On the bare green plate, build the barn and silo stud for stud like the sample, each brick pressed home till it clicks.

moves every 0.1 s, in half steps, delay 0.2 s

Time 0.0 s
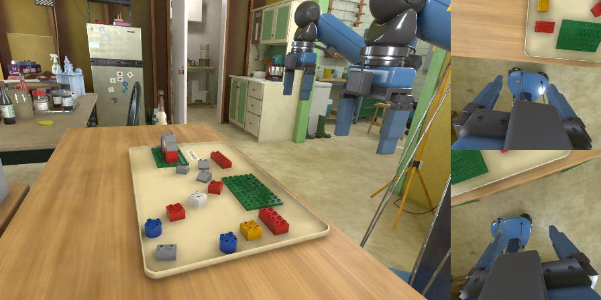C520 R560525458500600500472500596094e635492469 L567532363500600500472500596094e646486367

hold
B501499500
B505496501
R500500500 B510492502
B514487503
B519483504
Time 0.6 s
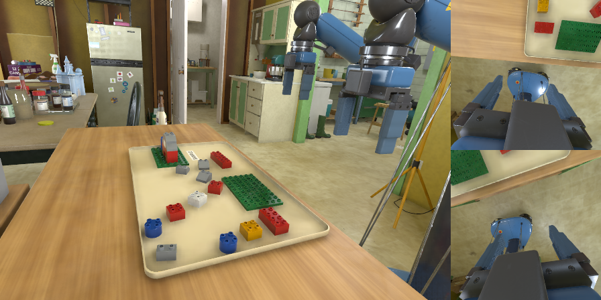C520 R559525458500600500472500596094e634492470 L566532363500600500472500596094e645486367

B523480506
B526478506
B529475507
B532473507
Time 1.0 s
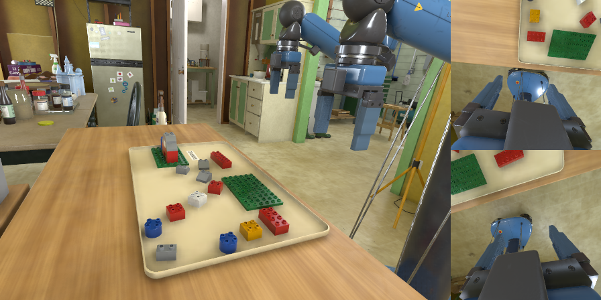C520 R547525461500600500470500595094e624492473 L555532366500600500470500595094e636486371

B534471508
B534470508
B535469508
B535469508
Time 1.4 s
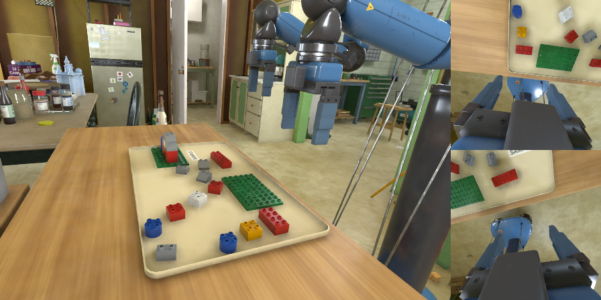C520 R529525466500600500468500595094e606492480 L540532371500600500468500595094e620486377

B535470508
B534471508
B532473507
B529475506
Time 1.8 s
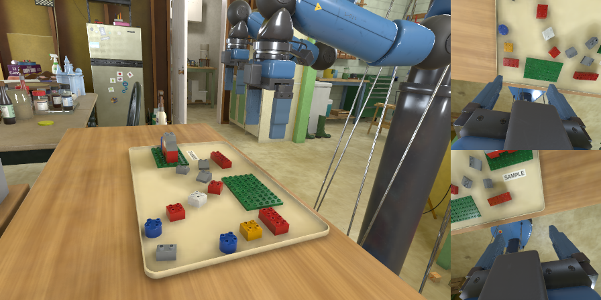C520 R509525471500600500466500594094e585492486 L522532377500600500466500594094e602486384

B526477506
B523480506
B520483505
B515487503
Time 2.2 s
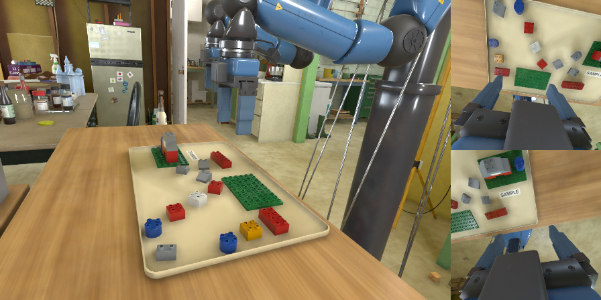C520 R492525474500600500464500593094e568492491 L507532380500600500464500593094e587486390

B510491502
B506495501
hold
hold
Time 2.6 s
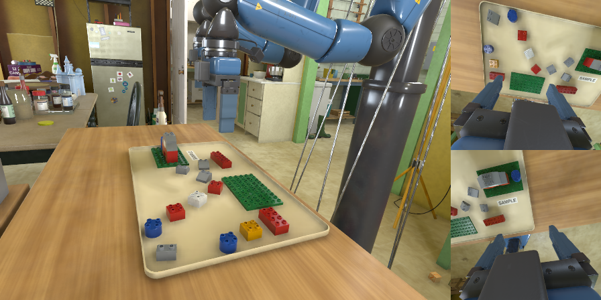C520 R484525476500600500463500593094e559492494 L500532382500600500463500593094e579486393

hold
hold
hold
hold
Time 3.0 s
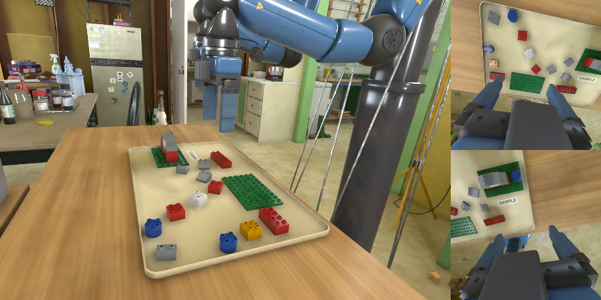C520 R485525475500600500463500593094e558492494 L501532381500600500463500593094e578486393

R503502476499494502460 L483500489499524504460
R512504445499488504460 L470500474498552508460
R520508412499478502460 L466498467499570512460
R523510388501468498500 L464498466500582515461
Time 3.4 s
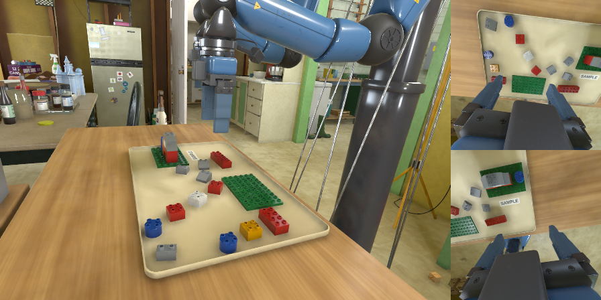C520 R485526472499600500460500592094e558492494 L498532380498600500475500597092e578486392

R524510376501460496462 L463500470502586515500
R524512371501454498500 L463500470504586514500
R524512369498452499500 L461502470507586512500
R525512372498450499500 L463504470509584513500
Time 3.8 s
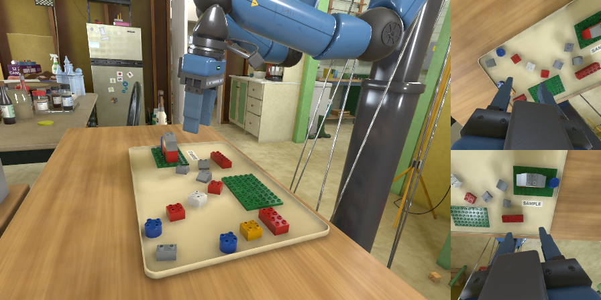C520 R490528447500600501438499578051e556491488 L490532373488599505537500593052e574484389

R525512372498450499500 L468510474507574511500
R526512370498452499500 L473516477507558506500
R525512374498458499500 L485512487503532503500
R521516385498466499500 L495502496501510502500
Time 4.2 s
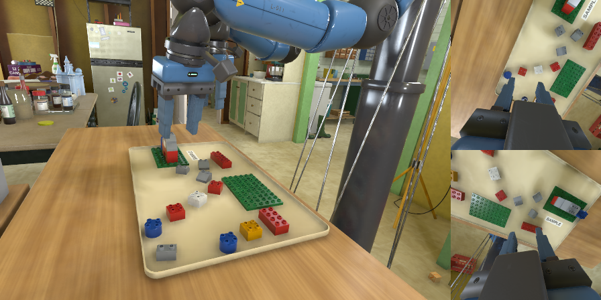C520 R496531419500600501413500550041e551488477 L482534367488598518582500557046e566479382

R517518415500476500500
R512518447500484500500
R505510475
hold
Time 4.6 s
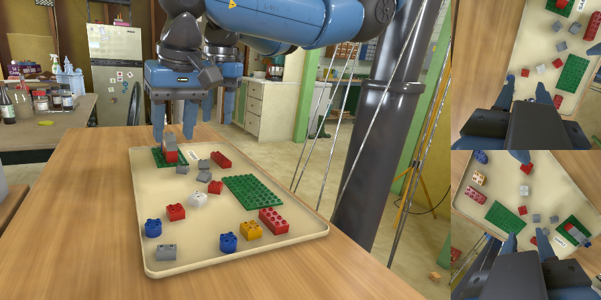C520 R500535397500600501404500529041e547482462 L481535366488597521587500549046e563476380

R498500499
R498500499498500499500
R500500500
hold
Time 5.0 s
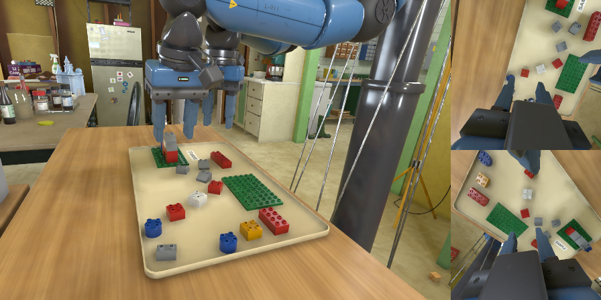C520 R501536395500600501404500527041e546481460 L481535366488597521587500549046e563476380

L502500501
hold
L504500501
hold
hold
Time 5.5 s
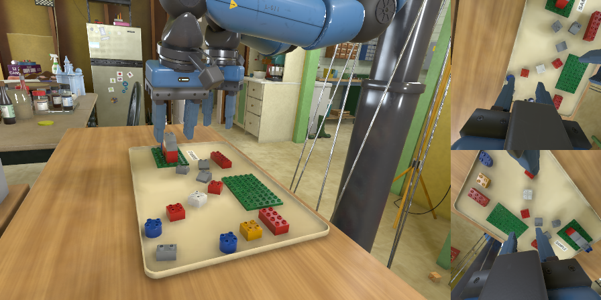C520 R501536395500600500404500527041e546481460 L481535366488597521587500549046e563477380

hold
R500502500 L500502500
R500512500e500512500 L500512500e498512499
R500526500e500528500 L500526500e498528499
R500538500e500540500 L500538500e500538500
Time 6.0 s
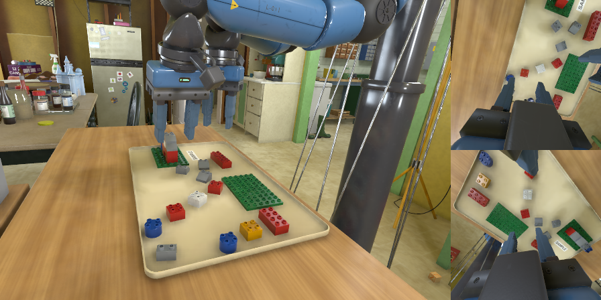C520 R501536395500600500404500527041e546481460 L481535366488597521587500549046e563477380

R500546500e500542500 L500546500e500540500
R500550500e500540500 L500550500e500540500
R500544500e500540500 L500544500e500538500
R500538500e500540500 L500538500e500540500
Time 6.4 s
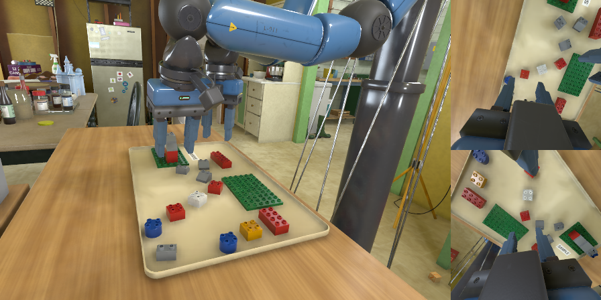C520 R501545395500600500404500527041e546488460 L481544366488597521587500549046e563484380

R502536501e500542500 L500536500e500540500
R502538501e500540500 L500538500e500540500
R500538500e500540500 L500538500e500540500
R500538500e500540500 L500538500e500540500
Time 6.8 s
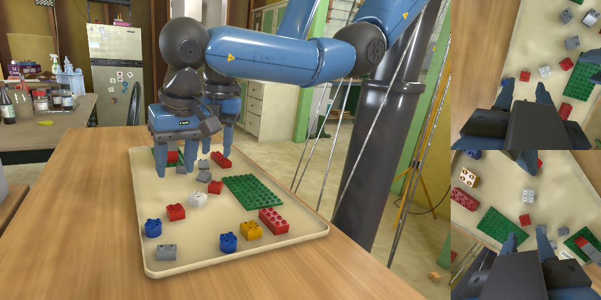C520 R501554395500600500404500527041e546497460 L481553366488597521587500549046e563493380

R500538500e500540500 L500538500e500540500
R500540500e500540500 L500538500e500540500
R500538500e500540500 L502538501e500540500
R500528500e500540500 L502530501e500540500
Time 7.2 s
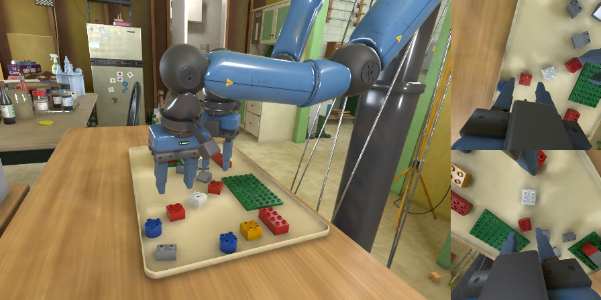C520 R501563395500600500404500527041e546506460 L481562366488597521587500549046e563502380

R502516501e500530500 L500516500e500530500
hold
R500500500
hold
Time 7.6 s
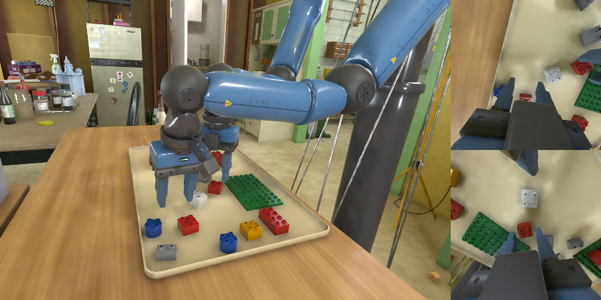C520 R501570395500600500404500527041e546514460 L481569366488597521587500549046e563510380

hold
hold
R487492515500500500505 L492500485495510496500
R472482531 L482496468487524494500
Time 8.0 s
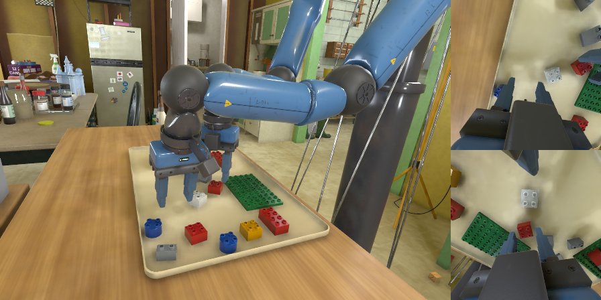C520 R501569395500600500404500527041e546514460 L481569366488597521587500549046e563510380

R454470549 L472494452478538491500
R441460564 L470498445472548490500
R434454574 L474502453475540493500
R431454578 L484508468482526497500
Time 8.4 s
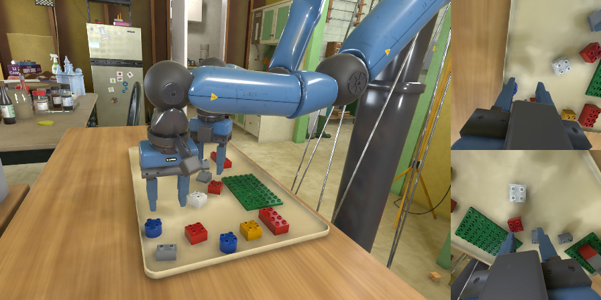C520 R495565401500600500404500527046e544515463 L478568359495599513594500534046e556504378

R434458574 L494508486492514500500
R441464566 L499502496
R454480549
R469494533
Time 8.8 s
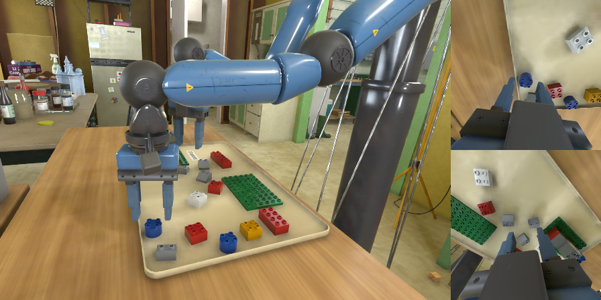C520 R480556418500600500404501527046e539515468 L474570352501600500599499512046e548496376

R485500516
hold
hold
hold
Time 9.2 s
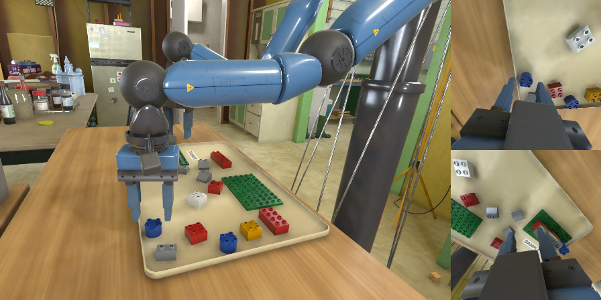C520 R472553426501600500404501527046e535514471 L474570352500600500599500512046e548496376

hold
hold
R502500501 L498500501
hold
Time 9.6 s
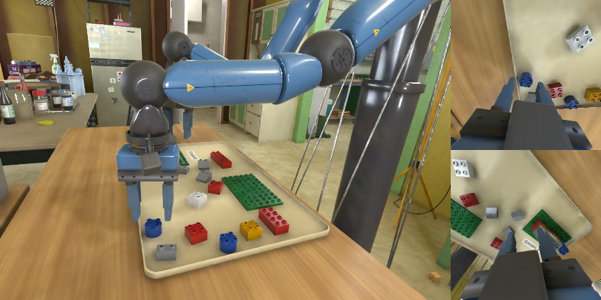C520 R472553425500600500404500527046e535514471 L474570352500600500599500512046e548496376

hold
hold
L500498500502464501500
L500498500504428501500
L502498501505418504500
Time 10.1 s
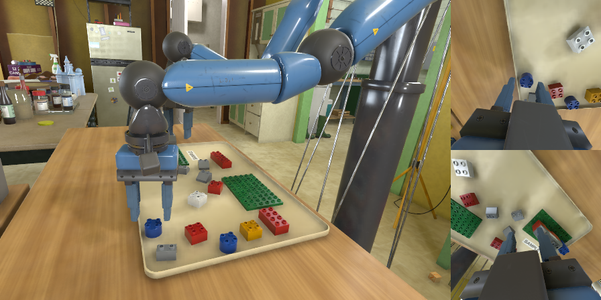C520 R472553425500600500404500527046e535514471 L473570352500600500599500512046e548496376

L502500501505418504500
L502500501505418504500
L500500500505418506500
L500500500503418505500
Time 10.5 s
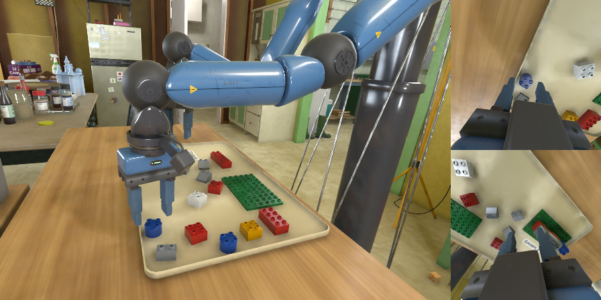C520 R472553425500600500404500527046e535514471 L473569352497600503576500565046e550498376

L502498501503418505500
L502498501502418507500
L502500501500424506500
L500498500499452504500
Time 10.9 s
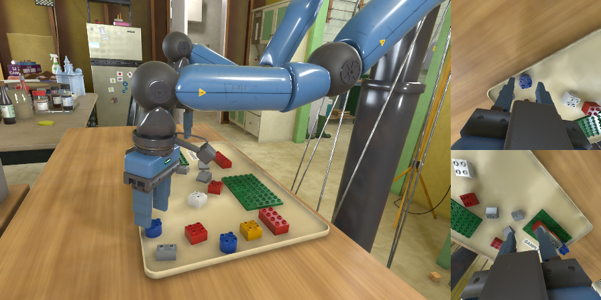C520 R472553425500600500404500527046e535514471 L473569352491600502523500597046e553502377

hold
L500500500500498500500
hold
L500502500
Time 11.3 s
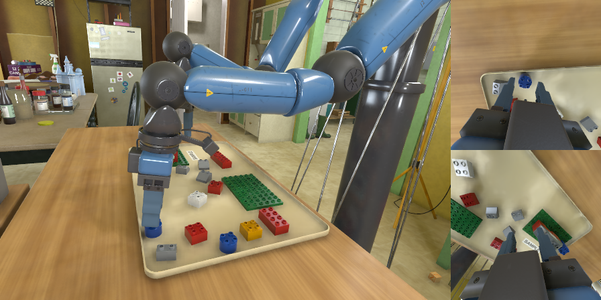C520 R473553425500600500404500527046e535514471 L473569352488599498486500599046e556504378

L500514500
L501526498
L501524498
L500514500
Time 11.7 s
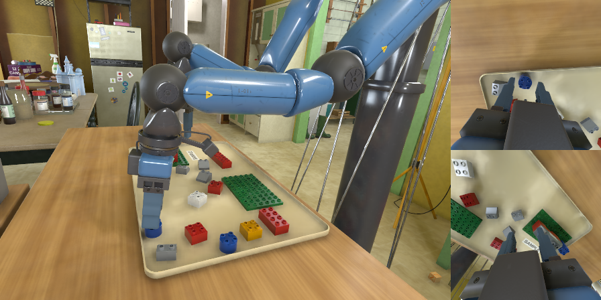C520 R472553425500600500404500527046e535514471 L473571352488599498486500599046e556504378

L500508500
hold
hold
L500500500500500500472
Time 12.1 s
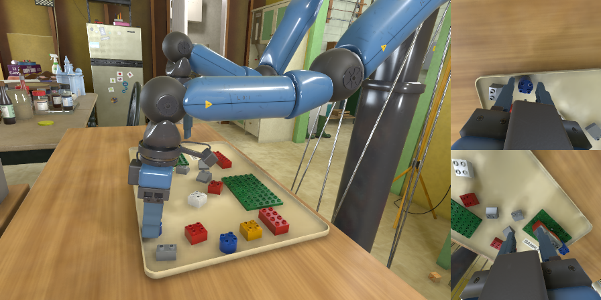C520 R472553425500600500404500527046e535514471 L473575351488599498486500599046e555504378

hold
hold
hold
hold
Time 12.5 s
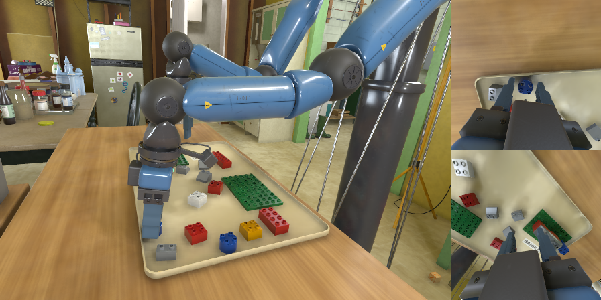C520 R472553425500600500404500527046e535514471 L473575351488599498486500599044e555503378

hold
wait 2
L506480508500504500500
L513464519500512500500
L528464540500522500500
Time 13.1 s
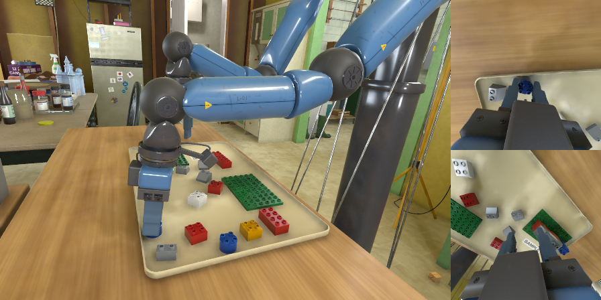C520 R472553425500600500404500527046e535514471 L473575351488599498486500599030e555503378

R502498501 L544472561500534500500
L558480580501546498500
L565488590501556498500
L570494596502566499500
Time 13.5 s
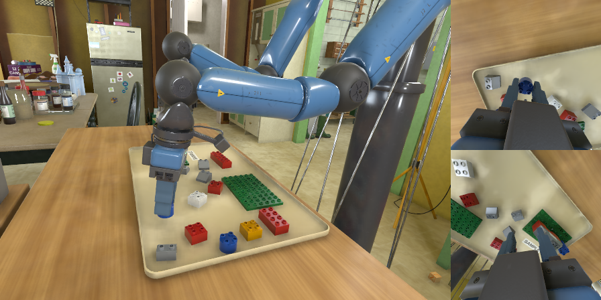C520 R472553425500600500404500527046e535514471 L479568360488599500503501600030e563511383

L572498596502570499500
L572498596500570500500
L571500598500570500500
L571502598501566498500
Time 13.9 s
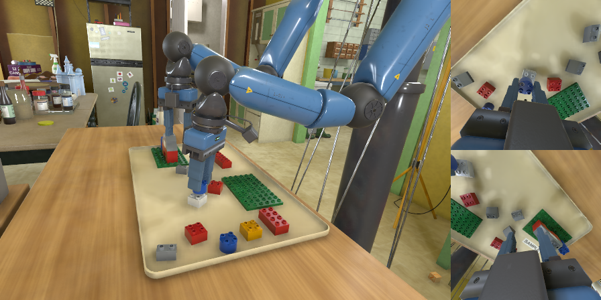C520 R473553425500600500404500527046e535514471 L494566380490599506548500588030e578520391

L570504596501560498500
L559510582502548499500
L547518566502536499500
L529524542500522500500
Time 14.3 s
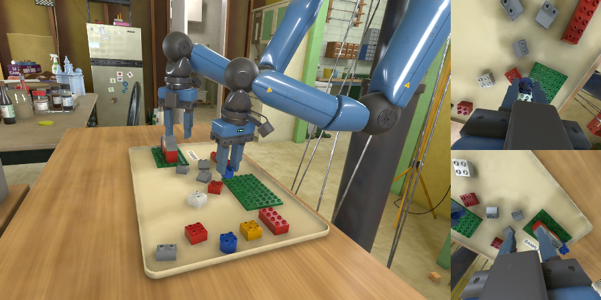C520 R473553425500600500404500527046e535514471 L510566401493599509584501554030e592524397

L513524519500510500500
L505514506
hold
L500500500
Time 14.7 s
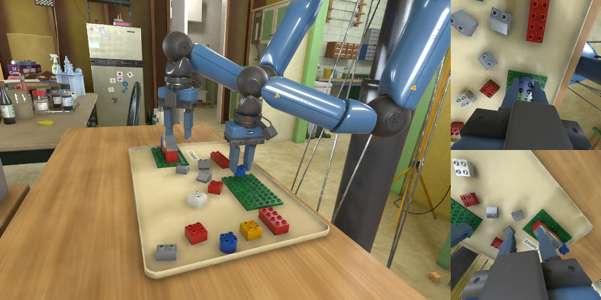C520 R473553425500600500404500527046e535514471 L517570411496599510593500538030e598526399

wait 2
L501502502
L501504504500498500500
L501504504
L499506502
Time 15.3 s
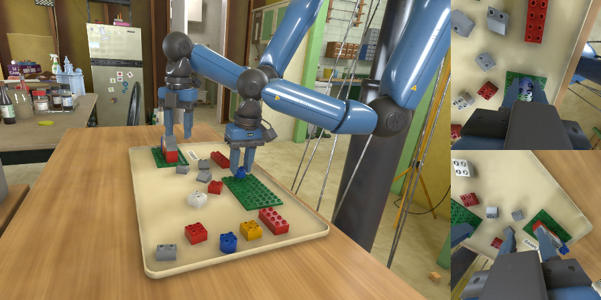C520 R473553425500600500404500527046e535514471 L517571412496599511593500538030e598526399

L500510500
L501514498
L502516499
L502516499
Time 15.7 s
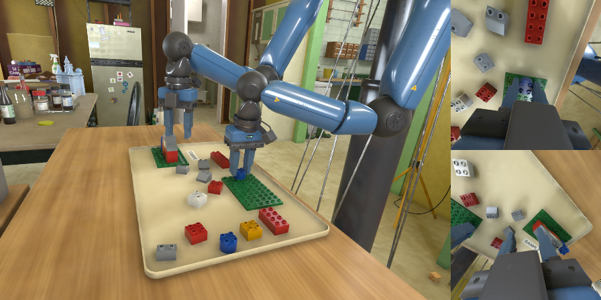C520 R473553425500600500404500527046e535514471 L517573412496599511592500538030e598526399

L502508499
L502502499
hold
L500500500
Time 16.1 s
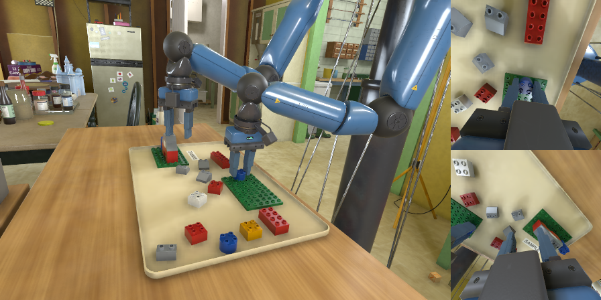C520 R473553426500600500404500527046e535514471 L517573412495599511592500538030e598526399

hold
hold
R500500500499500502495 L500500500500500500516
L500498500
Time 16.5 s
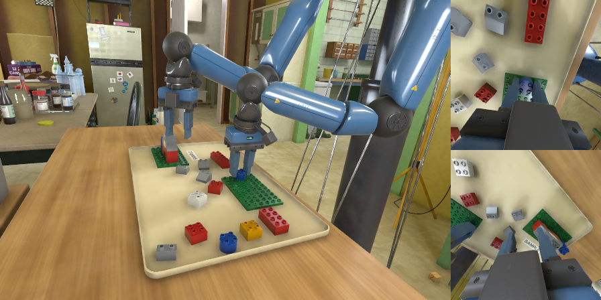C520 R473553425500600500404500527046e535514471 L517573412496599511592500538030e598526399

hold
hold
hold
hold
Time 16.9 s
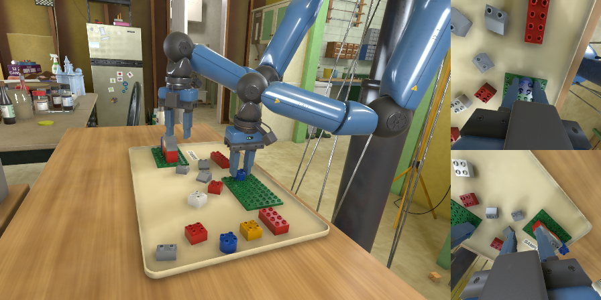C520 R473553425499600500404500527041e536515471 L517573412496599511592500538038e599526399

hold
L500498500
L499484496
L496472486
L485474460498498499500
R503500497 L475482430496496499500
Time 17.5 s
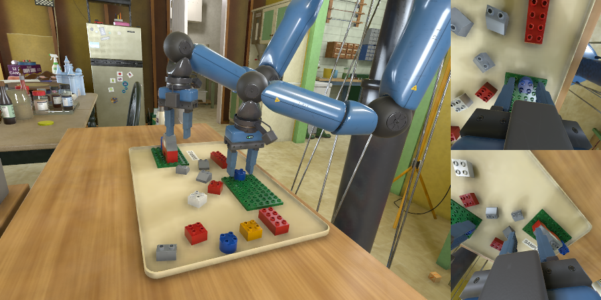C520 R473553425499600500404500527041e536515471 L517572412495599511592500538046e598526399

R513506485 L465490406497494497500
R528514469 L460494394495494496500
R546522449 L458496389492494498500
R562528433 L458498388492494498500
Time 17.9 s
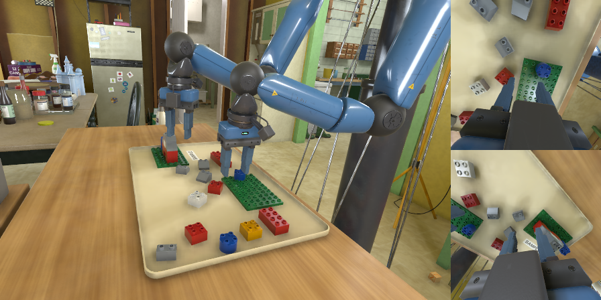C520 R474554424499600500404500527041e536515470 L511568397496600509591500541046e592524396

R572532425 L460498388492492498500
R575534422 L460498390492492498500
R570536427 L460500396492494498500
R561536435 L463504406494496498500
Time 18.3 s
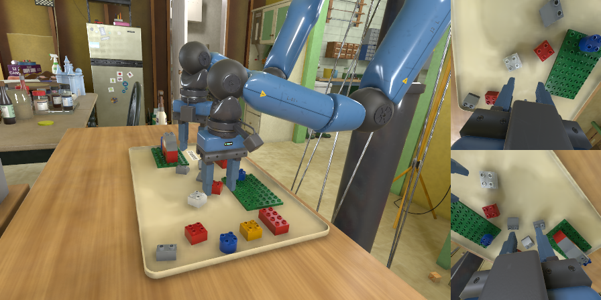C520 R486560410499600500404499527041e542516466 L502567373498600504589500545046e580520389

R543532452 L473510429496496499500
R527526471 L484514456
R512514487 L493510481
hold
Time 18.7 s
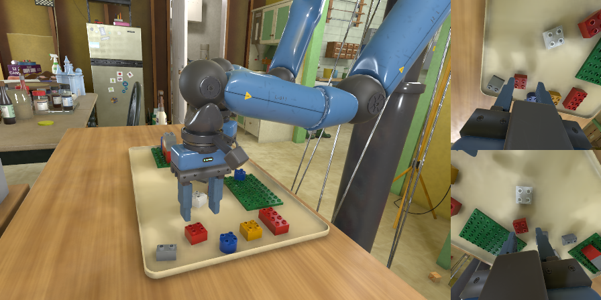C520 R500568396499600500404499527041e546515461 L495568352500600501587499549046e569514381

L499498502
hold
hold
hold
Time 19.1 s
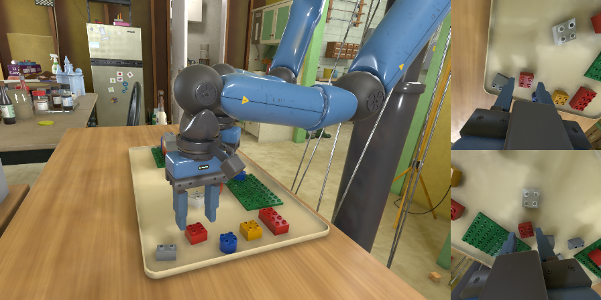C520 R501569394499600500404499527041e547515460 L494570350500600500587500549046e568513380

hold
hold
hold
R499518502500494500500
R499534502501488498500
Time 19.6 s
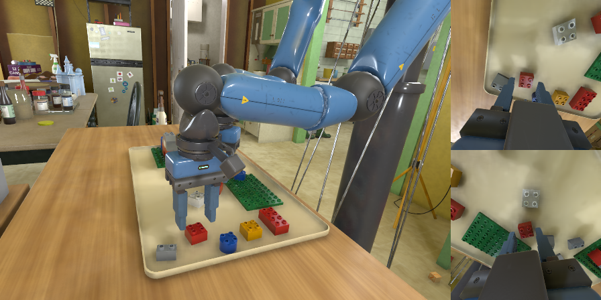C520 R501569394499600500404500527041e547515460 L494570350500600500587500549046e568513380

R499530502501490498500
R500516500
R500508500
hold
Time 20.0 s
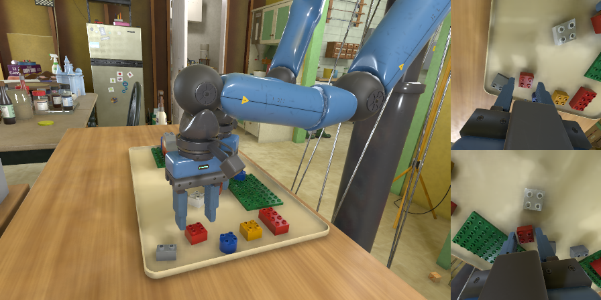C520 R501575395500600500402500521041e546515460 L494570350500600500587500549046e568513380

hold
R500500500500500500477
hold
hold
hold
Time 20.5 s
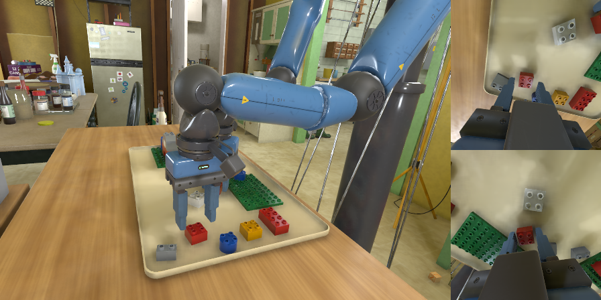C520 R501576395500600500402500521041e546515460 L494570350500600500587500549046e568513380

hold
hold
hold
hold
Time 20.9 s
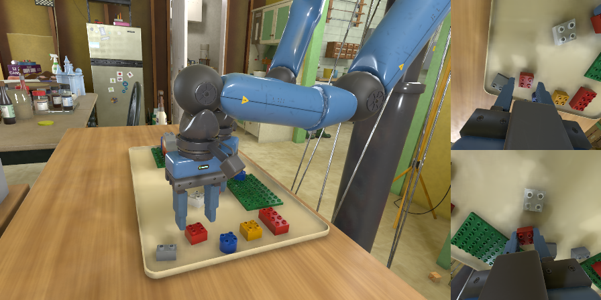C520 R501576395500600500402500521031e546515460 L494570350500600500587500549046e568513380

R510486503500492500500
R523472507500482500500
R549470512499460502500
R572476519500438500500
R577486521502436501500
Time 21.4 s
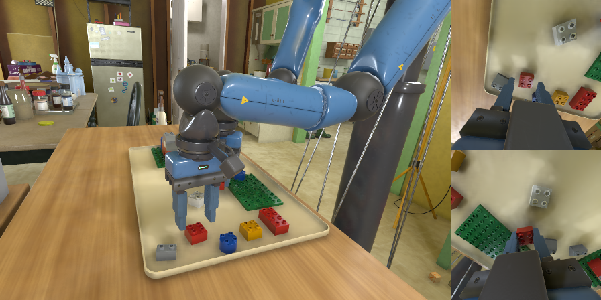C520 R504572396500600500401500510031e548516462 L494570350500600500587500549046e568513380

R570496519500446500500
R547510512501464498500
R521518506501482498500
R506514502
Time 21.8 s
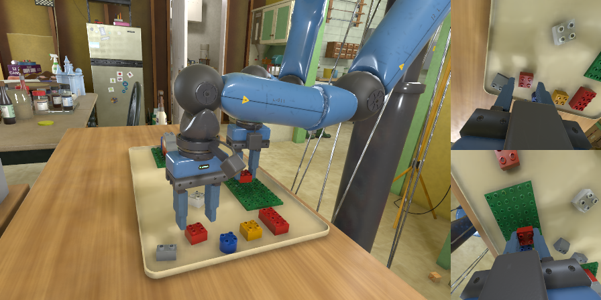C520 R520570400499600500406499467031e557521469 L494570350500600500587500549046e568513380

R502504501
hold
hold
hold
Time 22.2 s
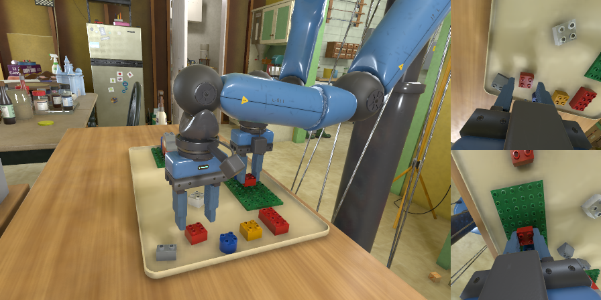C520 R522572400500600500407500462031e558522471 L494570350500600500587500549046e568513380

R500502500
R500504500
R499504502
R499506502
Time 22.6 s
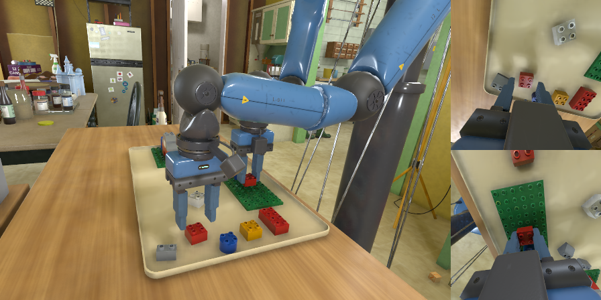C520 R522572400500600500407500462031e558522471 L494570350500600500587500549046e568513380

R500510500
R500514500
R500514500
R500516500
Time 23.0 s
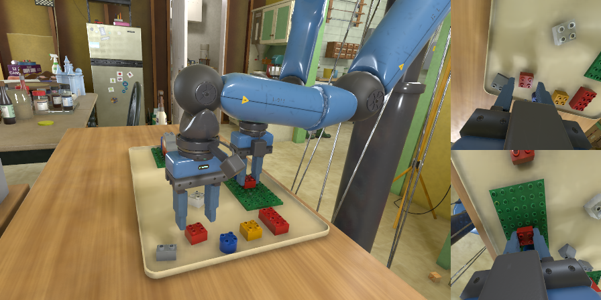C520 R522574400500600500407500462031e559522471 L494570350500600500587500549046e568513380

R500508500
R500502500
R500500500
hold
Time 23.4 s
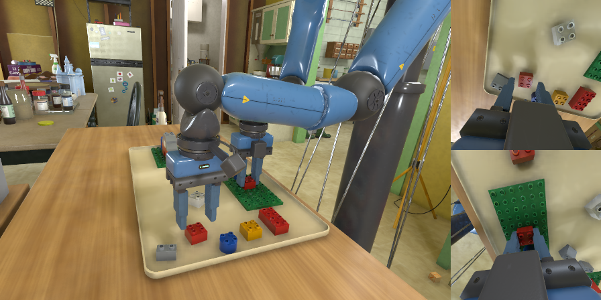C520 R522575400500600500407500462031e558522471 L494570350500600500587500549046e568513380

hold
R502500501500500500515 L500516500500496500500
R502498501 L501532498500494500500
R500498500 L501530498500496500500
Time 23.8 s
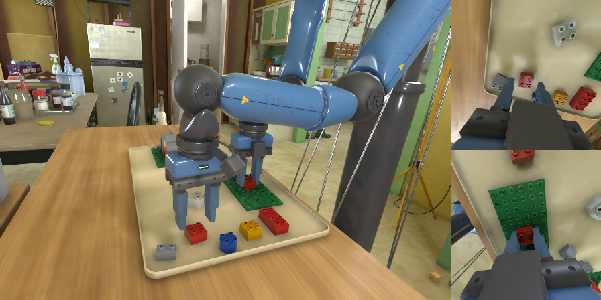C520 R522574400500600500407500462031e559522471 L494570350500600500587500549046e568513380

L501518498498498499472
L502508501
L501502502500500500500
L500500500
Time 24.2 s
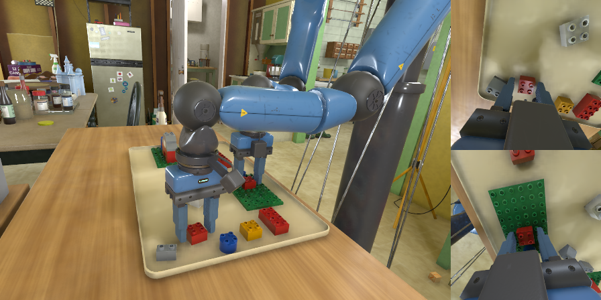C520 R522574400500600500407500462046e559522471 L494576349500600500586500552046e568513379

hold
hold
hold
hold
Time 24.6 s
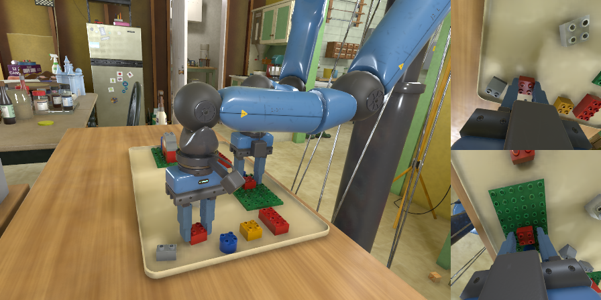C520 R522574400500600500407500462046e559522471 L494576349500600500586500552031e568513379

hold
R498484506 L508488509
R493468517 L519478520500502500500
R480470546500496500500 L539478543500504500500
R467478578500494500500 L558480563500508500500
R455486601500492500500 L571484577501510498500
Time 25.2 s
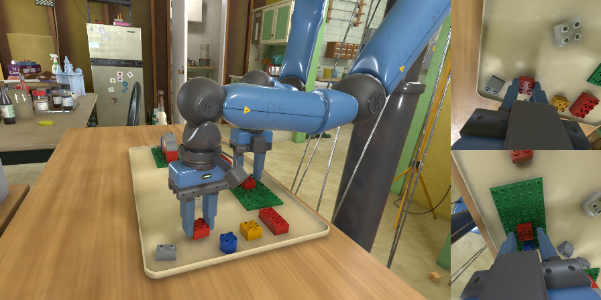C520 R521571402500600500407500462046e559522472 L495574351500600500586500551031e570515381

R449492614500492500500 L577488583501512498500
R449498616502492501500 L581492585500512500500
R454502605502492501500 L578496582501512498500
R467508578502494501500 L569500570502510499500
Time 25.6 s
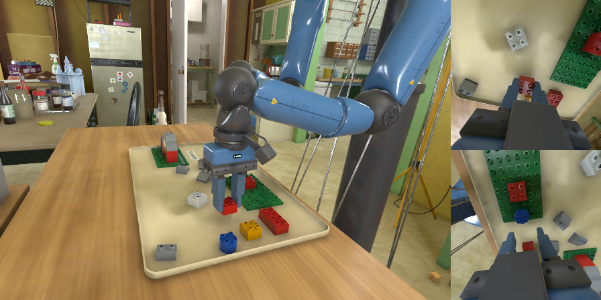C520 R511567423500600499410500457046e561525484 L510570367500600499589500545031e586523390

R477514550 L556506558502506499500
R487510523 L537514538
R496504507 L518516518500502500500
L507512506
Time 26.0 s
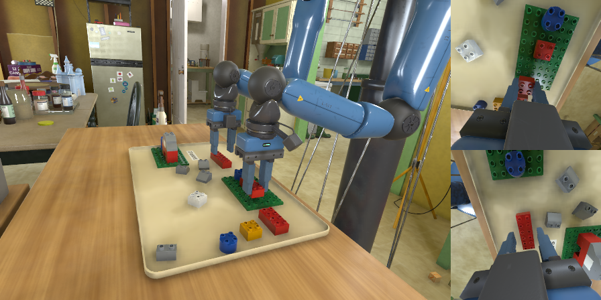C520 R504569441500600500411500453046e564526490 L525570383500600500592500539031e603526396

hold
hold
hold
hold
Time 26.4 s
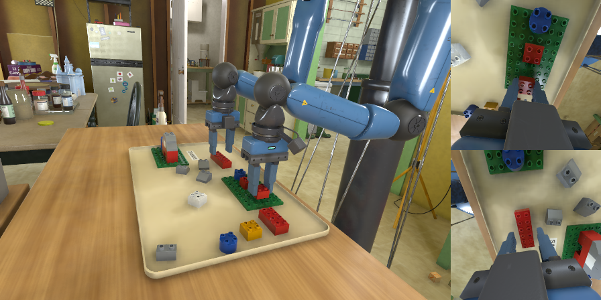C520 R503569442500600500411500454046e564526491 L528572385500600500593500538031e606527397

L500500500
L500502500
L500504500
L502508501
L502510501
L500512500
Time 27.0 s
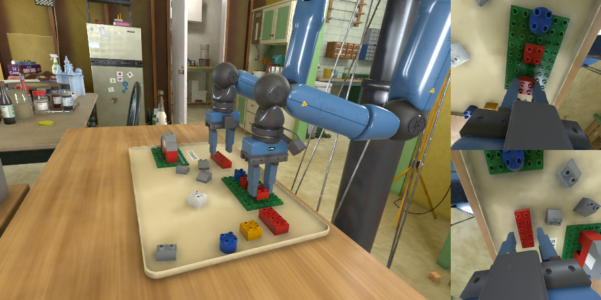C520 R503569441500600500411500454046e564526491 L528573385500600500593500538031e606527397

L500516500
L500516500
L500508500
L500502500
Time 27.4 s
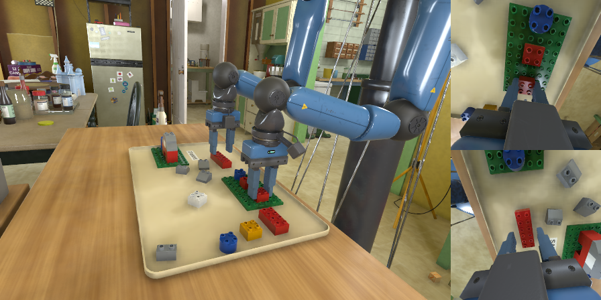C520 R503569442500600500411500454046e564526491 L528574385500600499593500538031e606527397

L500500500
hold
hold
R500516500499502502500 L502500501500500500515
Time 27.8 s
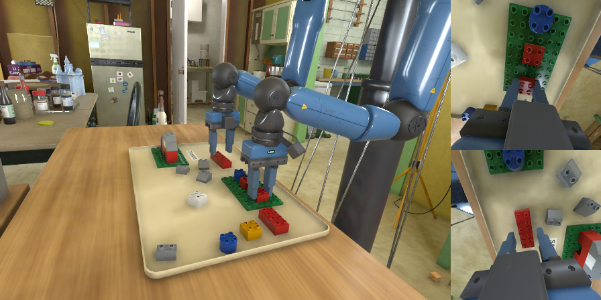C520 R503570441500600500411500454046e564526491 L528574385500600500593500538031e606527397

R500534500499506502500 L500498500
R502530501 L500498500
R502516501500502500472
R500508500
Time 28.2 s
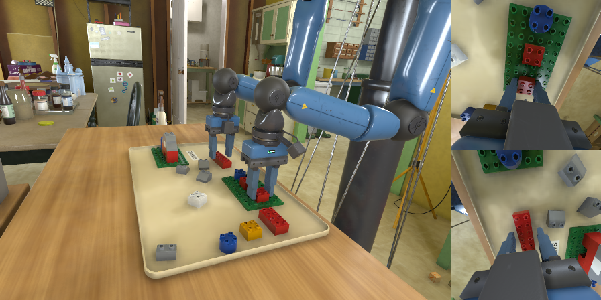C520 R503574442499600500410500456046e565526491 L528574385500600500593500538043e606527397

R500504500
hold
hold
hold
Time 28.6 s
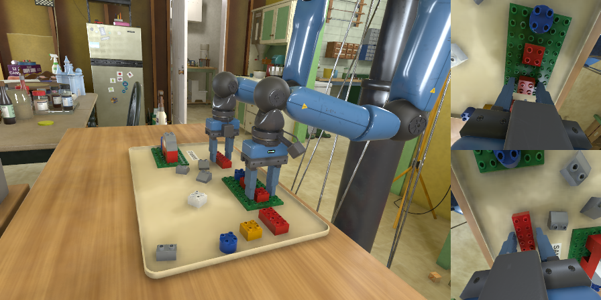C520 R503576441499600500410500456035e565526492 L528574385500600500593500538046e606527397

hold
hold
R504480493 L502482494
R511462478 L503464482
R524456447500502500500 L508458450
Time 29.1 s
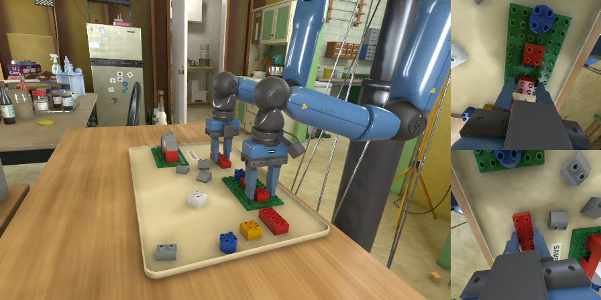C520 R503575441499600500410500456031e565526492 L528574385500600500593500538046e606527397

R538460415501504498500 L514460417
R545470397501504498500 L517464394
R548478389498504499500 L516472388
R551484386498504499500 L514488412
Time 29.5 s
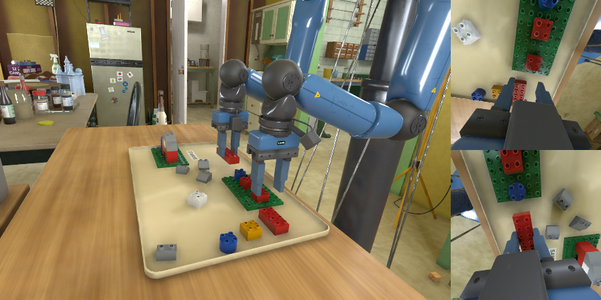C520 R510566427499600501409500458031e562526487 L530565372500600500593500538046e605526395

R549488389498504499500 L510502445
R545496403498504499500 L506506473
R537506419
R524516449498502499500 L500498500500500500500
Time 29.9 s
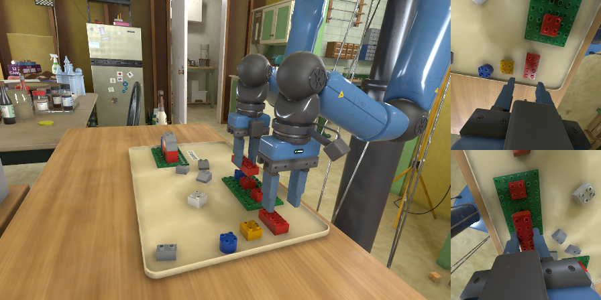C520 R520563403499600500408499461031e558522473 L533563355500600500593500538046e601526391

R511522478
R502516494
L499500502
hold
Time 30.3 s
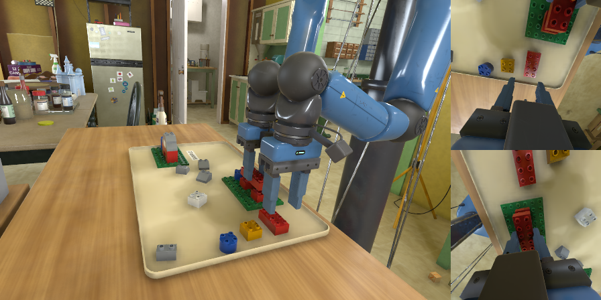C520 R525567393499600500408499462031e558520465 L533563355500600500593500538046e601526391

hold
hold
R500502500
R500504500502502499500
R500504500
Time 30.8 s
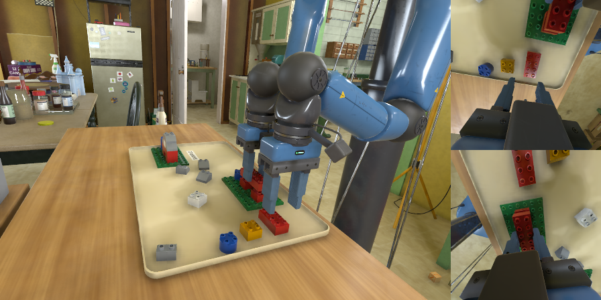C520 R525567393499600500408499462031e558520465 L533563355500600500593500538046e601526391

R501506498500500500500
R500512500
R501518502
R501526502
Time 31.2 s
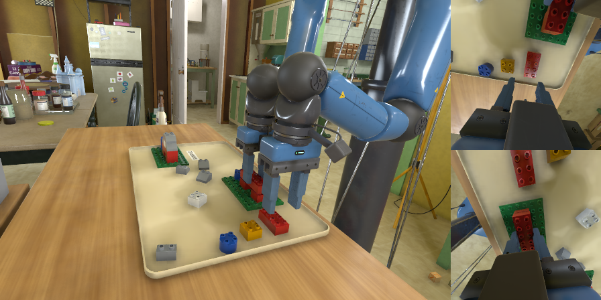C520 R525569393500600500407500462031e558519465 L533563355500600500593500538046e601526391

R499530502
R499514502
R501502502
R501500502
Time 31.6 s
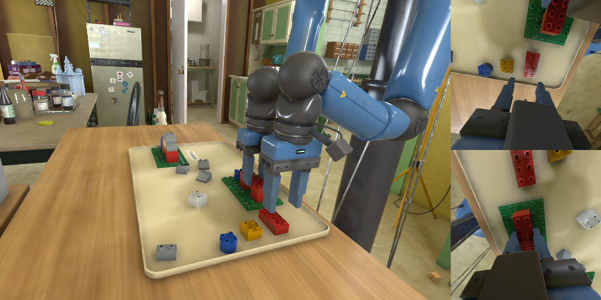C520 R525570393499600500407499462031e558519465 L533563355500600500593500538046e601526391

hold
hold
R499498502500500500515
hold
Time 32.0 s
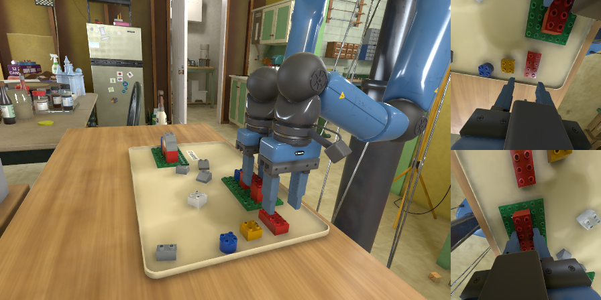C520 R525570393500600500407500462031e558520465 L533563355500600500593500538046e601526391

hold
hold
hold
hold
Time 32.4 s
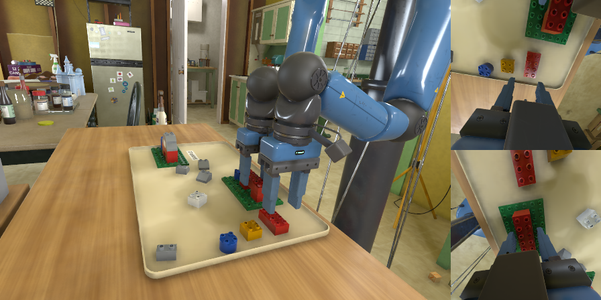C520 R525569393500600500407500462046e558520466 L533563355500600500593500538046e601526391

hold
R500496500 L498500501
R498476501500502500500 L480502511500494500500
R490458505500504500500 L459502525502486501500
R463456520501512498500 L432504540506474502500
R434466539501520498500 L411506553507460504500
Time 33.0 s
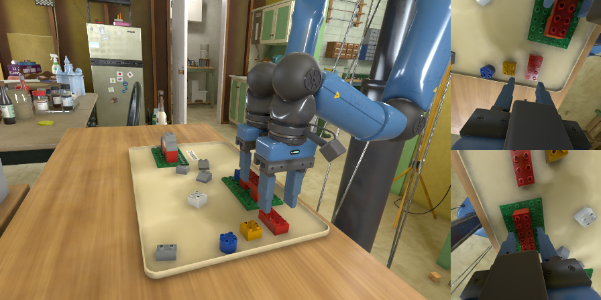C520 R524566393500600500407499463046e558520465 L530563357500600500591500541046e600526391

R409488552500528500500 L399508560507452506500
R395506559502534501500 L396508563508448507500
R392516562502536501500 L401510560507450506500
R394520561500536500500 L411512553506458508500
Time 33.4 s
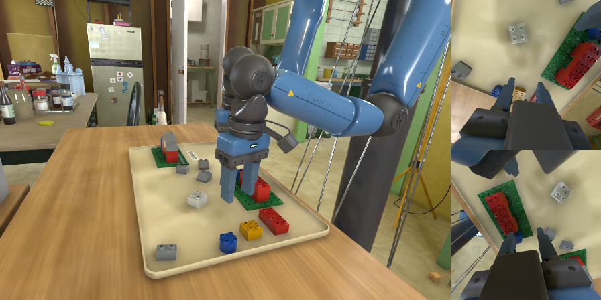C520 R508561402500600500402500480046e553519467 L510565368496600505574500567046e588523389

R398522557500534500500 L434516539504470507500
R405524553501528502500 L459518525503482505500
R432526540501518502500 L480510511501492502500
R460524524499512502500 L495502503
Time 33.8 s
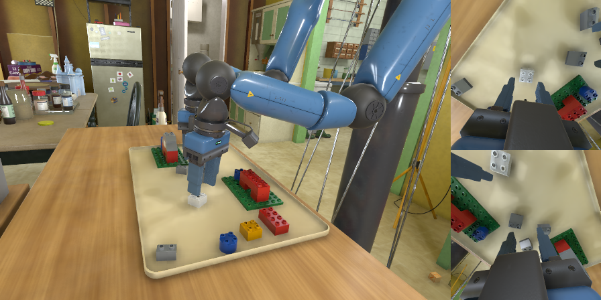C520 R485565415501600500400501507046e543517469 L493568379491599506553500585046e577519390

R481512509
R495502503
hold
hold
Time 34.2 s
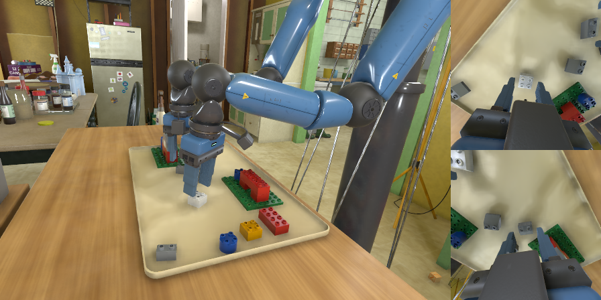C520 R476569420500600500401500514046e539516470 L491569380490599506551500586046e575519391

L500518500
L500536500
L502530501
L502516501500498500472
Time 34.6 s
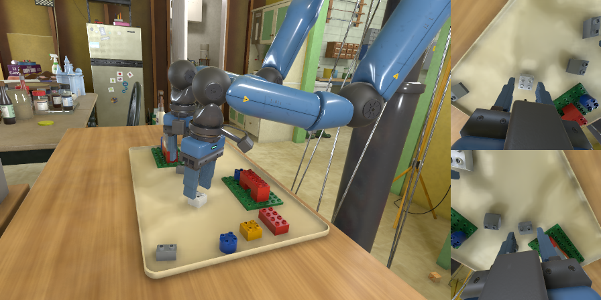C520 R477569420500600500401500514046e539516470 L491572379490599506551500586046e576519391

L500508500
L500504500
hold
hold
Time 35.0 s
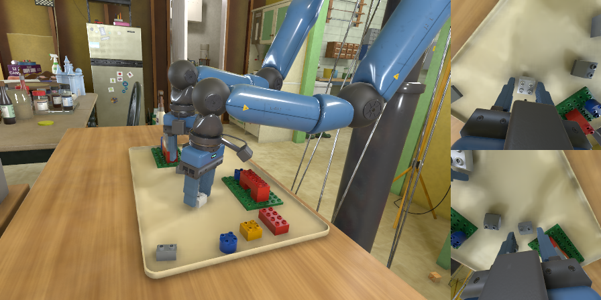C520 R477569420500600500401500514046e539516470 L491576379490599506550500586045e576519391

hold
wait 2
L511484505500506500500
L528466512500514500500
L554456522500530500500
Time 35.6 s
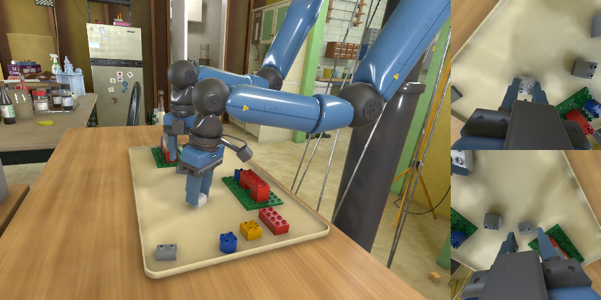C520 R477569420500600500401500514046e539516470 L491576379490599506550500586031e576519391

L578452532500546500500
L595452539500556500500
L598456542501560498500
L591468539501552498500
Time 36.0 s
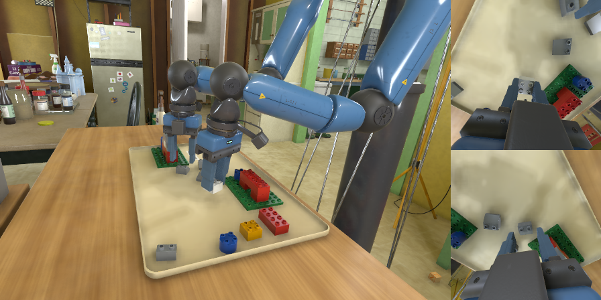C520 R476570420500600500401500514046e539516470 L502567384491599508568500573031e585523393

L576484533501540498500
L548504521501524498500
L521518508501512498500
L506514502
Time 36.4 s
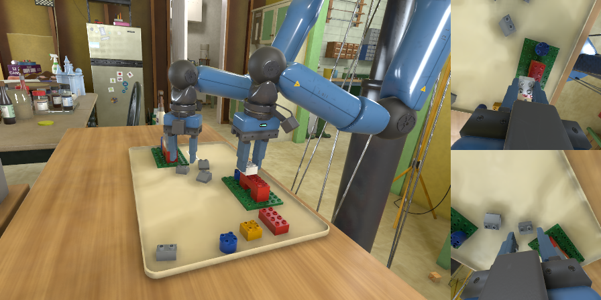C520 R477569420500600500401500514046e539516470 L522560392495599511591500542031e600526396

hold
hold
hold
L501500502
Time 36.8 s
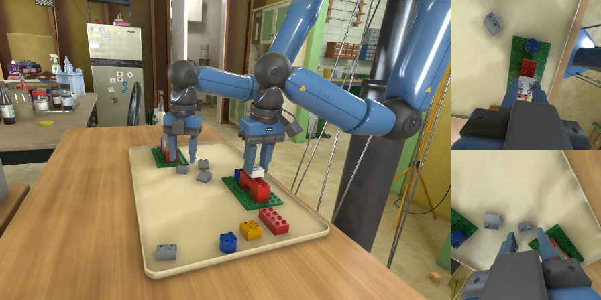C520 R477569420500600500401500514046e539516470 L525562393496599511593499538031e603526396

hold
L500500500
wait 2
L500500500
L500502500499500502500
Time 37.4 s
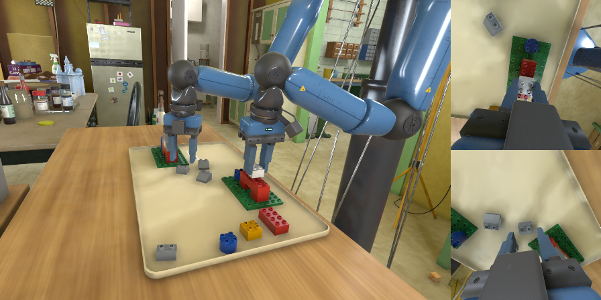C520 R477569420500600500401500514046e539516470 L525562393496599511593499538031e603526396

L500504500
L500506500
L500510500
L500514500
L500518500
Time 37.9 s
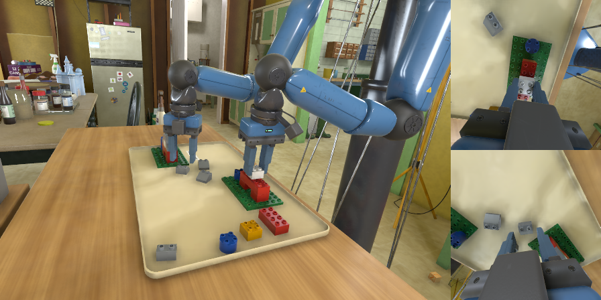C520 R477569420500600500401500514046e539516470 L525563393495599511593500538031e604526396

L500522500
L502516501
L502510501
L502508501
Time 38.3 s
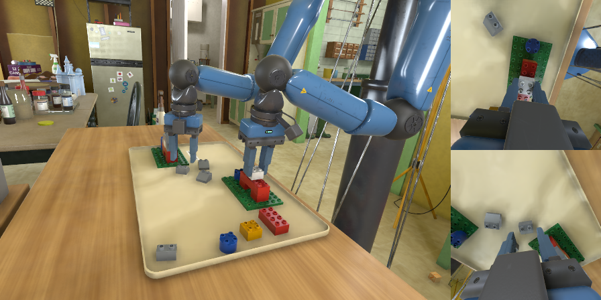C520 R477569420500600500401500514046e539516470 L524564393495599511593501538031e604526396

hold
hold
L500506500
L500512500
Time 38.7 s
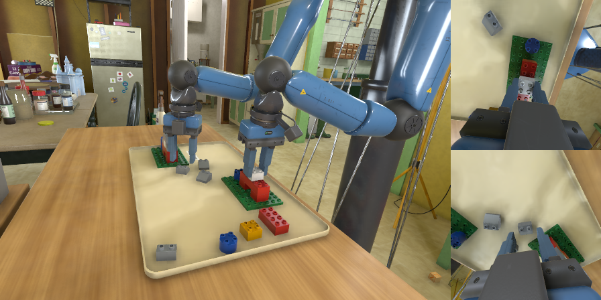C520 R477570420500600500401500514046e539516470 L525564393495599511593500538031e604526397

L500518500
L500520500
L500512500
L500502500
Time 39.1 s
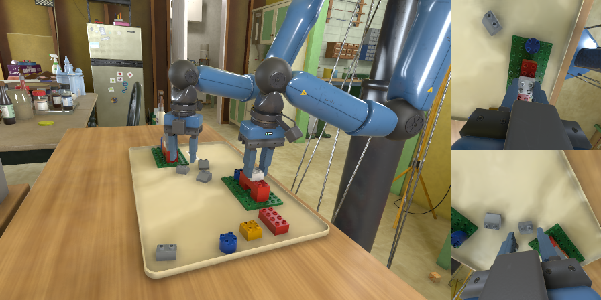C520 R477569420500600500401500514046e539516470 L525565393495599511593501538031e604526397

L500500500
hold
hold
hold
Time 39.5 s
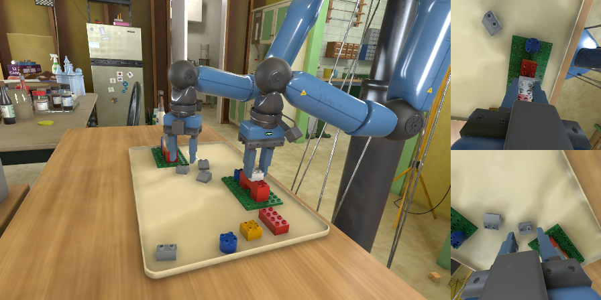C520 R476570420500600500401500514046e539516470 L524565393495599511593501538031e604527397

R501518498500504500500 L500500500501500498515
R501536498500508500500 L500498500
R500530500
R500516500500500500472
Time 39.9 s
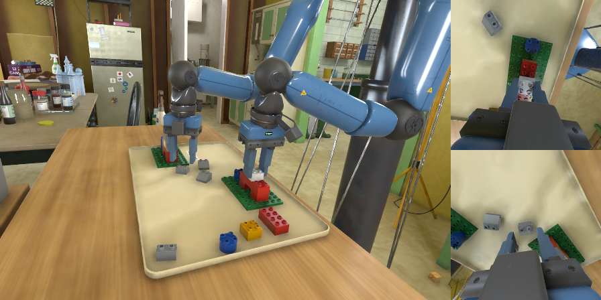C520 R477571420500600500401500515046e539516470 L525565393495599511593500538031e604526396

R500508500500500500500
R502504501
hold
R500500500
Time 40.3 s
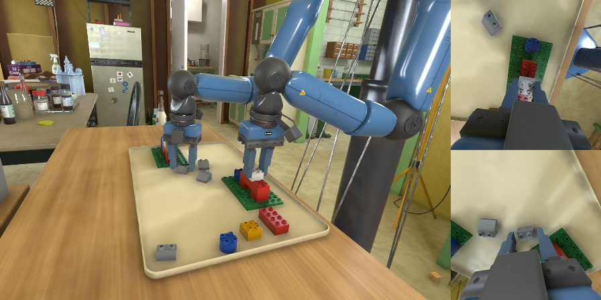C520 R477576420500600500402500517046e539516470 L524565393496599511593500538031e604526396

hold
hold
hold
hold
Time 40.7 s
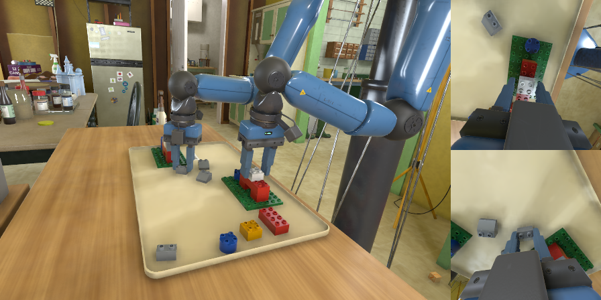C520 R477576420500600500402500518031e539516470 L524564393496599511593500538046e604526396

R509478497500496500500 L499478498499500502500
R524456490500490500500 L497458489497500503500
R557448475500478500500 L490460464496500505500
R589448462502468501500 L479472436494500507500
R607456455502460499500 L470494410494500498500
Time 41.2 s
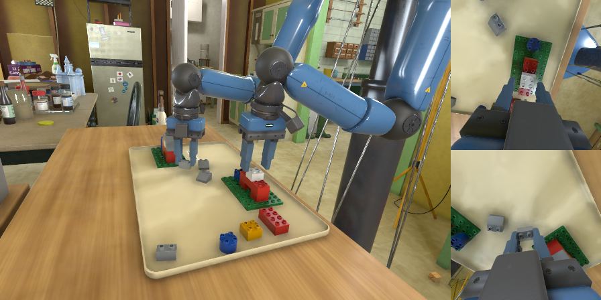C520 R480570418500600500401500512031e540516470 L524559391494599510593502538046e603526396

R614464452501456498500 L465516392495500490500
R613470450501456498500 L463528387493500489500
R608476453501460498500 L463532387492500493500
R588490463501472498500 L465534394491500495500
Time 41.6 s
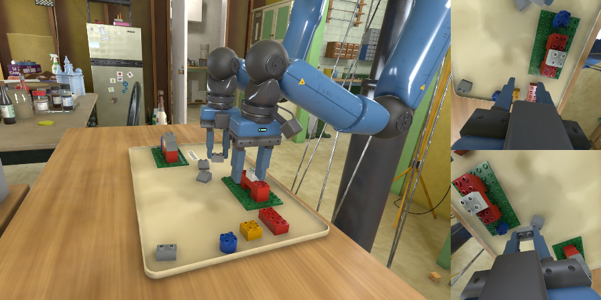C520 R504560408499600500402499481031e550520470 L517559370496600506593501538046e593525392

R564506475501484498500 L470534404492500498500
R533520487498492499500 L477532431
R509526497 L486528456496500501500
R500518500 L493516481
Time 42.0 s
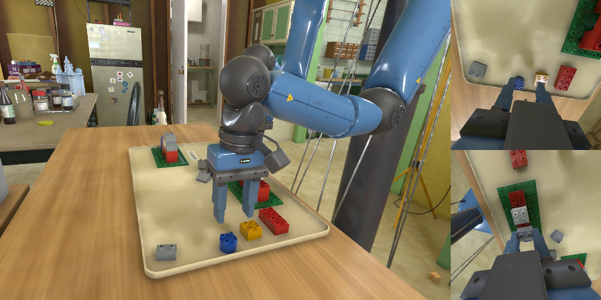C520 R521559401500600501407500463031e557521469 L510567348500600502593499537046e582520383

L497504495
hold
hold
hold
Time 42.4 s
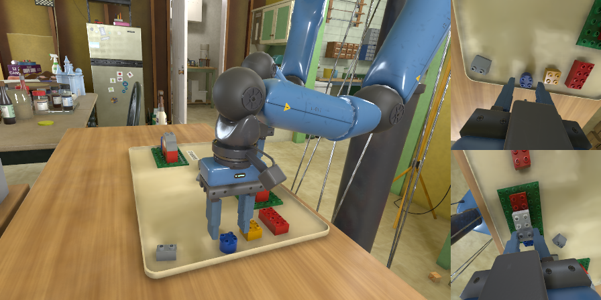C520 R521562401500600500407500463031e558521470 L508570344500600500593500537046e579519380

R502502501
R502504499
R502506499
R502506501
R502512501
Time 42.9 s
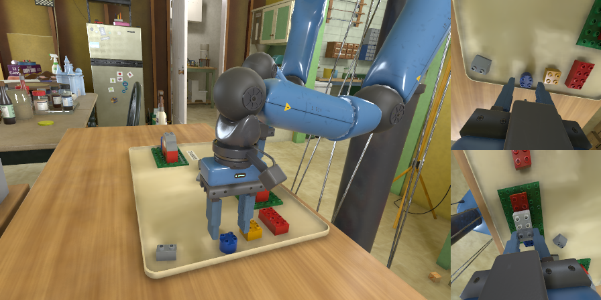C520 R522563401500600500407500463031e558521470 L508570344500600500593500537046e579519380

R500516500
R500520500
R500522500
R500512500
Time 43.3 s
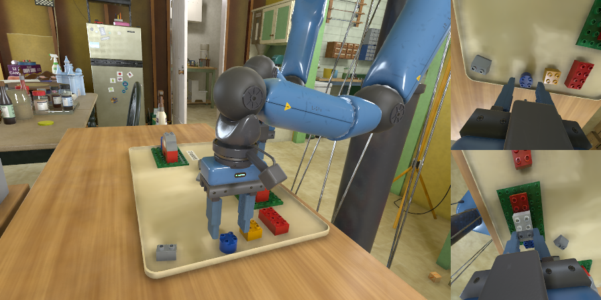C520 R522565401499600500407499463031e558521470 L508569344500600500593500537046e579519380

R500504500
R500502500
L500500500
hold
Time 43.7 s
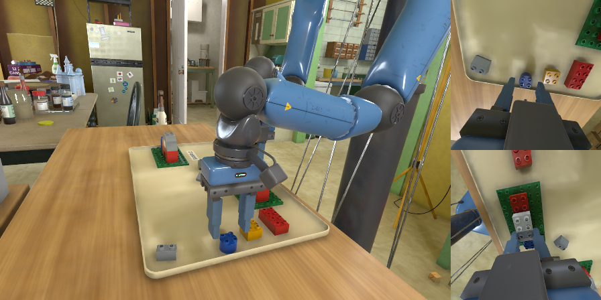C520 R522565401499600500407499463031e558521470 L509570344500600500593500537046e579519381

hold
R501500502502500499515 L502518501500494500500
L502534501501488498500
R500500500 L502530499501490498500
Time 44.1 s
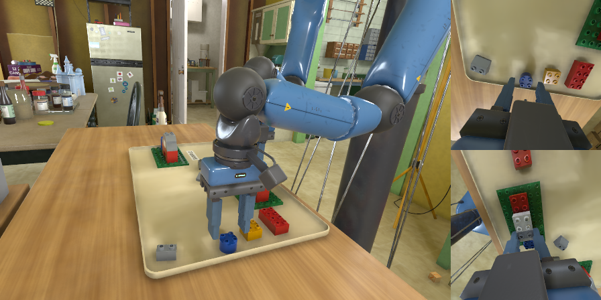C520 R522565400499600500407499463031e558521470 L509570344500600500593500537046e579519381

L500516500500496500472
L500508500
L502504501
hold
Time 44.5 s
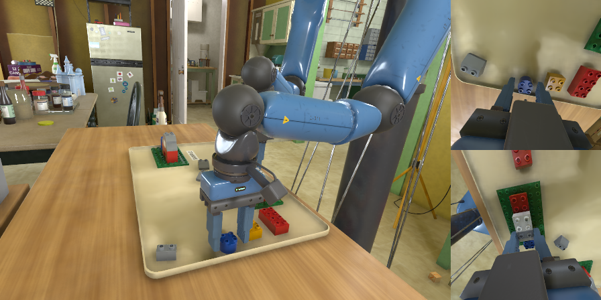C520 R522565401500600501407500463040e558521470 L509576344500600500590499543046e580519381

L500500500
hold
hold
hold
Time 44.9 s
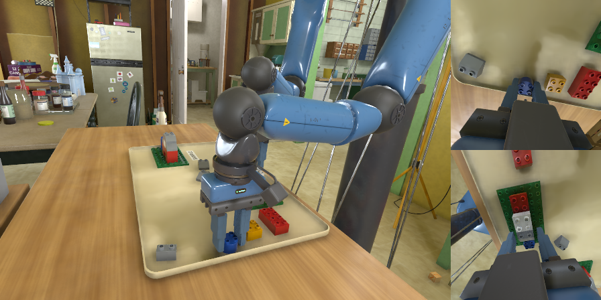C520 R522565401500600501407500463046e558521470 L509576344500600500590500543031e580519381

hold
R499482504 L502478509
R497466512 L503456524
R489468538498502499500 L506446556500502500500
R480478569498504501500 L511442589
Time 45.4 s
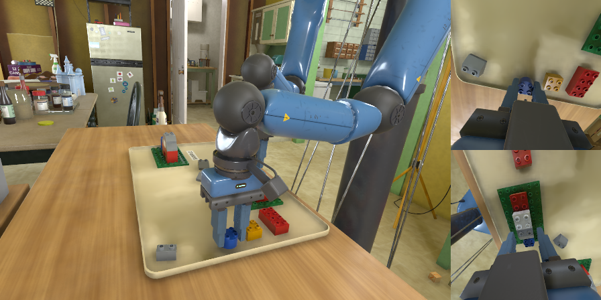C520 R521562401500600501407500463046e558521470 L509573345500600500590500543030e580519381

R470488593497506503500 L514448608500502500500
R466498609497508503500 L515456617500504500500
R463506612497510503500 L514460621500504506500
R464508608499510502500 L514462621500504515500
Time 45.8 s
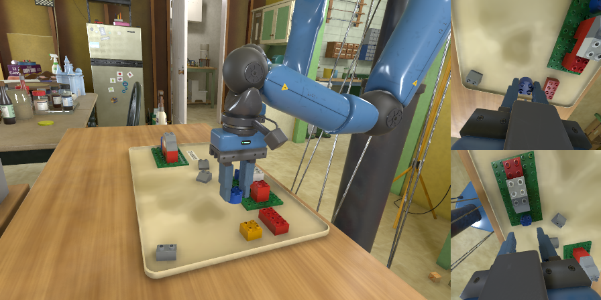C520 R516558418499600499406498466046e560524478 L511561365499600499591501542030e585522388

R467510603502508501500 L517464620501504517500
R470514593504508499500 L517470620502504515500
R478518568505506497500 L515494613503502505500
R483518543505502497500 L510524599504502493500
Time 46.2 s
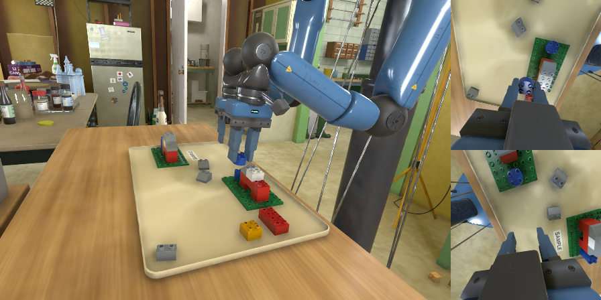C520 R509560441498600498404498473046e566526492 L515553392489599499592510539030e594525396

R492512521 L507554569503502482500
R496504505 L503570540500502479500
L501560519500502487500
L502540507
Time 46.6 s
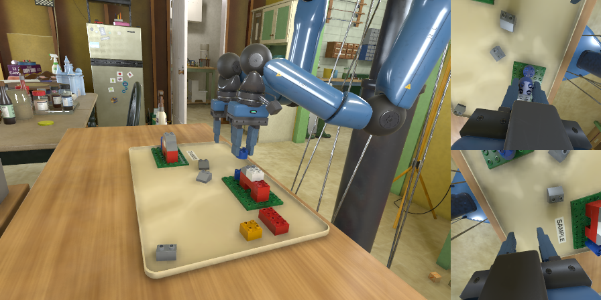C520 R506563450500600500403500475046e568527494 L517560410497600500593503538030e595525400

L502520501
hold
hold
hold
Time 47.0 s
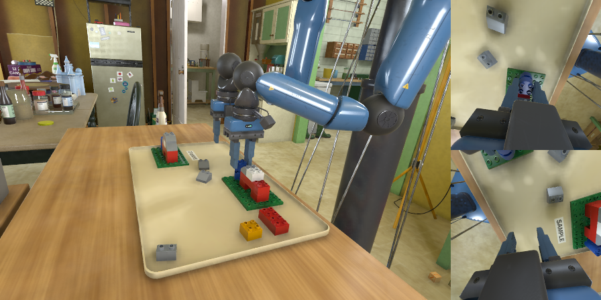C520 R506563449500600500403500475046e568527494 L517568412500600500593500537030e595525400

hold
L500500500
L502502501
L502504501
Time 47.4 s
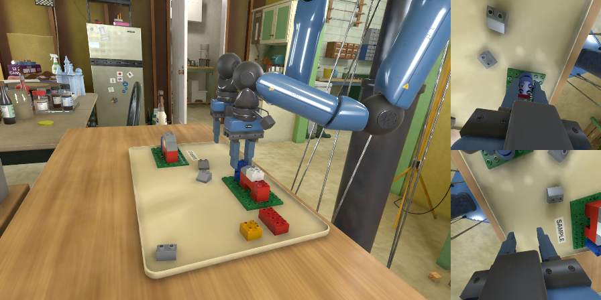C520 R506563449500600500403500475046e568527494 L517568412500600500593500537030e595525400

L500506500
L500512500
L500516500
L502520501
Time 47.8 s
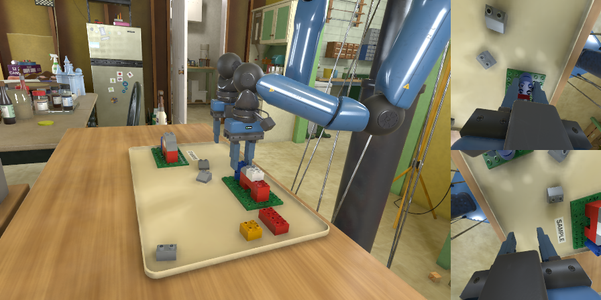C520 R506563449500600500403500475046e568527494 L517569412500600500593500537030e595525400

L500520500
L502512501
L502504501501500498500
L502502501
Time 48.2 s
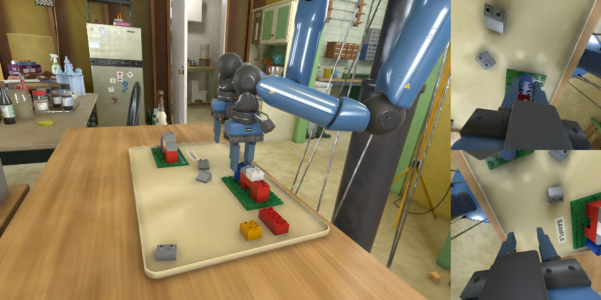C520 R506563449499600500403500475046e568527494 L517570412499600500593501537030e595525400

hold
hold
L502500501500500500516
hold
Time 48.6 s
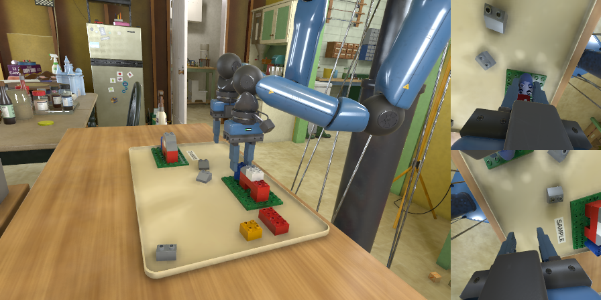C520 R506563449500600501403500475046e568527494 L517570412500600500593500537030e595525400

L500498500
hold
hold
L500500500
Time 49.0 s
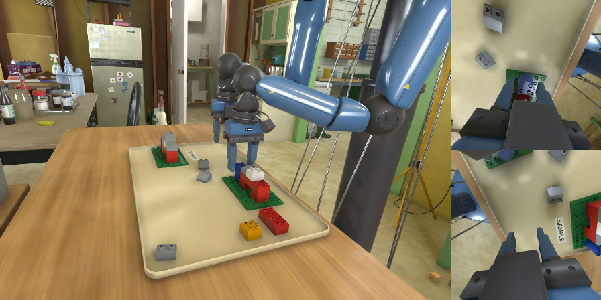C520 R506563449500600500403500475046e568527494 L517570412500600500593500537046e595525400

hold
L500496500
L500480500500504500500
L496466501502510501500
L480460498504522501500
L462462495506538500500
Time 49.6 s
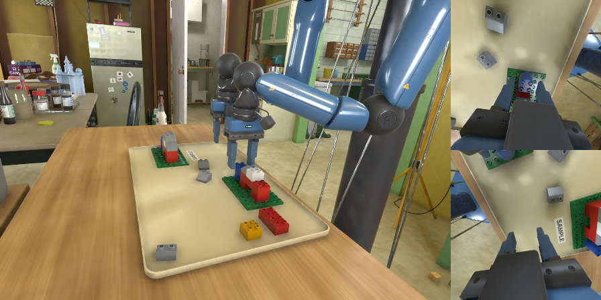C520 R506563449500600500403500475046e568527494 L517567412500600500594500535046e595525400

L442484493508554500500
L426508490510566501500
L422524489511566499500
L430528490509560498500
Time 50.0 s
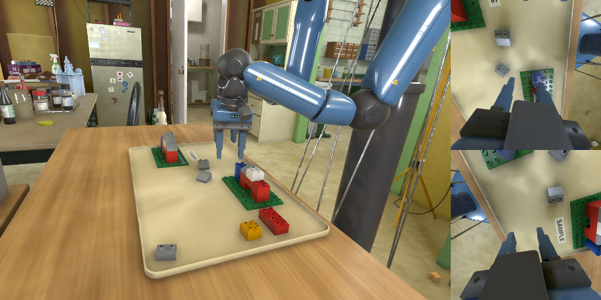C520 R506563449500600500403500475046e568527494 L507562411500600506600500502046e586523400

L450528492506542500500
L470526497504526501500
L488516499
L498504499499502502500
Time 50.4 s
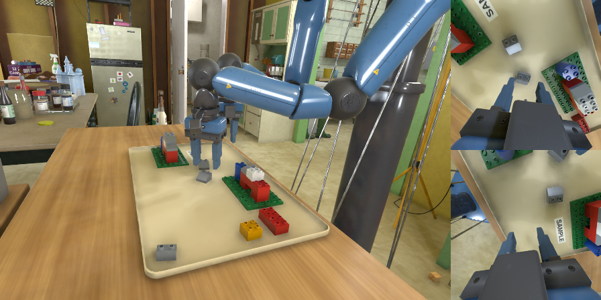C520 R506563449500600501403500475046e568527494 L494568409505599511593499464046e571517399

hold
hold
L499518502500504500500
L501534502500508500500
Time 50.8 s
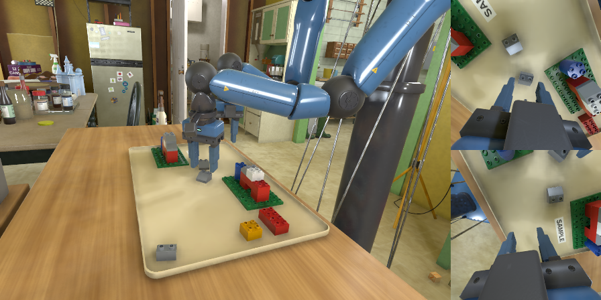C520 R506563449500600500403500475046e568527494 L493569409505599511592500461046e570516399

L501530502500506500500
L499516502500502500472
L500508500
hold
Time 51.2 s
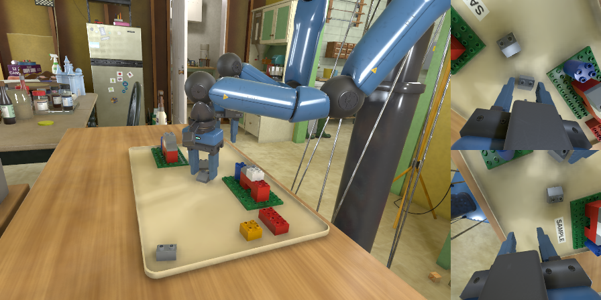C520 R506563449500600500403500475046e568527494 L493575409505599511590500457046e570516399

hold
hold
hold
hold
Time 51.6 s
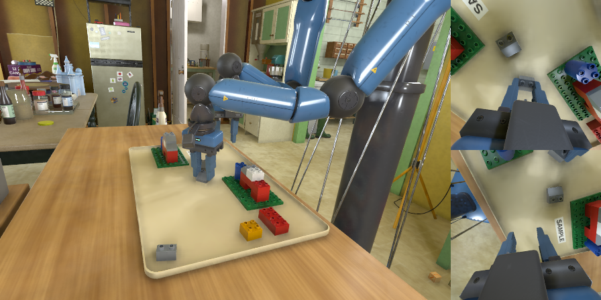C520 R506563449500600500403500475046e568527494 L493576409505599511590500457031e569516399

hold
L502480499500496500500
R497500497 L507456496500490500500
R483504478501502498500 L524438484500478500500
R467508457 L544430471500466500500
R448512430500500500500 L560434459501458502500
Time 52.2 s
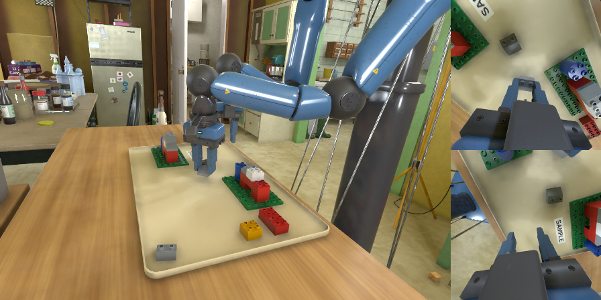C520 R505563449500600501403500475046e568527494 L494569408504599511593500463031e570516399

R438518415 L574442449502452507500
R450522431 L584452441502446515500
R467522457 L590462441500444521500
R485514479 L589482445500450515500
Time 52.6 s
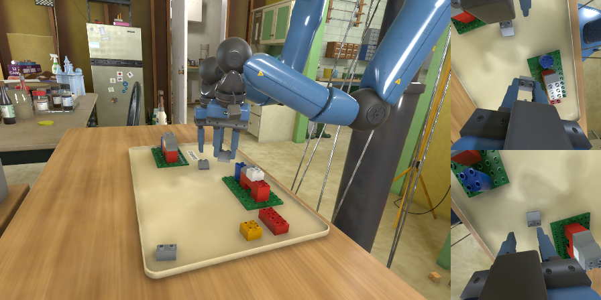C520 R493567433501600501403501475046e555524484 L508555398495599512600506496031e583522396

R497504495498500501500 L579502452501460502500
L554530466504470487500
R499500502 L527552481505480476500
L509550492504490480500
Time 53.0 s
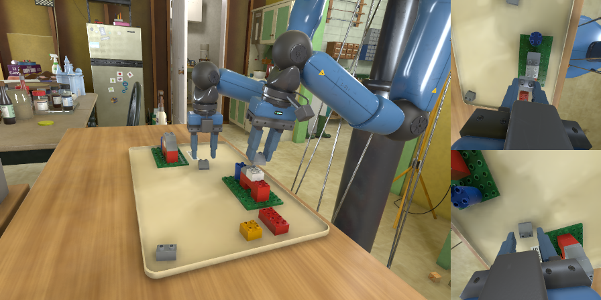C520 R491569429500600500403500475046e551522479 L526553387484598509595512530031e606527396

L501534496503496490500
L501516498501500496500
hold
hold
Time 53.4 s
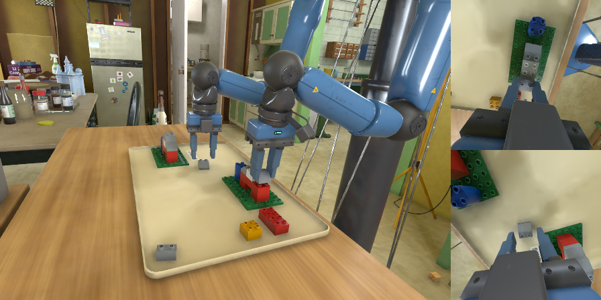C520 R490570429500600500403501475046e551522480 L528562385496599511593500537031e605527396

hold
L499500502
hold
hold
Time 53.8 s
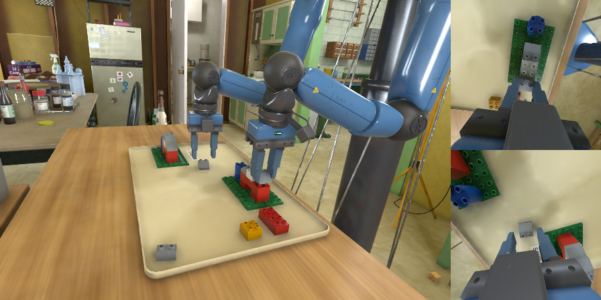C520 R491569429500600500403500475046e551522480 L528562385496599511593500537031e605527396

hold
L499502502
hold
L498504501
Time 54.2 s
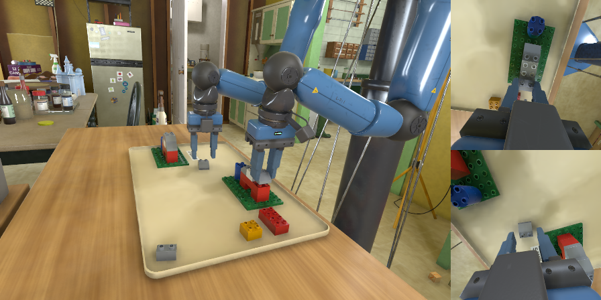C520 R490570429500600500403500475046e551522480 L528562385496599511593500537031e605527396

L498506501
L500512500
L502516501
L502522501
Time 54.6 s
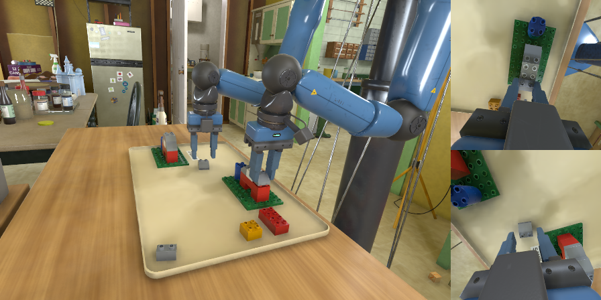C520 R490570429500600500403500475046e551522480 L527563386496599511593500537031e605527396

L502528501
L502520499
L502506499
hold
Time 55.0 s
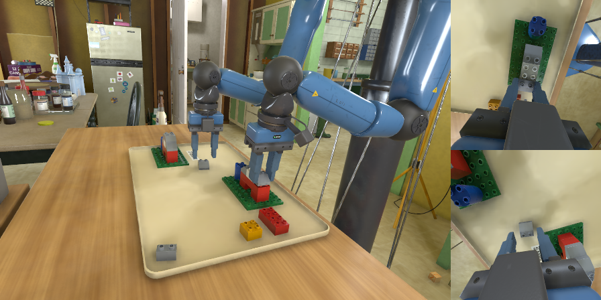C520 R491569430500600500403500475046e551522480 L527564386495599511593501537032e605526396

L502500501
hold
hold
L500496500
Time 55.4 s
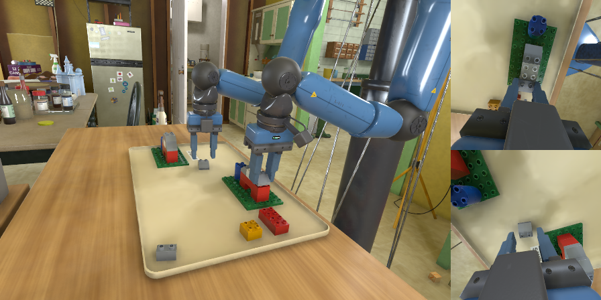C520 R490570429500600500403500475046e551523480 L528564386496599511593500537031e606527396

L500494500
L502494501
hold
L502502501
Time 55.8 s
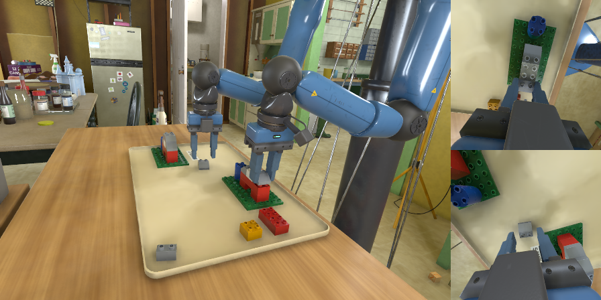C520 R490569429500600500403500475046e551522480 L528564386496599511593500537031e606527396

L502506501
L500512500
L500516500
L500522500
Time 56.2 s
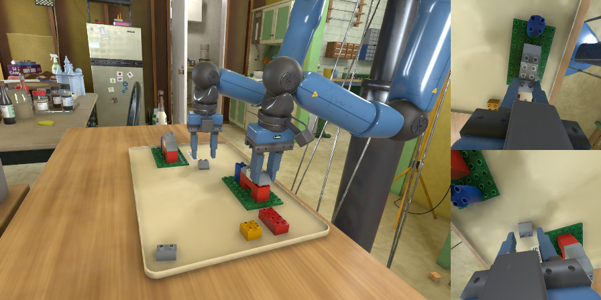C520 R491569429500600500403500475046e551522480 L528564386496599511593500537031e606527396

L500526500
L500520500
L501508498
L501504498
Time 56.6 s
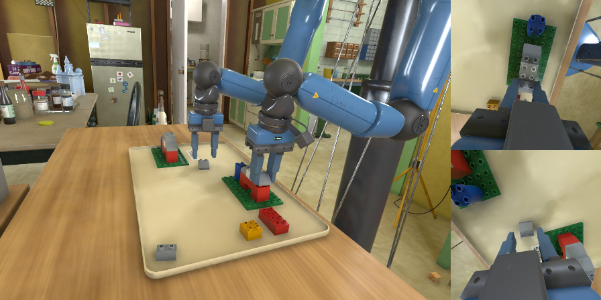C520 R491569430500600500403500475046e551522480 L528565386495599511593501537032e606526396

hold
hold
L502498501
L500494500
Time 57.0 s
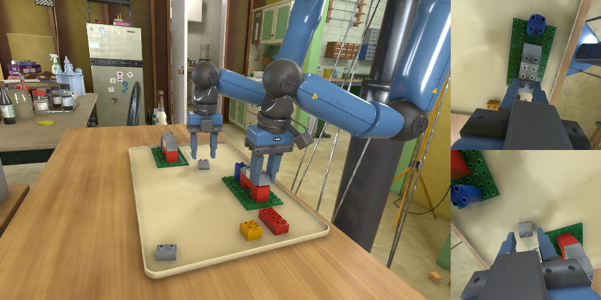C520 R490570429500600500403500475046e551523480 L528565386495599511593500537031e606527396

hold
L496498499
L498500499
L500504500
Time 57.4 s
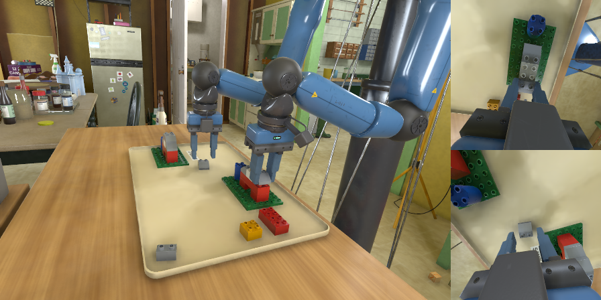C520 R490570429500600500403500475046e551522480 L528565386496599511593500537031e606527396

L502512501
L500518500
L500520500
L500520500
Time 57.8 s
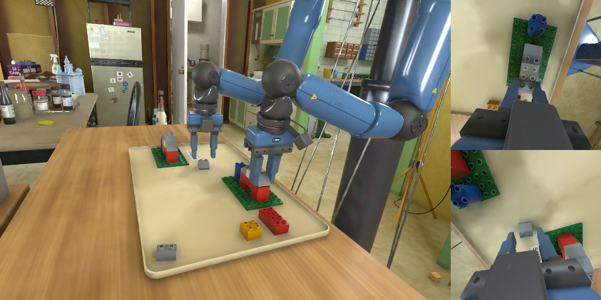C520 R491569429500600500403500475046e551522480 L528566386496599511593500537031e606527396

L500512500
L500502500
L500500500
hold
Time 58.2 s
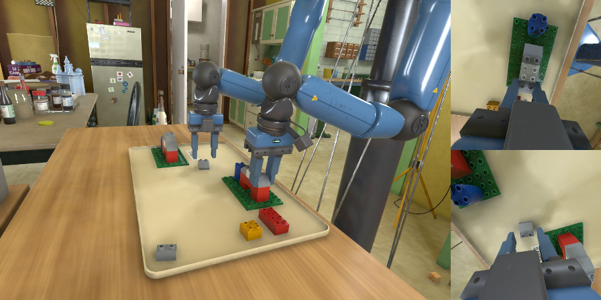C520 R491569430500600500403500475046e551522480 L528566386495599511593500537031e606527396

hold
hold
R502518501500504500500 L502500501500500500515
R502534501500506500500 L500498500
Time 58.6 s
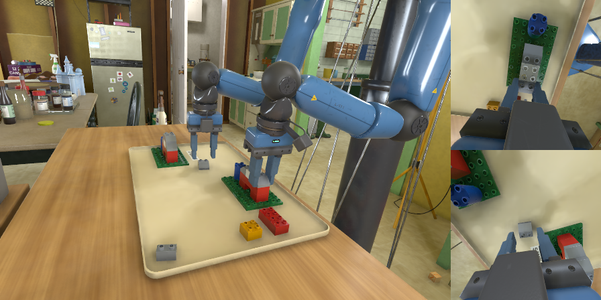C520 R490569429500600500403500475046e551522480 L527566386495599511593500537031e606527396

R502530501 L500498500
R500516500500502500472
R500508500
R500504500
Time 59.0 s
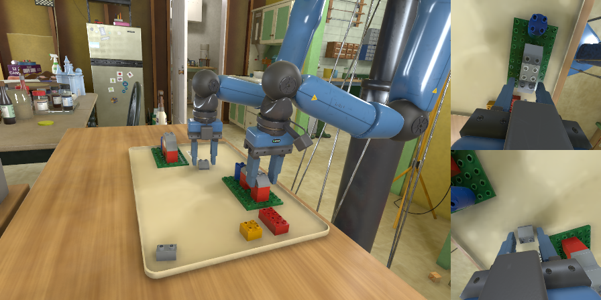C520 R491575430501600500402501478046e552523480 L528566386495599511593500537046e606527396

hold
hold
hold
hold
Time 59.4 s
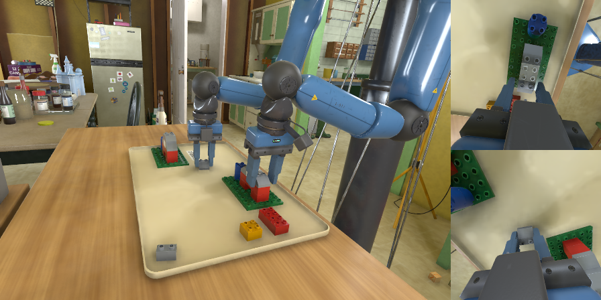C520 R491576430500600500402501478031e552523480 L528566386495599511593500537046e606527396

hold
L500474500499500502495
R502496499 L499444498498502508500
R512480489500498500500 L492414493494504527500
R524462474 L486396485491508543500
R546448449500494500500 L472406469490510541500
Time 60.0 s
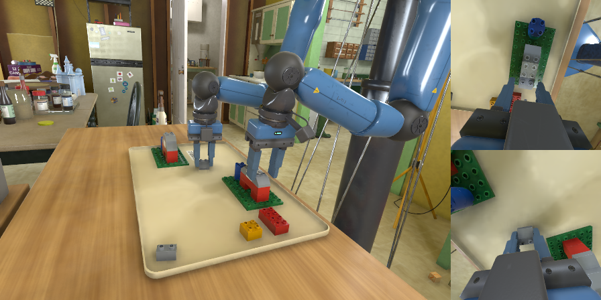C520 R491576429500600500402501478031e552523480 L527560386493599510593503536046e606527396

R566442426500492500500 L455436449492510527500
R576444414500490500500 L433484430499510502500
R576448412501488498500 L421526420506512479500
R571452415498490499500 L425544423512512468500
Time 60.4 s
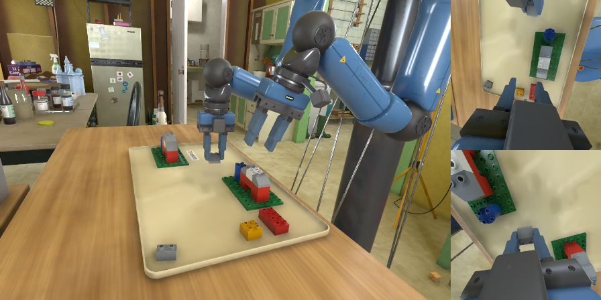C520 R501565419500600500403500474031e553522476 L521541379467594506591531529041e606527396

R568458420496492501500 L433548432513510469500
R565472428498492499500 L438546436512510474500
R563492435501492498500 L440544436510510482500
R545512455502496499500 L443544437507508492500
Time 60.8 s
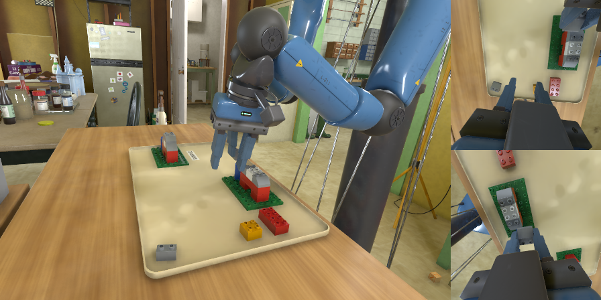C520 R516554400499600499406499467031e555520467 L505549362487598516597509522041e581520384

R519528478501498498500 L446544442505506497500
R504526493 L448544449502506501500
L452540457499506502500
L465536464499504502500
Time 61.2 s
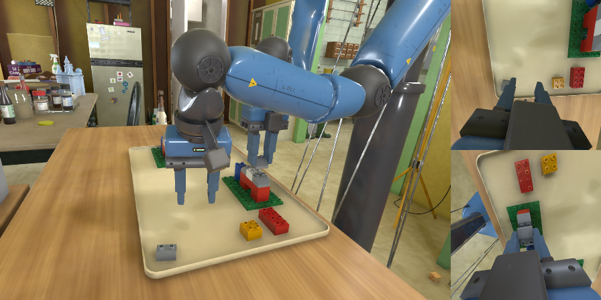C520 R526556390500600500407500463031e557517461 L492559348497597523599499516041e564508372

L475534472
L484526483
L493512494499500502500
hold
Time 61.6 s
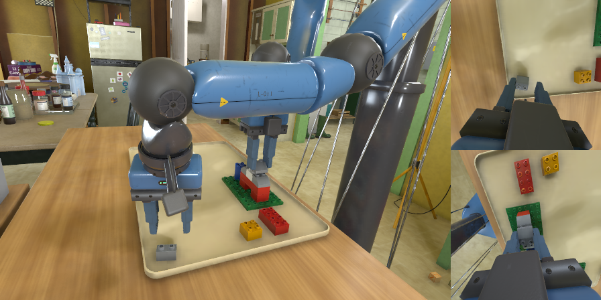C520 R526558390500600500407500463031e557518461 L484567340498597524599499512041e554497365

hold
hold
hold
R502502501
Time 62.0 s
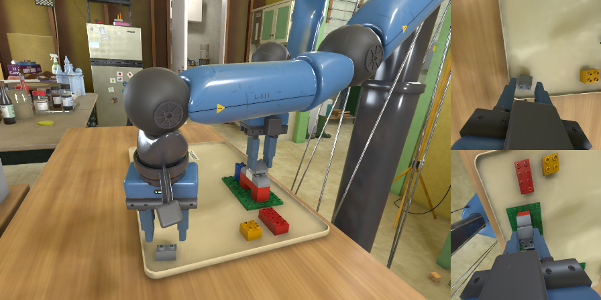C520 R526558390500600500407500463031e557518461 L483569339497597524599500512041e553496364

R502504501
R500506500
R500506500
R499510502
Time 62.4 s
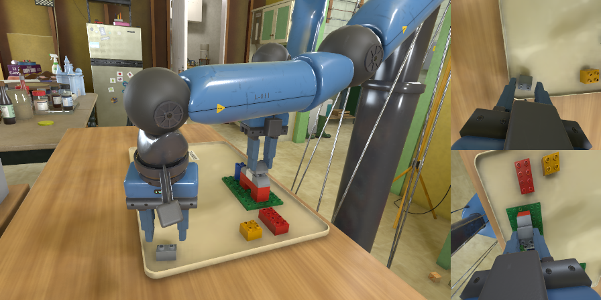C520 R526558390500600500407500463031e557518461 L483569339497597524599500512041e553496364

R501516502
R501522502
R499522502
R501512502 L498500499
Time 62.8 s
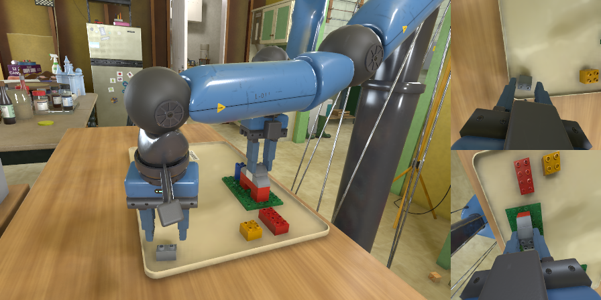C520 R526560389500600499407500463031e557518461 L483569339497597524599500512041e553496364

R501504502
R501502502
hold
hold
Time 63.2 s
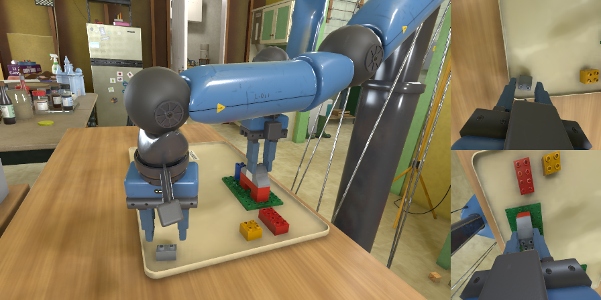C520 R526560389500600500407500463031e557518462 L483569339497597524599500512041e553496364

R501500502502500501515 L501504498500498500505
R500500500 L501512496
L501510498500498500500
L500506500
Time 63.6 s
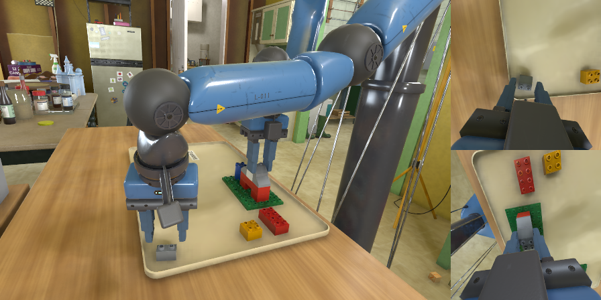C520 R526560390500600500407500463031e557518462 L483569339497597524599500513041e553495364

L500508500
L500512500
L500514500
L500512500
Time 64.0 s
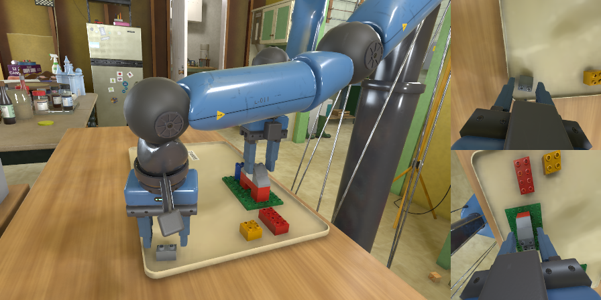C520 R526560390500600501407500463046e557518461 L483572339497597524599500514046e552495363

L500508500
L500504500
hold
hold
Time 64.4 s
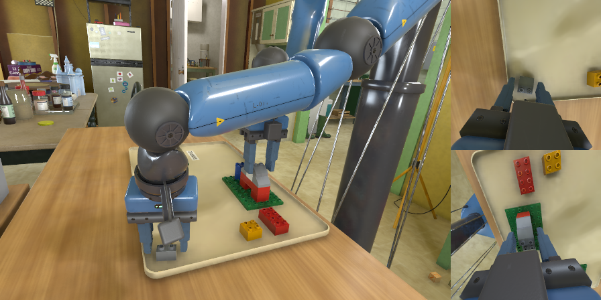C520 R526560390500600501407500463046e557518461 L483574339497597524599500514046e551493363

L502500501500500500472
hold
hold
hold
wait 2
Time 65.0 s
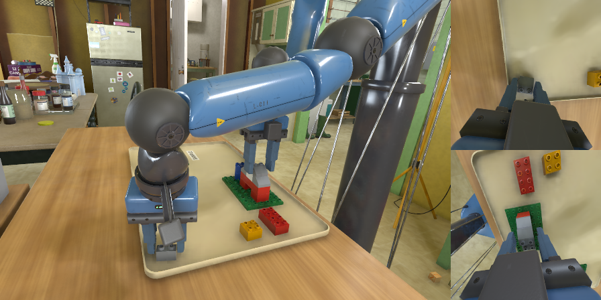C520 R526560390500600501407500463046e557518461 L483574339497597524599500514031e551493363

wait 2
R499476504 L504484507
R494454513498500499500 L511470518500498500500
R477458541493500502500 L522466532
R458478573492500506500 L531466545501496498500
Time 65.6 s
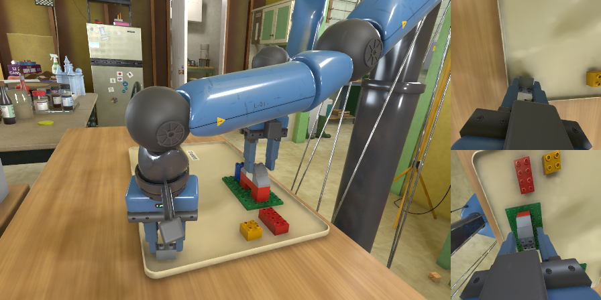C520 R526558390500600501407500463046e557518461 L483573339497597524599500514031e552495363

R444502596 L535464556501494498500
R437522607502500501500 L541464564500494500500
R437534607505500497500 L547462572500492500500
R442538598507500496500 L554460579502492499500
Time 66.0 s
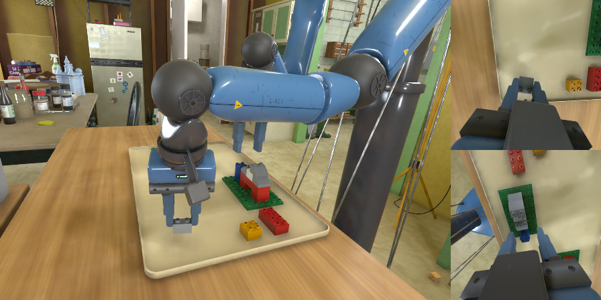C520 R518553404497600496407496463046e557522471 L489565348496597523599500517031e562507371

R458536573 L560456587501490502500
R474530545504500499500 L564452592498488506500
R489518522 L569450600498488514500
L570450602498488522500
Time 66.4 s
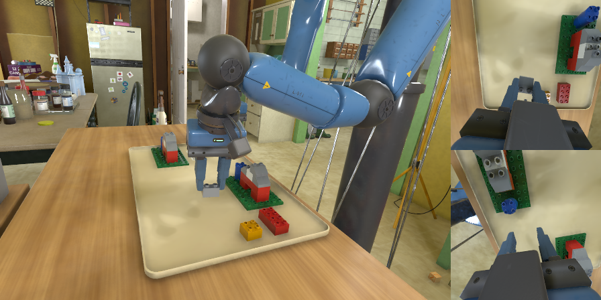C520 R505561425500600499407500463046e558524481 L501556365493597522597502524031e576518382

R500500500 L570462600500490521500
L566480595503490509500
L548516571507492492500
L527546543507496477500
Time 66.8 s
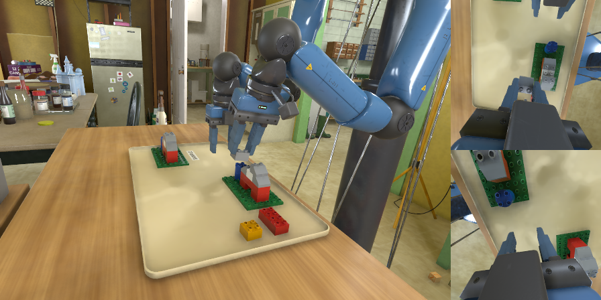C520 R504563427500600501407500463046e558524482 L516546387478596518593515532031e598526394

L511552520505498476500
L502540507503500484500
L502520501502500492500
L502504501
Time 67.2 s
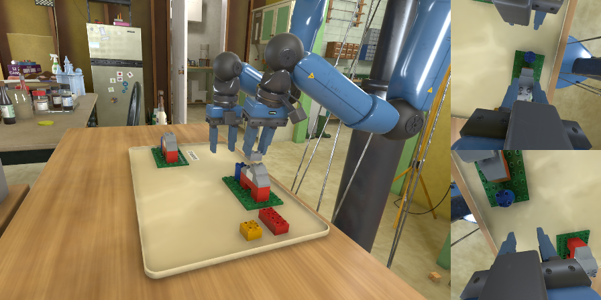C520 R504563427500600501407500463046e558524482 L523553398488597521593503537031e603526396

hold
hold
hold
hold
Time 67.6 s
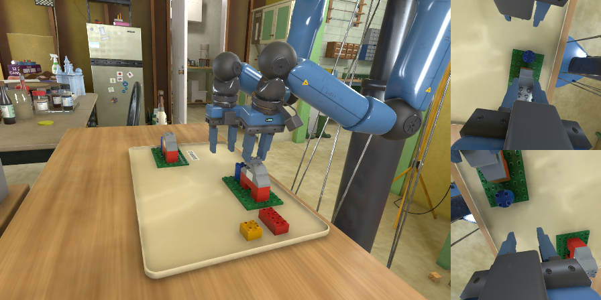C520 R504563427500600501407500463046e558524482 L523556398491597522593500537031e603526396

L499502496
L502502494
L501504496
L501506498
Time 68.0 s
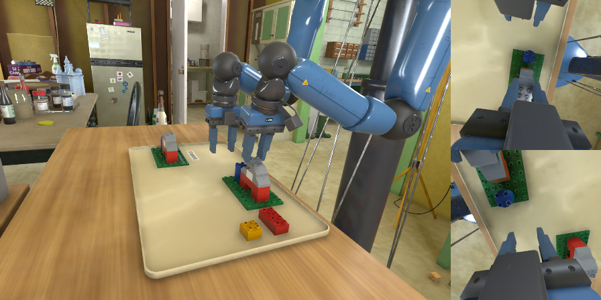C520 R504563427500600501407500463046e558524482 L523556398491597522593500537031e603526396

L500512500
L500516500
L502520501
L502520501
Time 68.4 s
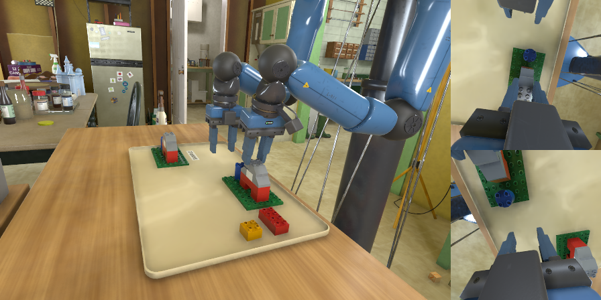C520 R504563427500600501407500463046e558524482 L523558397491597522593500537031e603526396

L502512501
L502502501
hold
hold
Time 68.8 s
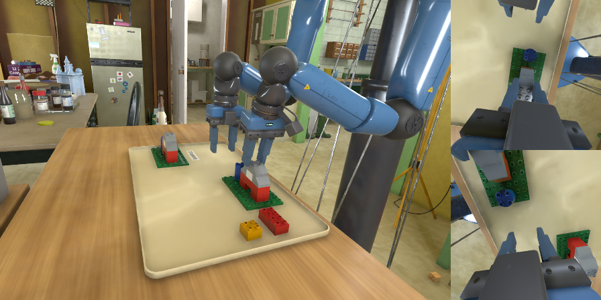C520 R504563427500600501407500463046e558524482 L523558397491597522593501536031e603526396

L502500501
hold
hold
R494494515 L500500500501500498515
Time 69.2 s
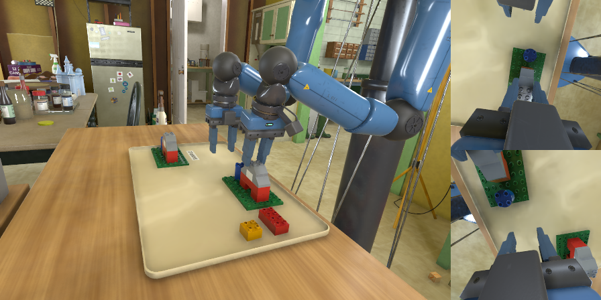C520 R504563427500600501407500463046e558524482 L523558397491597522593500537031e604526396

R487490531 L500498500
R481486549498500501500
R479484556
R482492547
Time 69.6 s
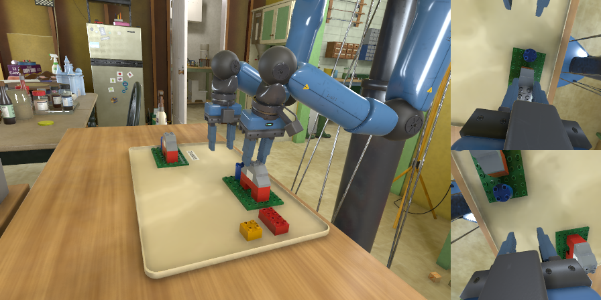C520 R502562431500600501407500463046e558525484 L523558397492597523593500537036e603526396

R488502532502500499500
R493504517
L498498499499500502500
L499482496499500504500
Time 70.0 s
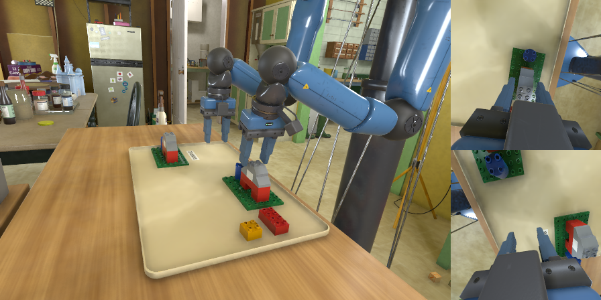C520 R499560441500600500407500463046e559525487 L523558397492597523593499537046e603526396

L505466485498500506500
L508464450496500513500
L512468416492500521500
L514474396490500520500
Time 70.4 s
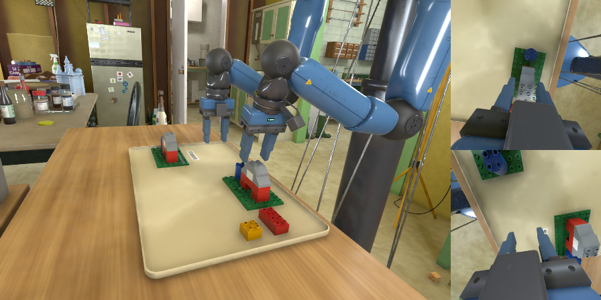C520 R498560441500600500407500463046e559525487 L523554395489597522593502537046e603526396

L516480390489500516500
L512488412491500510500
L507494442494500507500
L502496471
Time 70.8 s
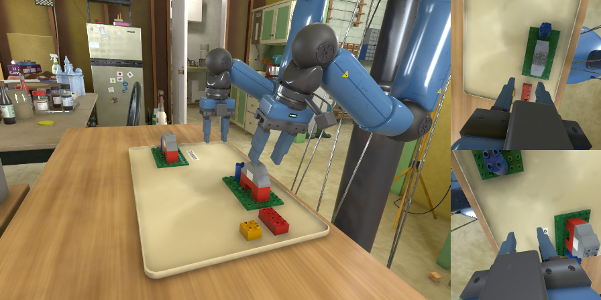C520 R498560441500600500407500463046e559525487 L527548374475596516592518536046e607527395

L500498492
hold
hold
hold
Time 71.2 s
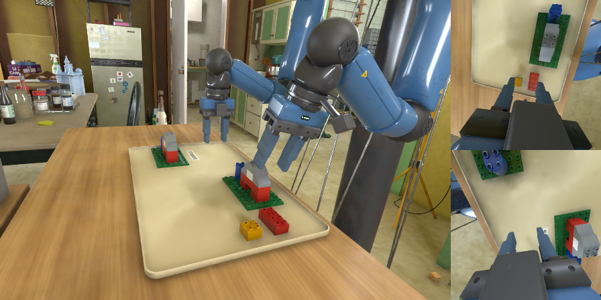C520 R498560441500600500407500463046e559525487 L527547366473595513591521535046e606527394

hold
hold
hold
hold
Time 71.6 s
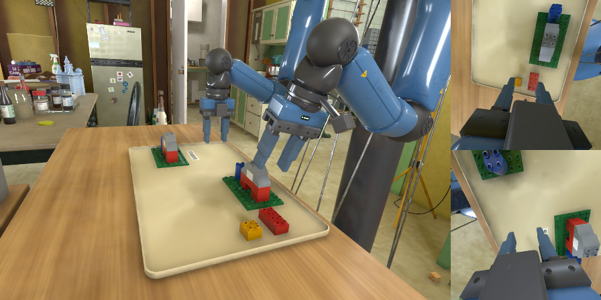C520 R498560441500600500407500463046e559525487 L527548366473595513591521535046e606527394

hold
hold
hold
hold
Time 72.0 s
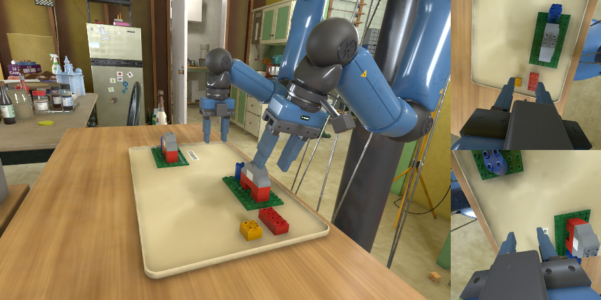C520 R498560441500600500407500463046e559525487 L527548367473595513591521535046e606527394

done
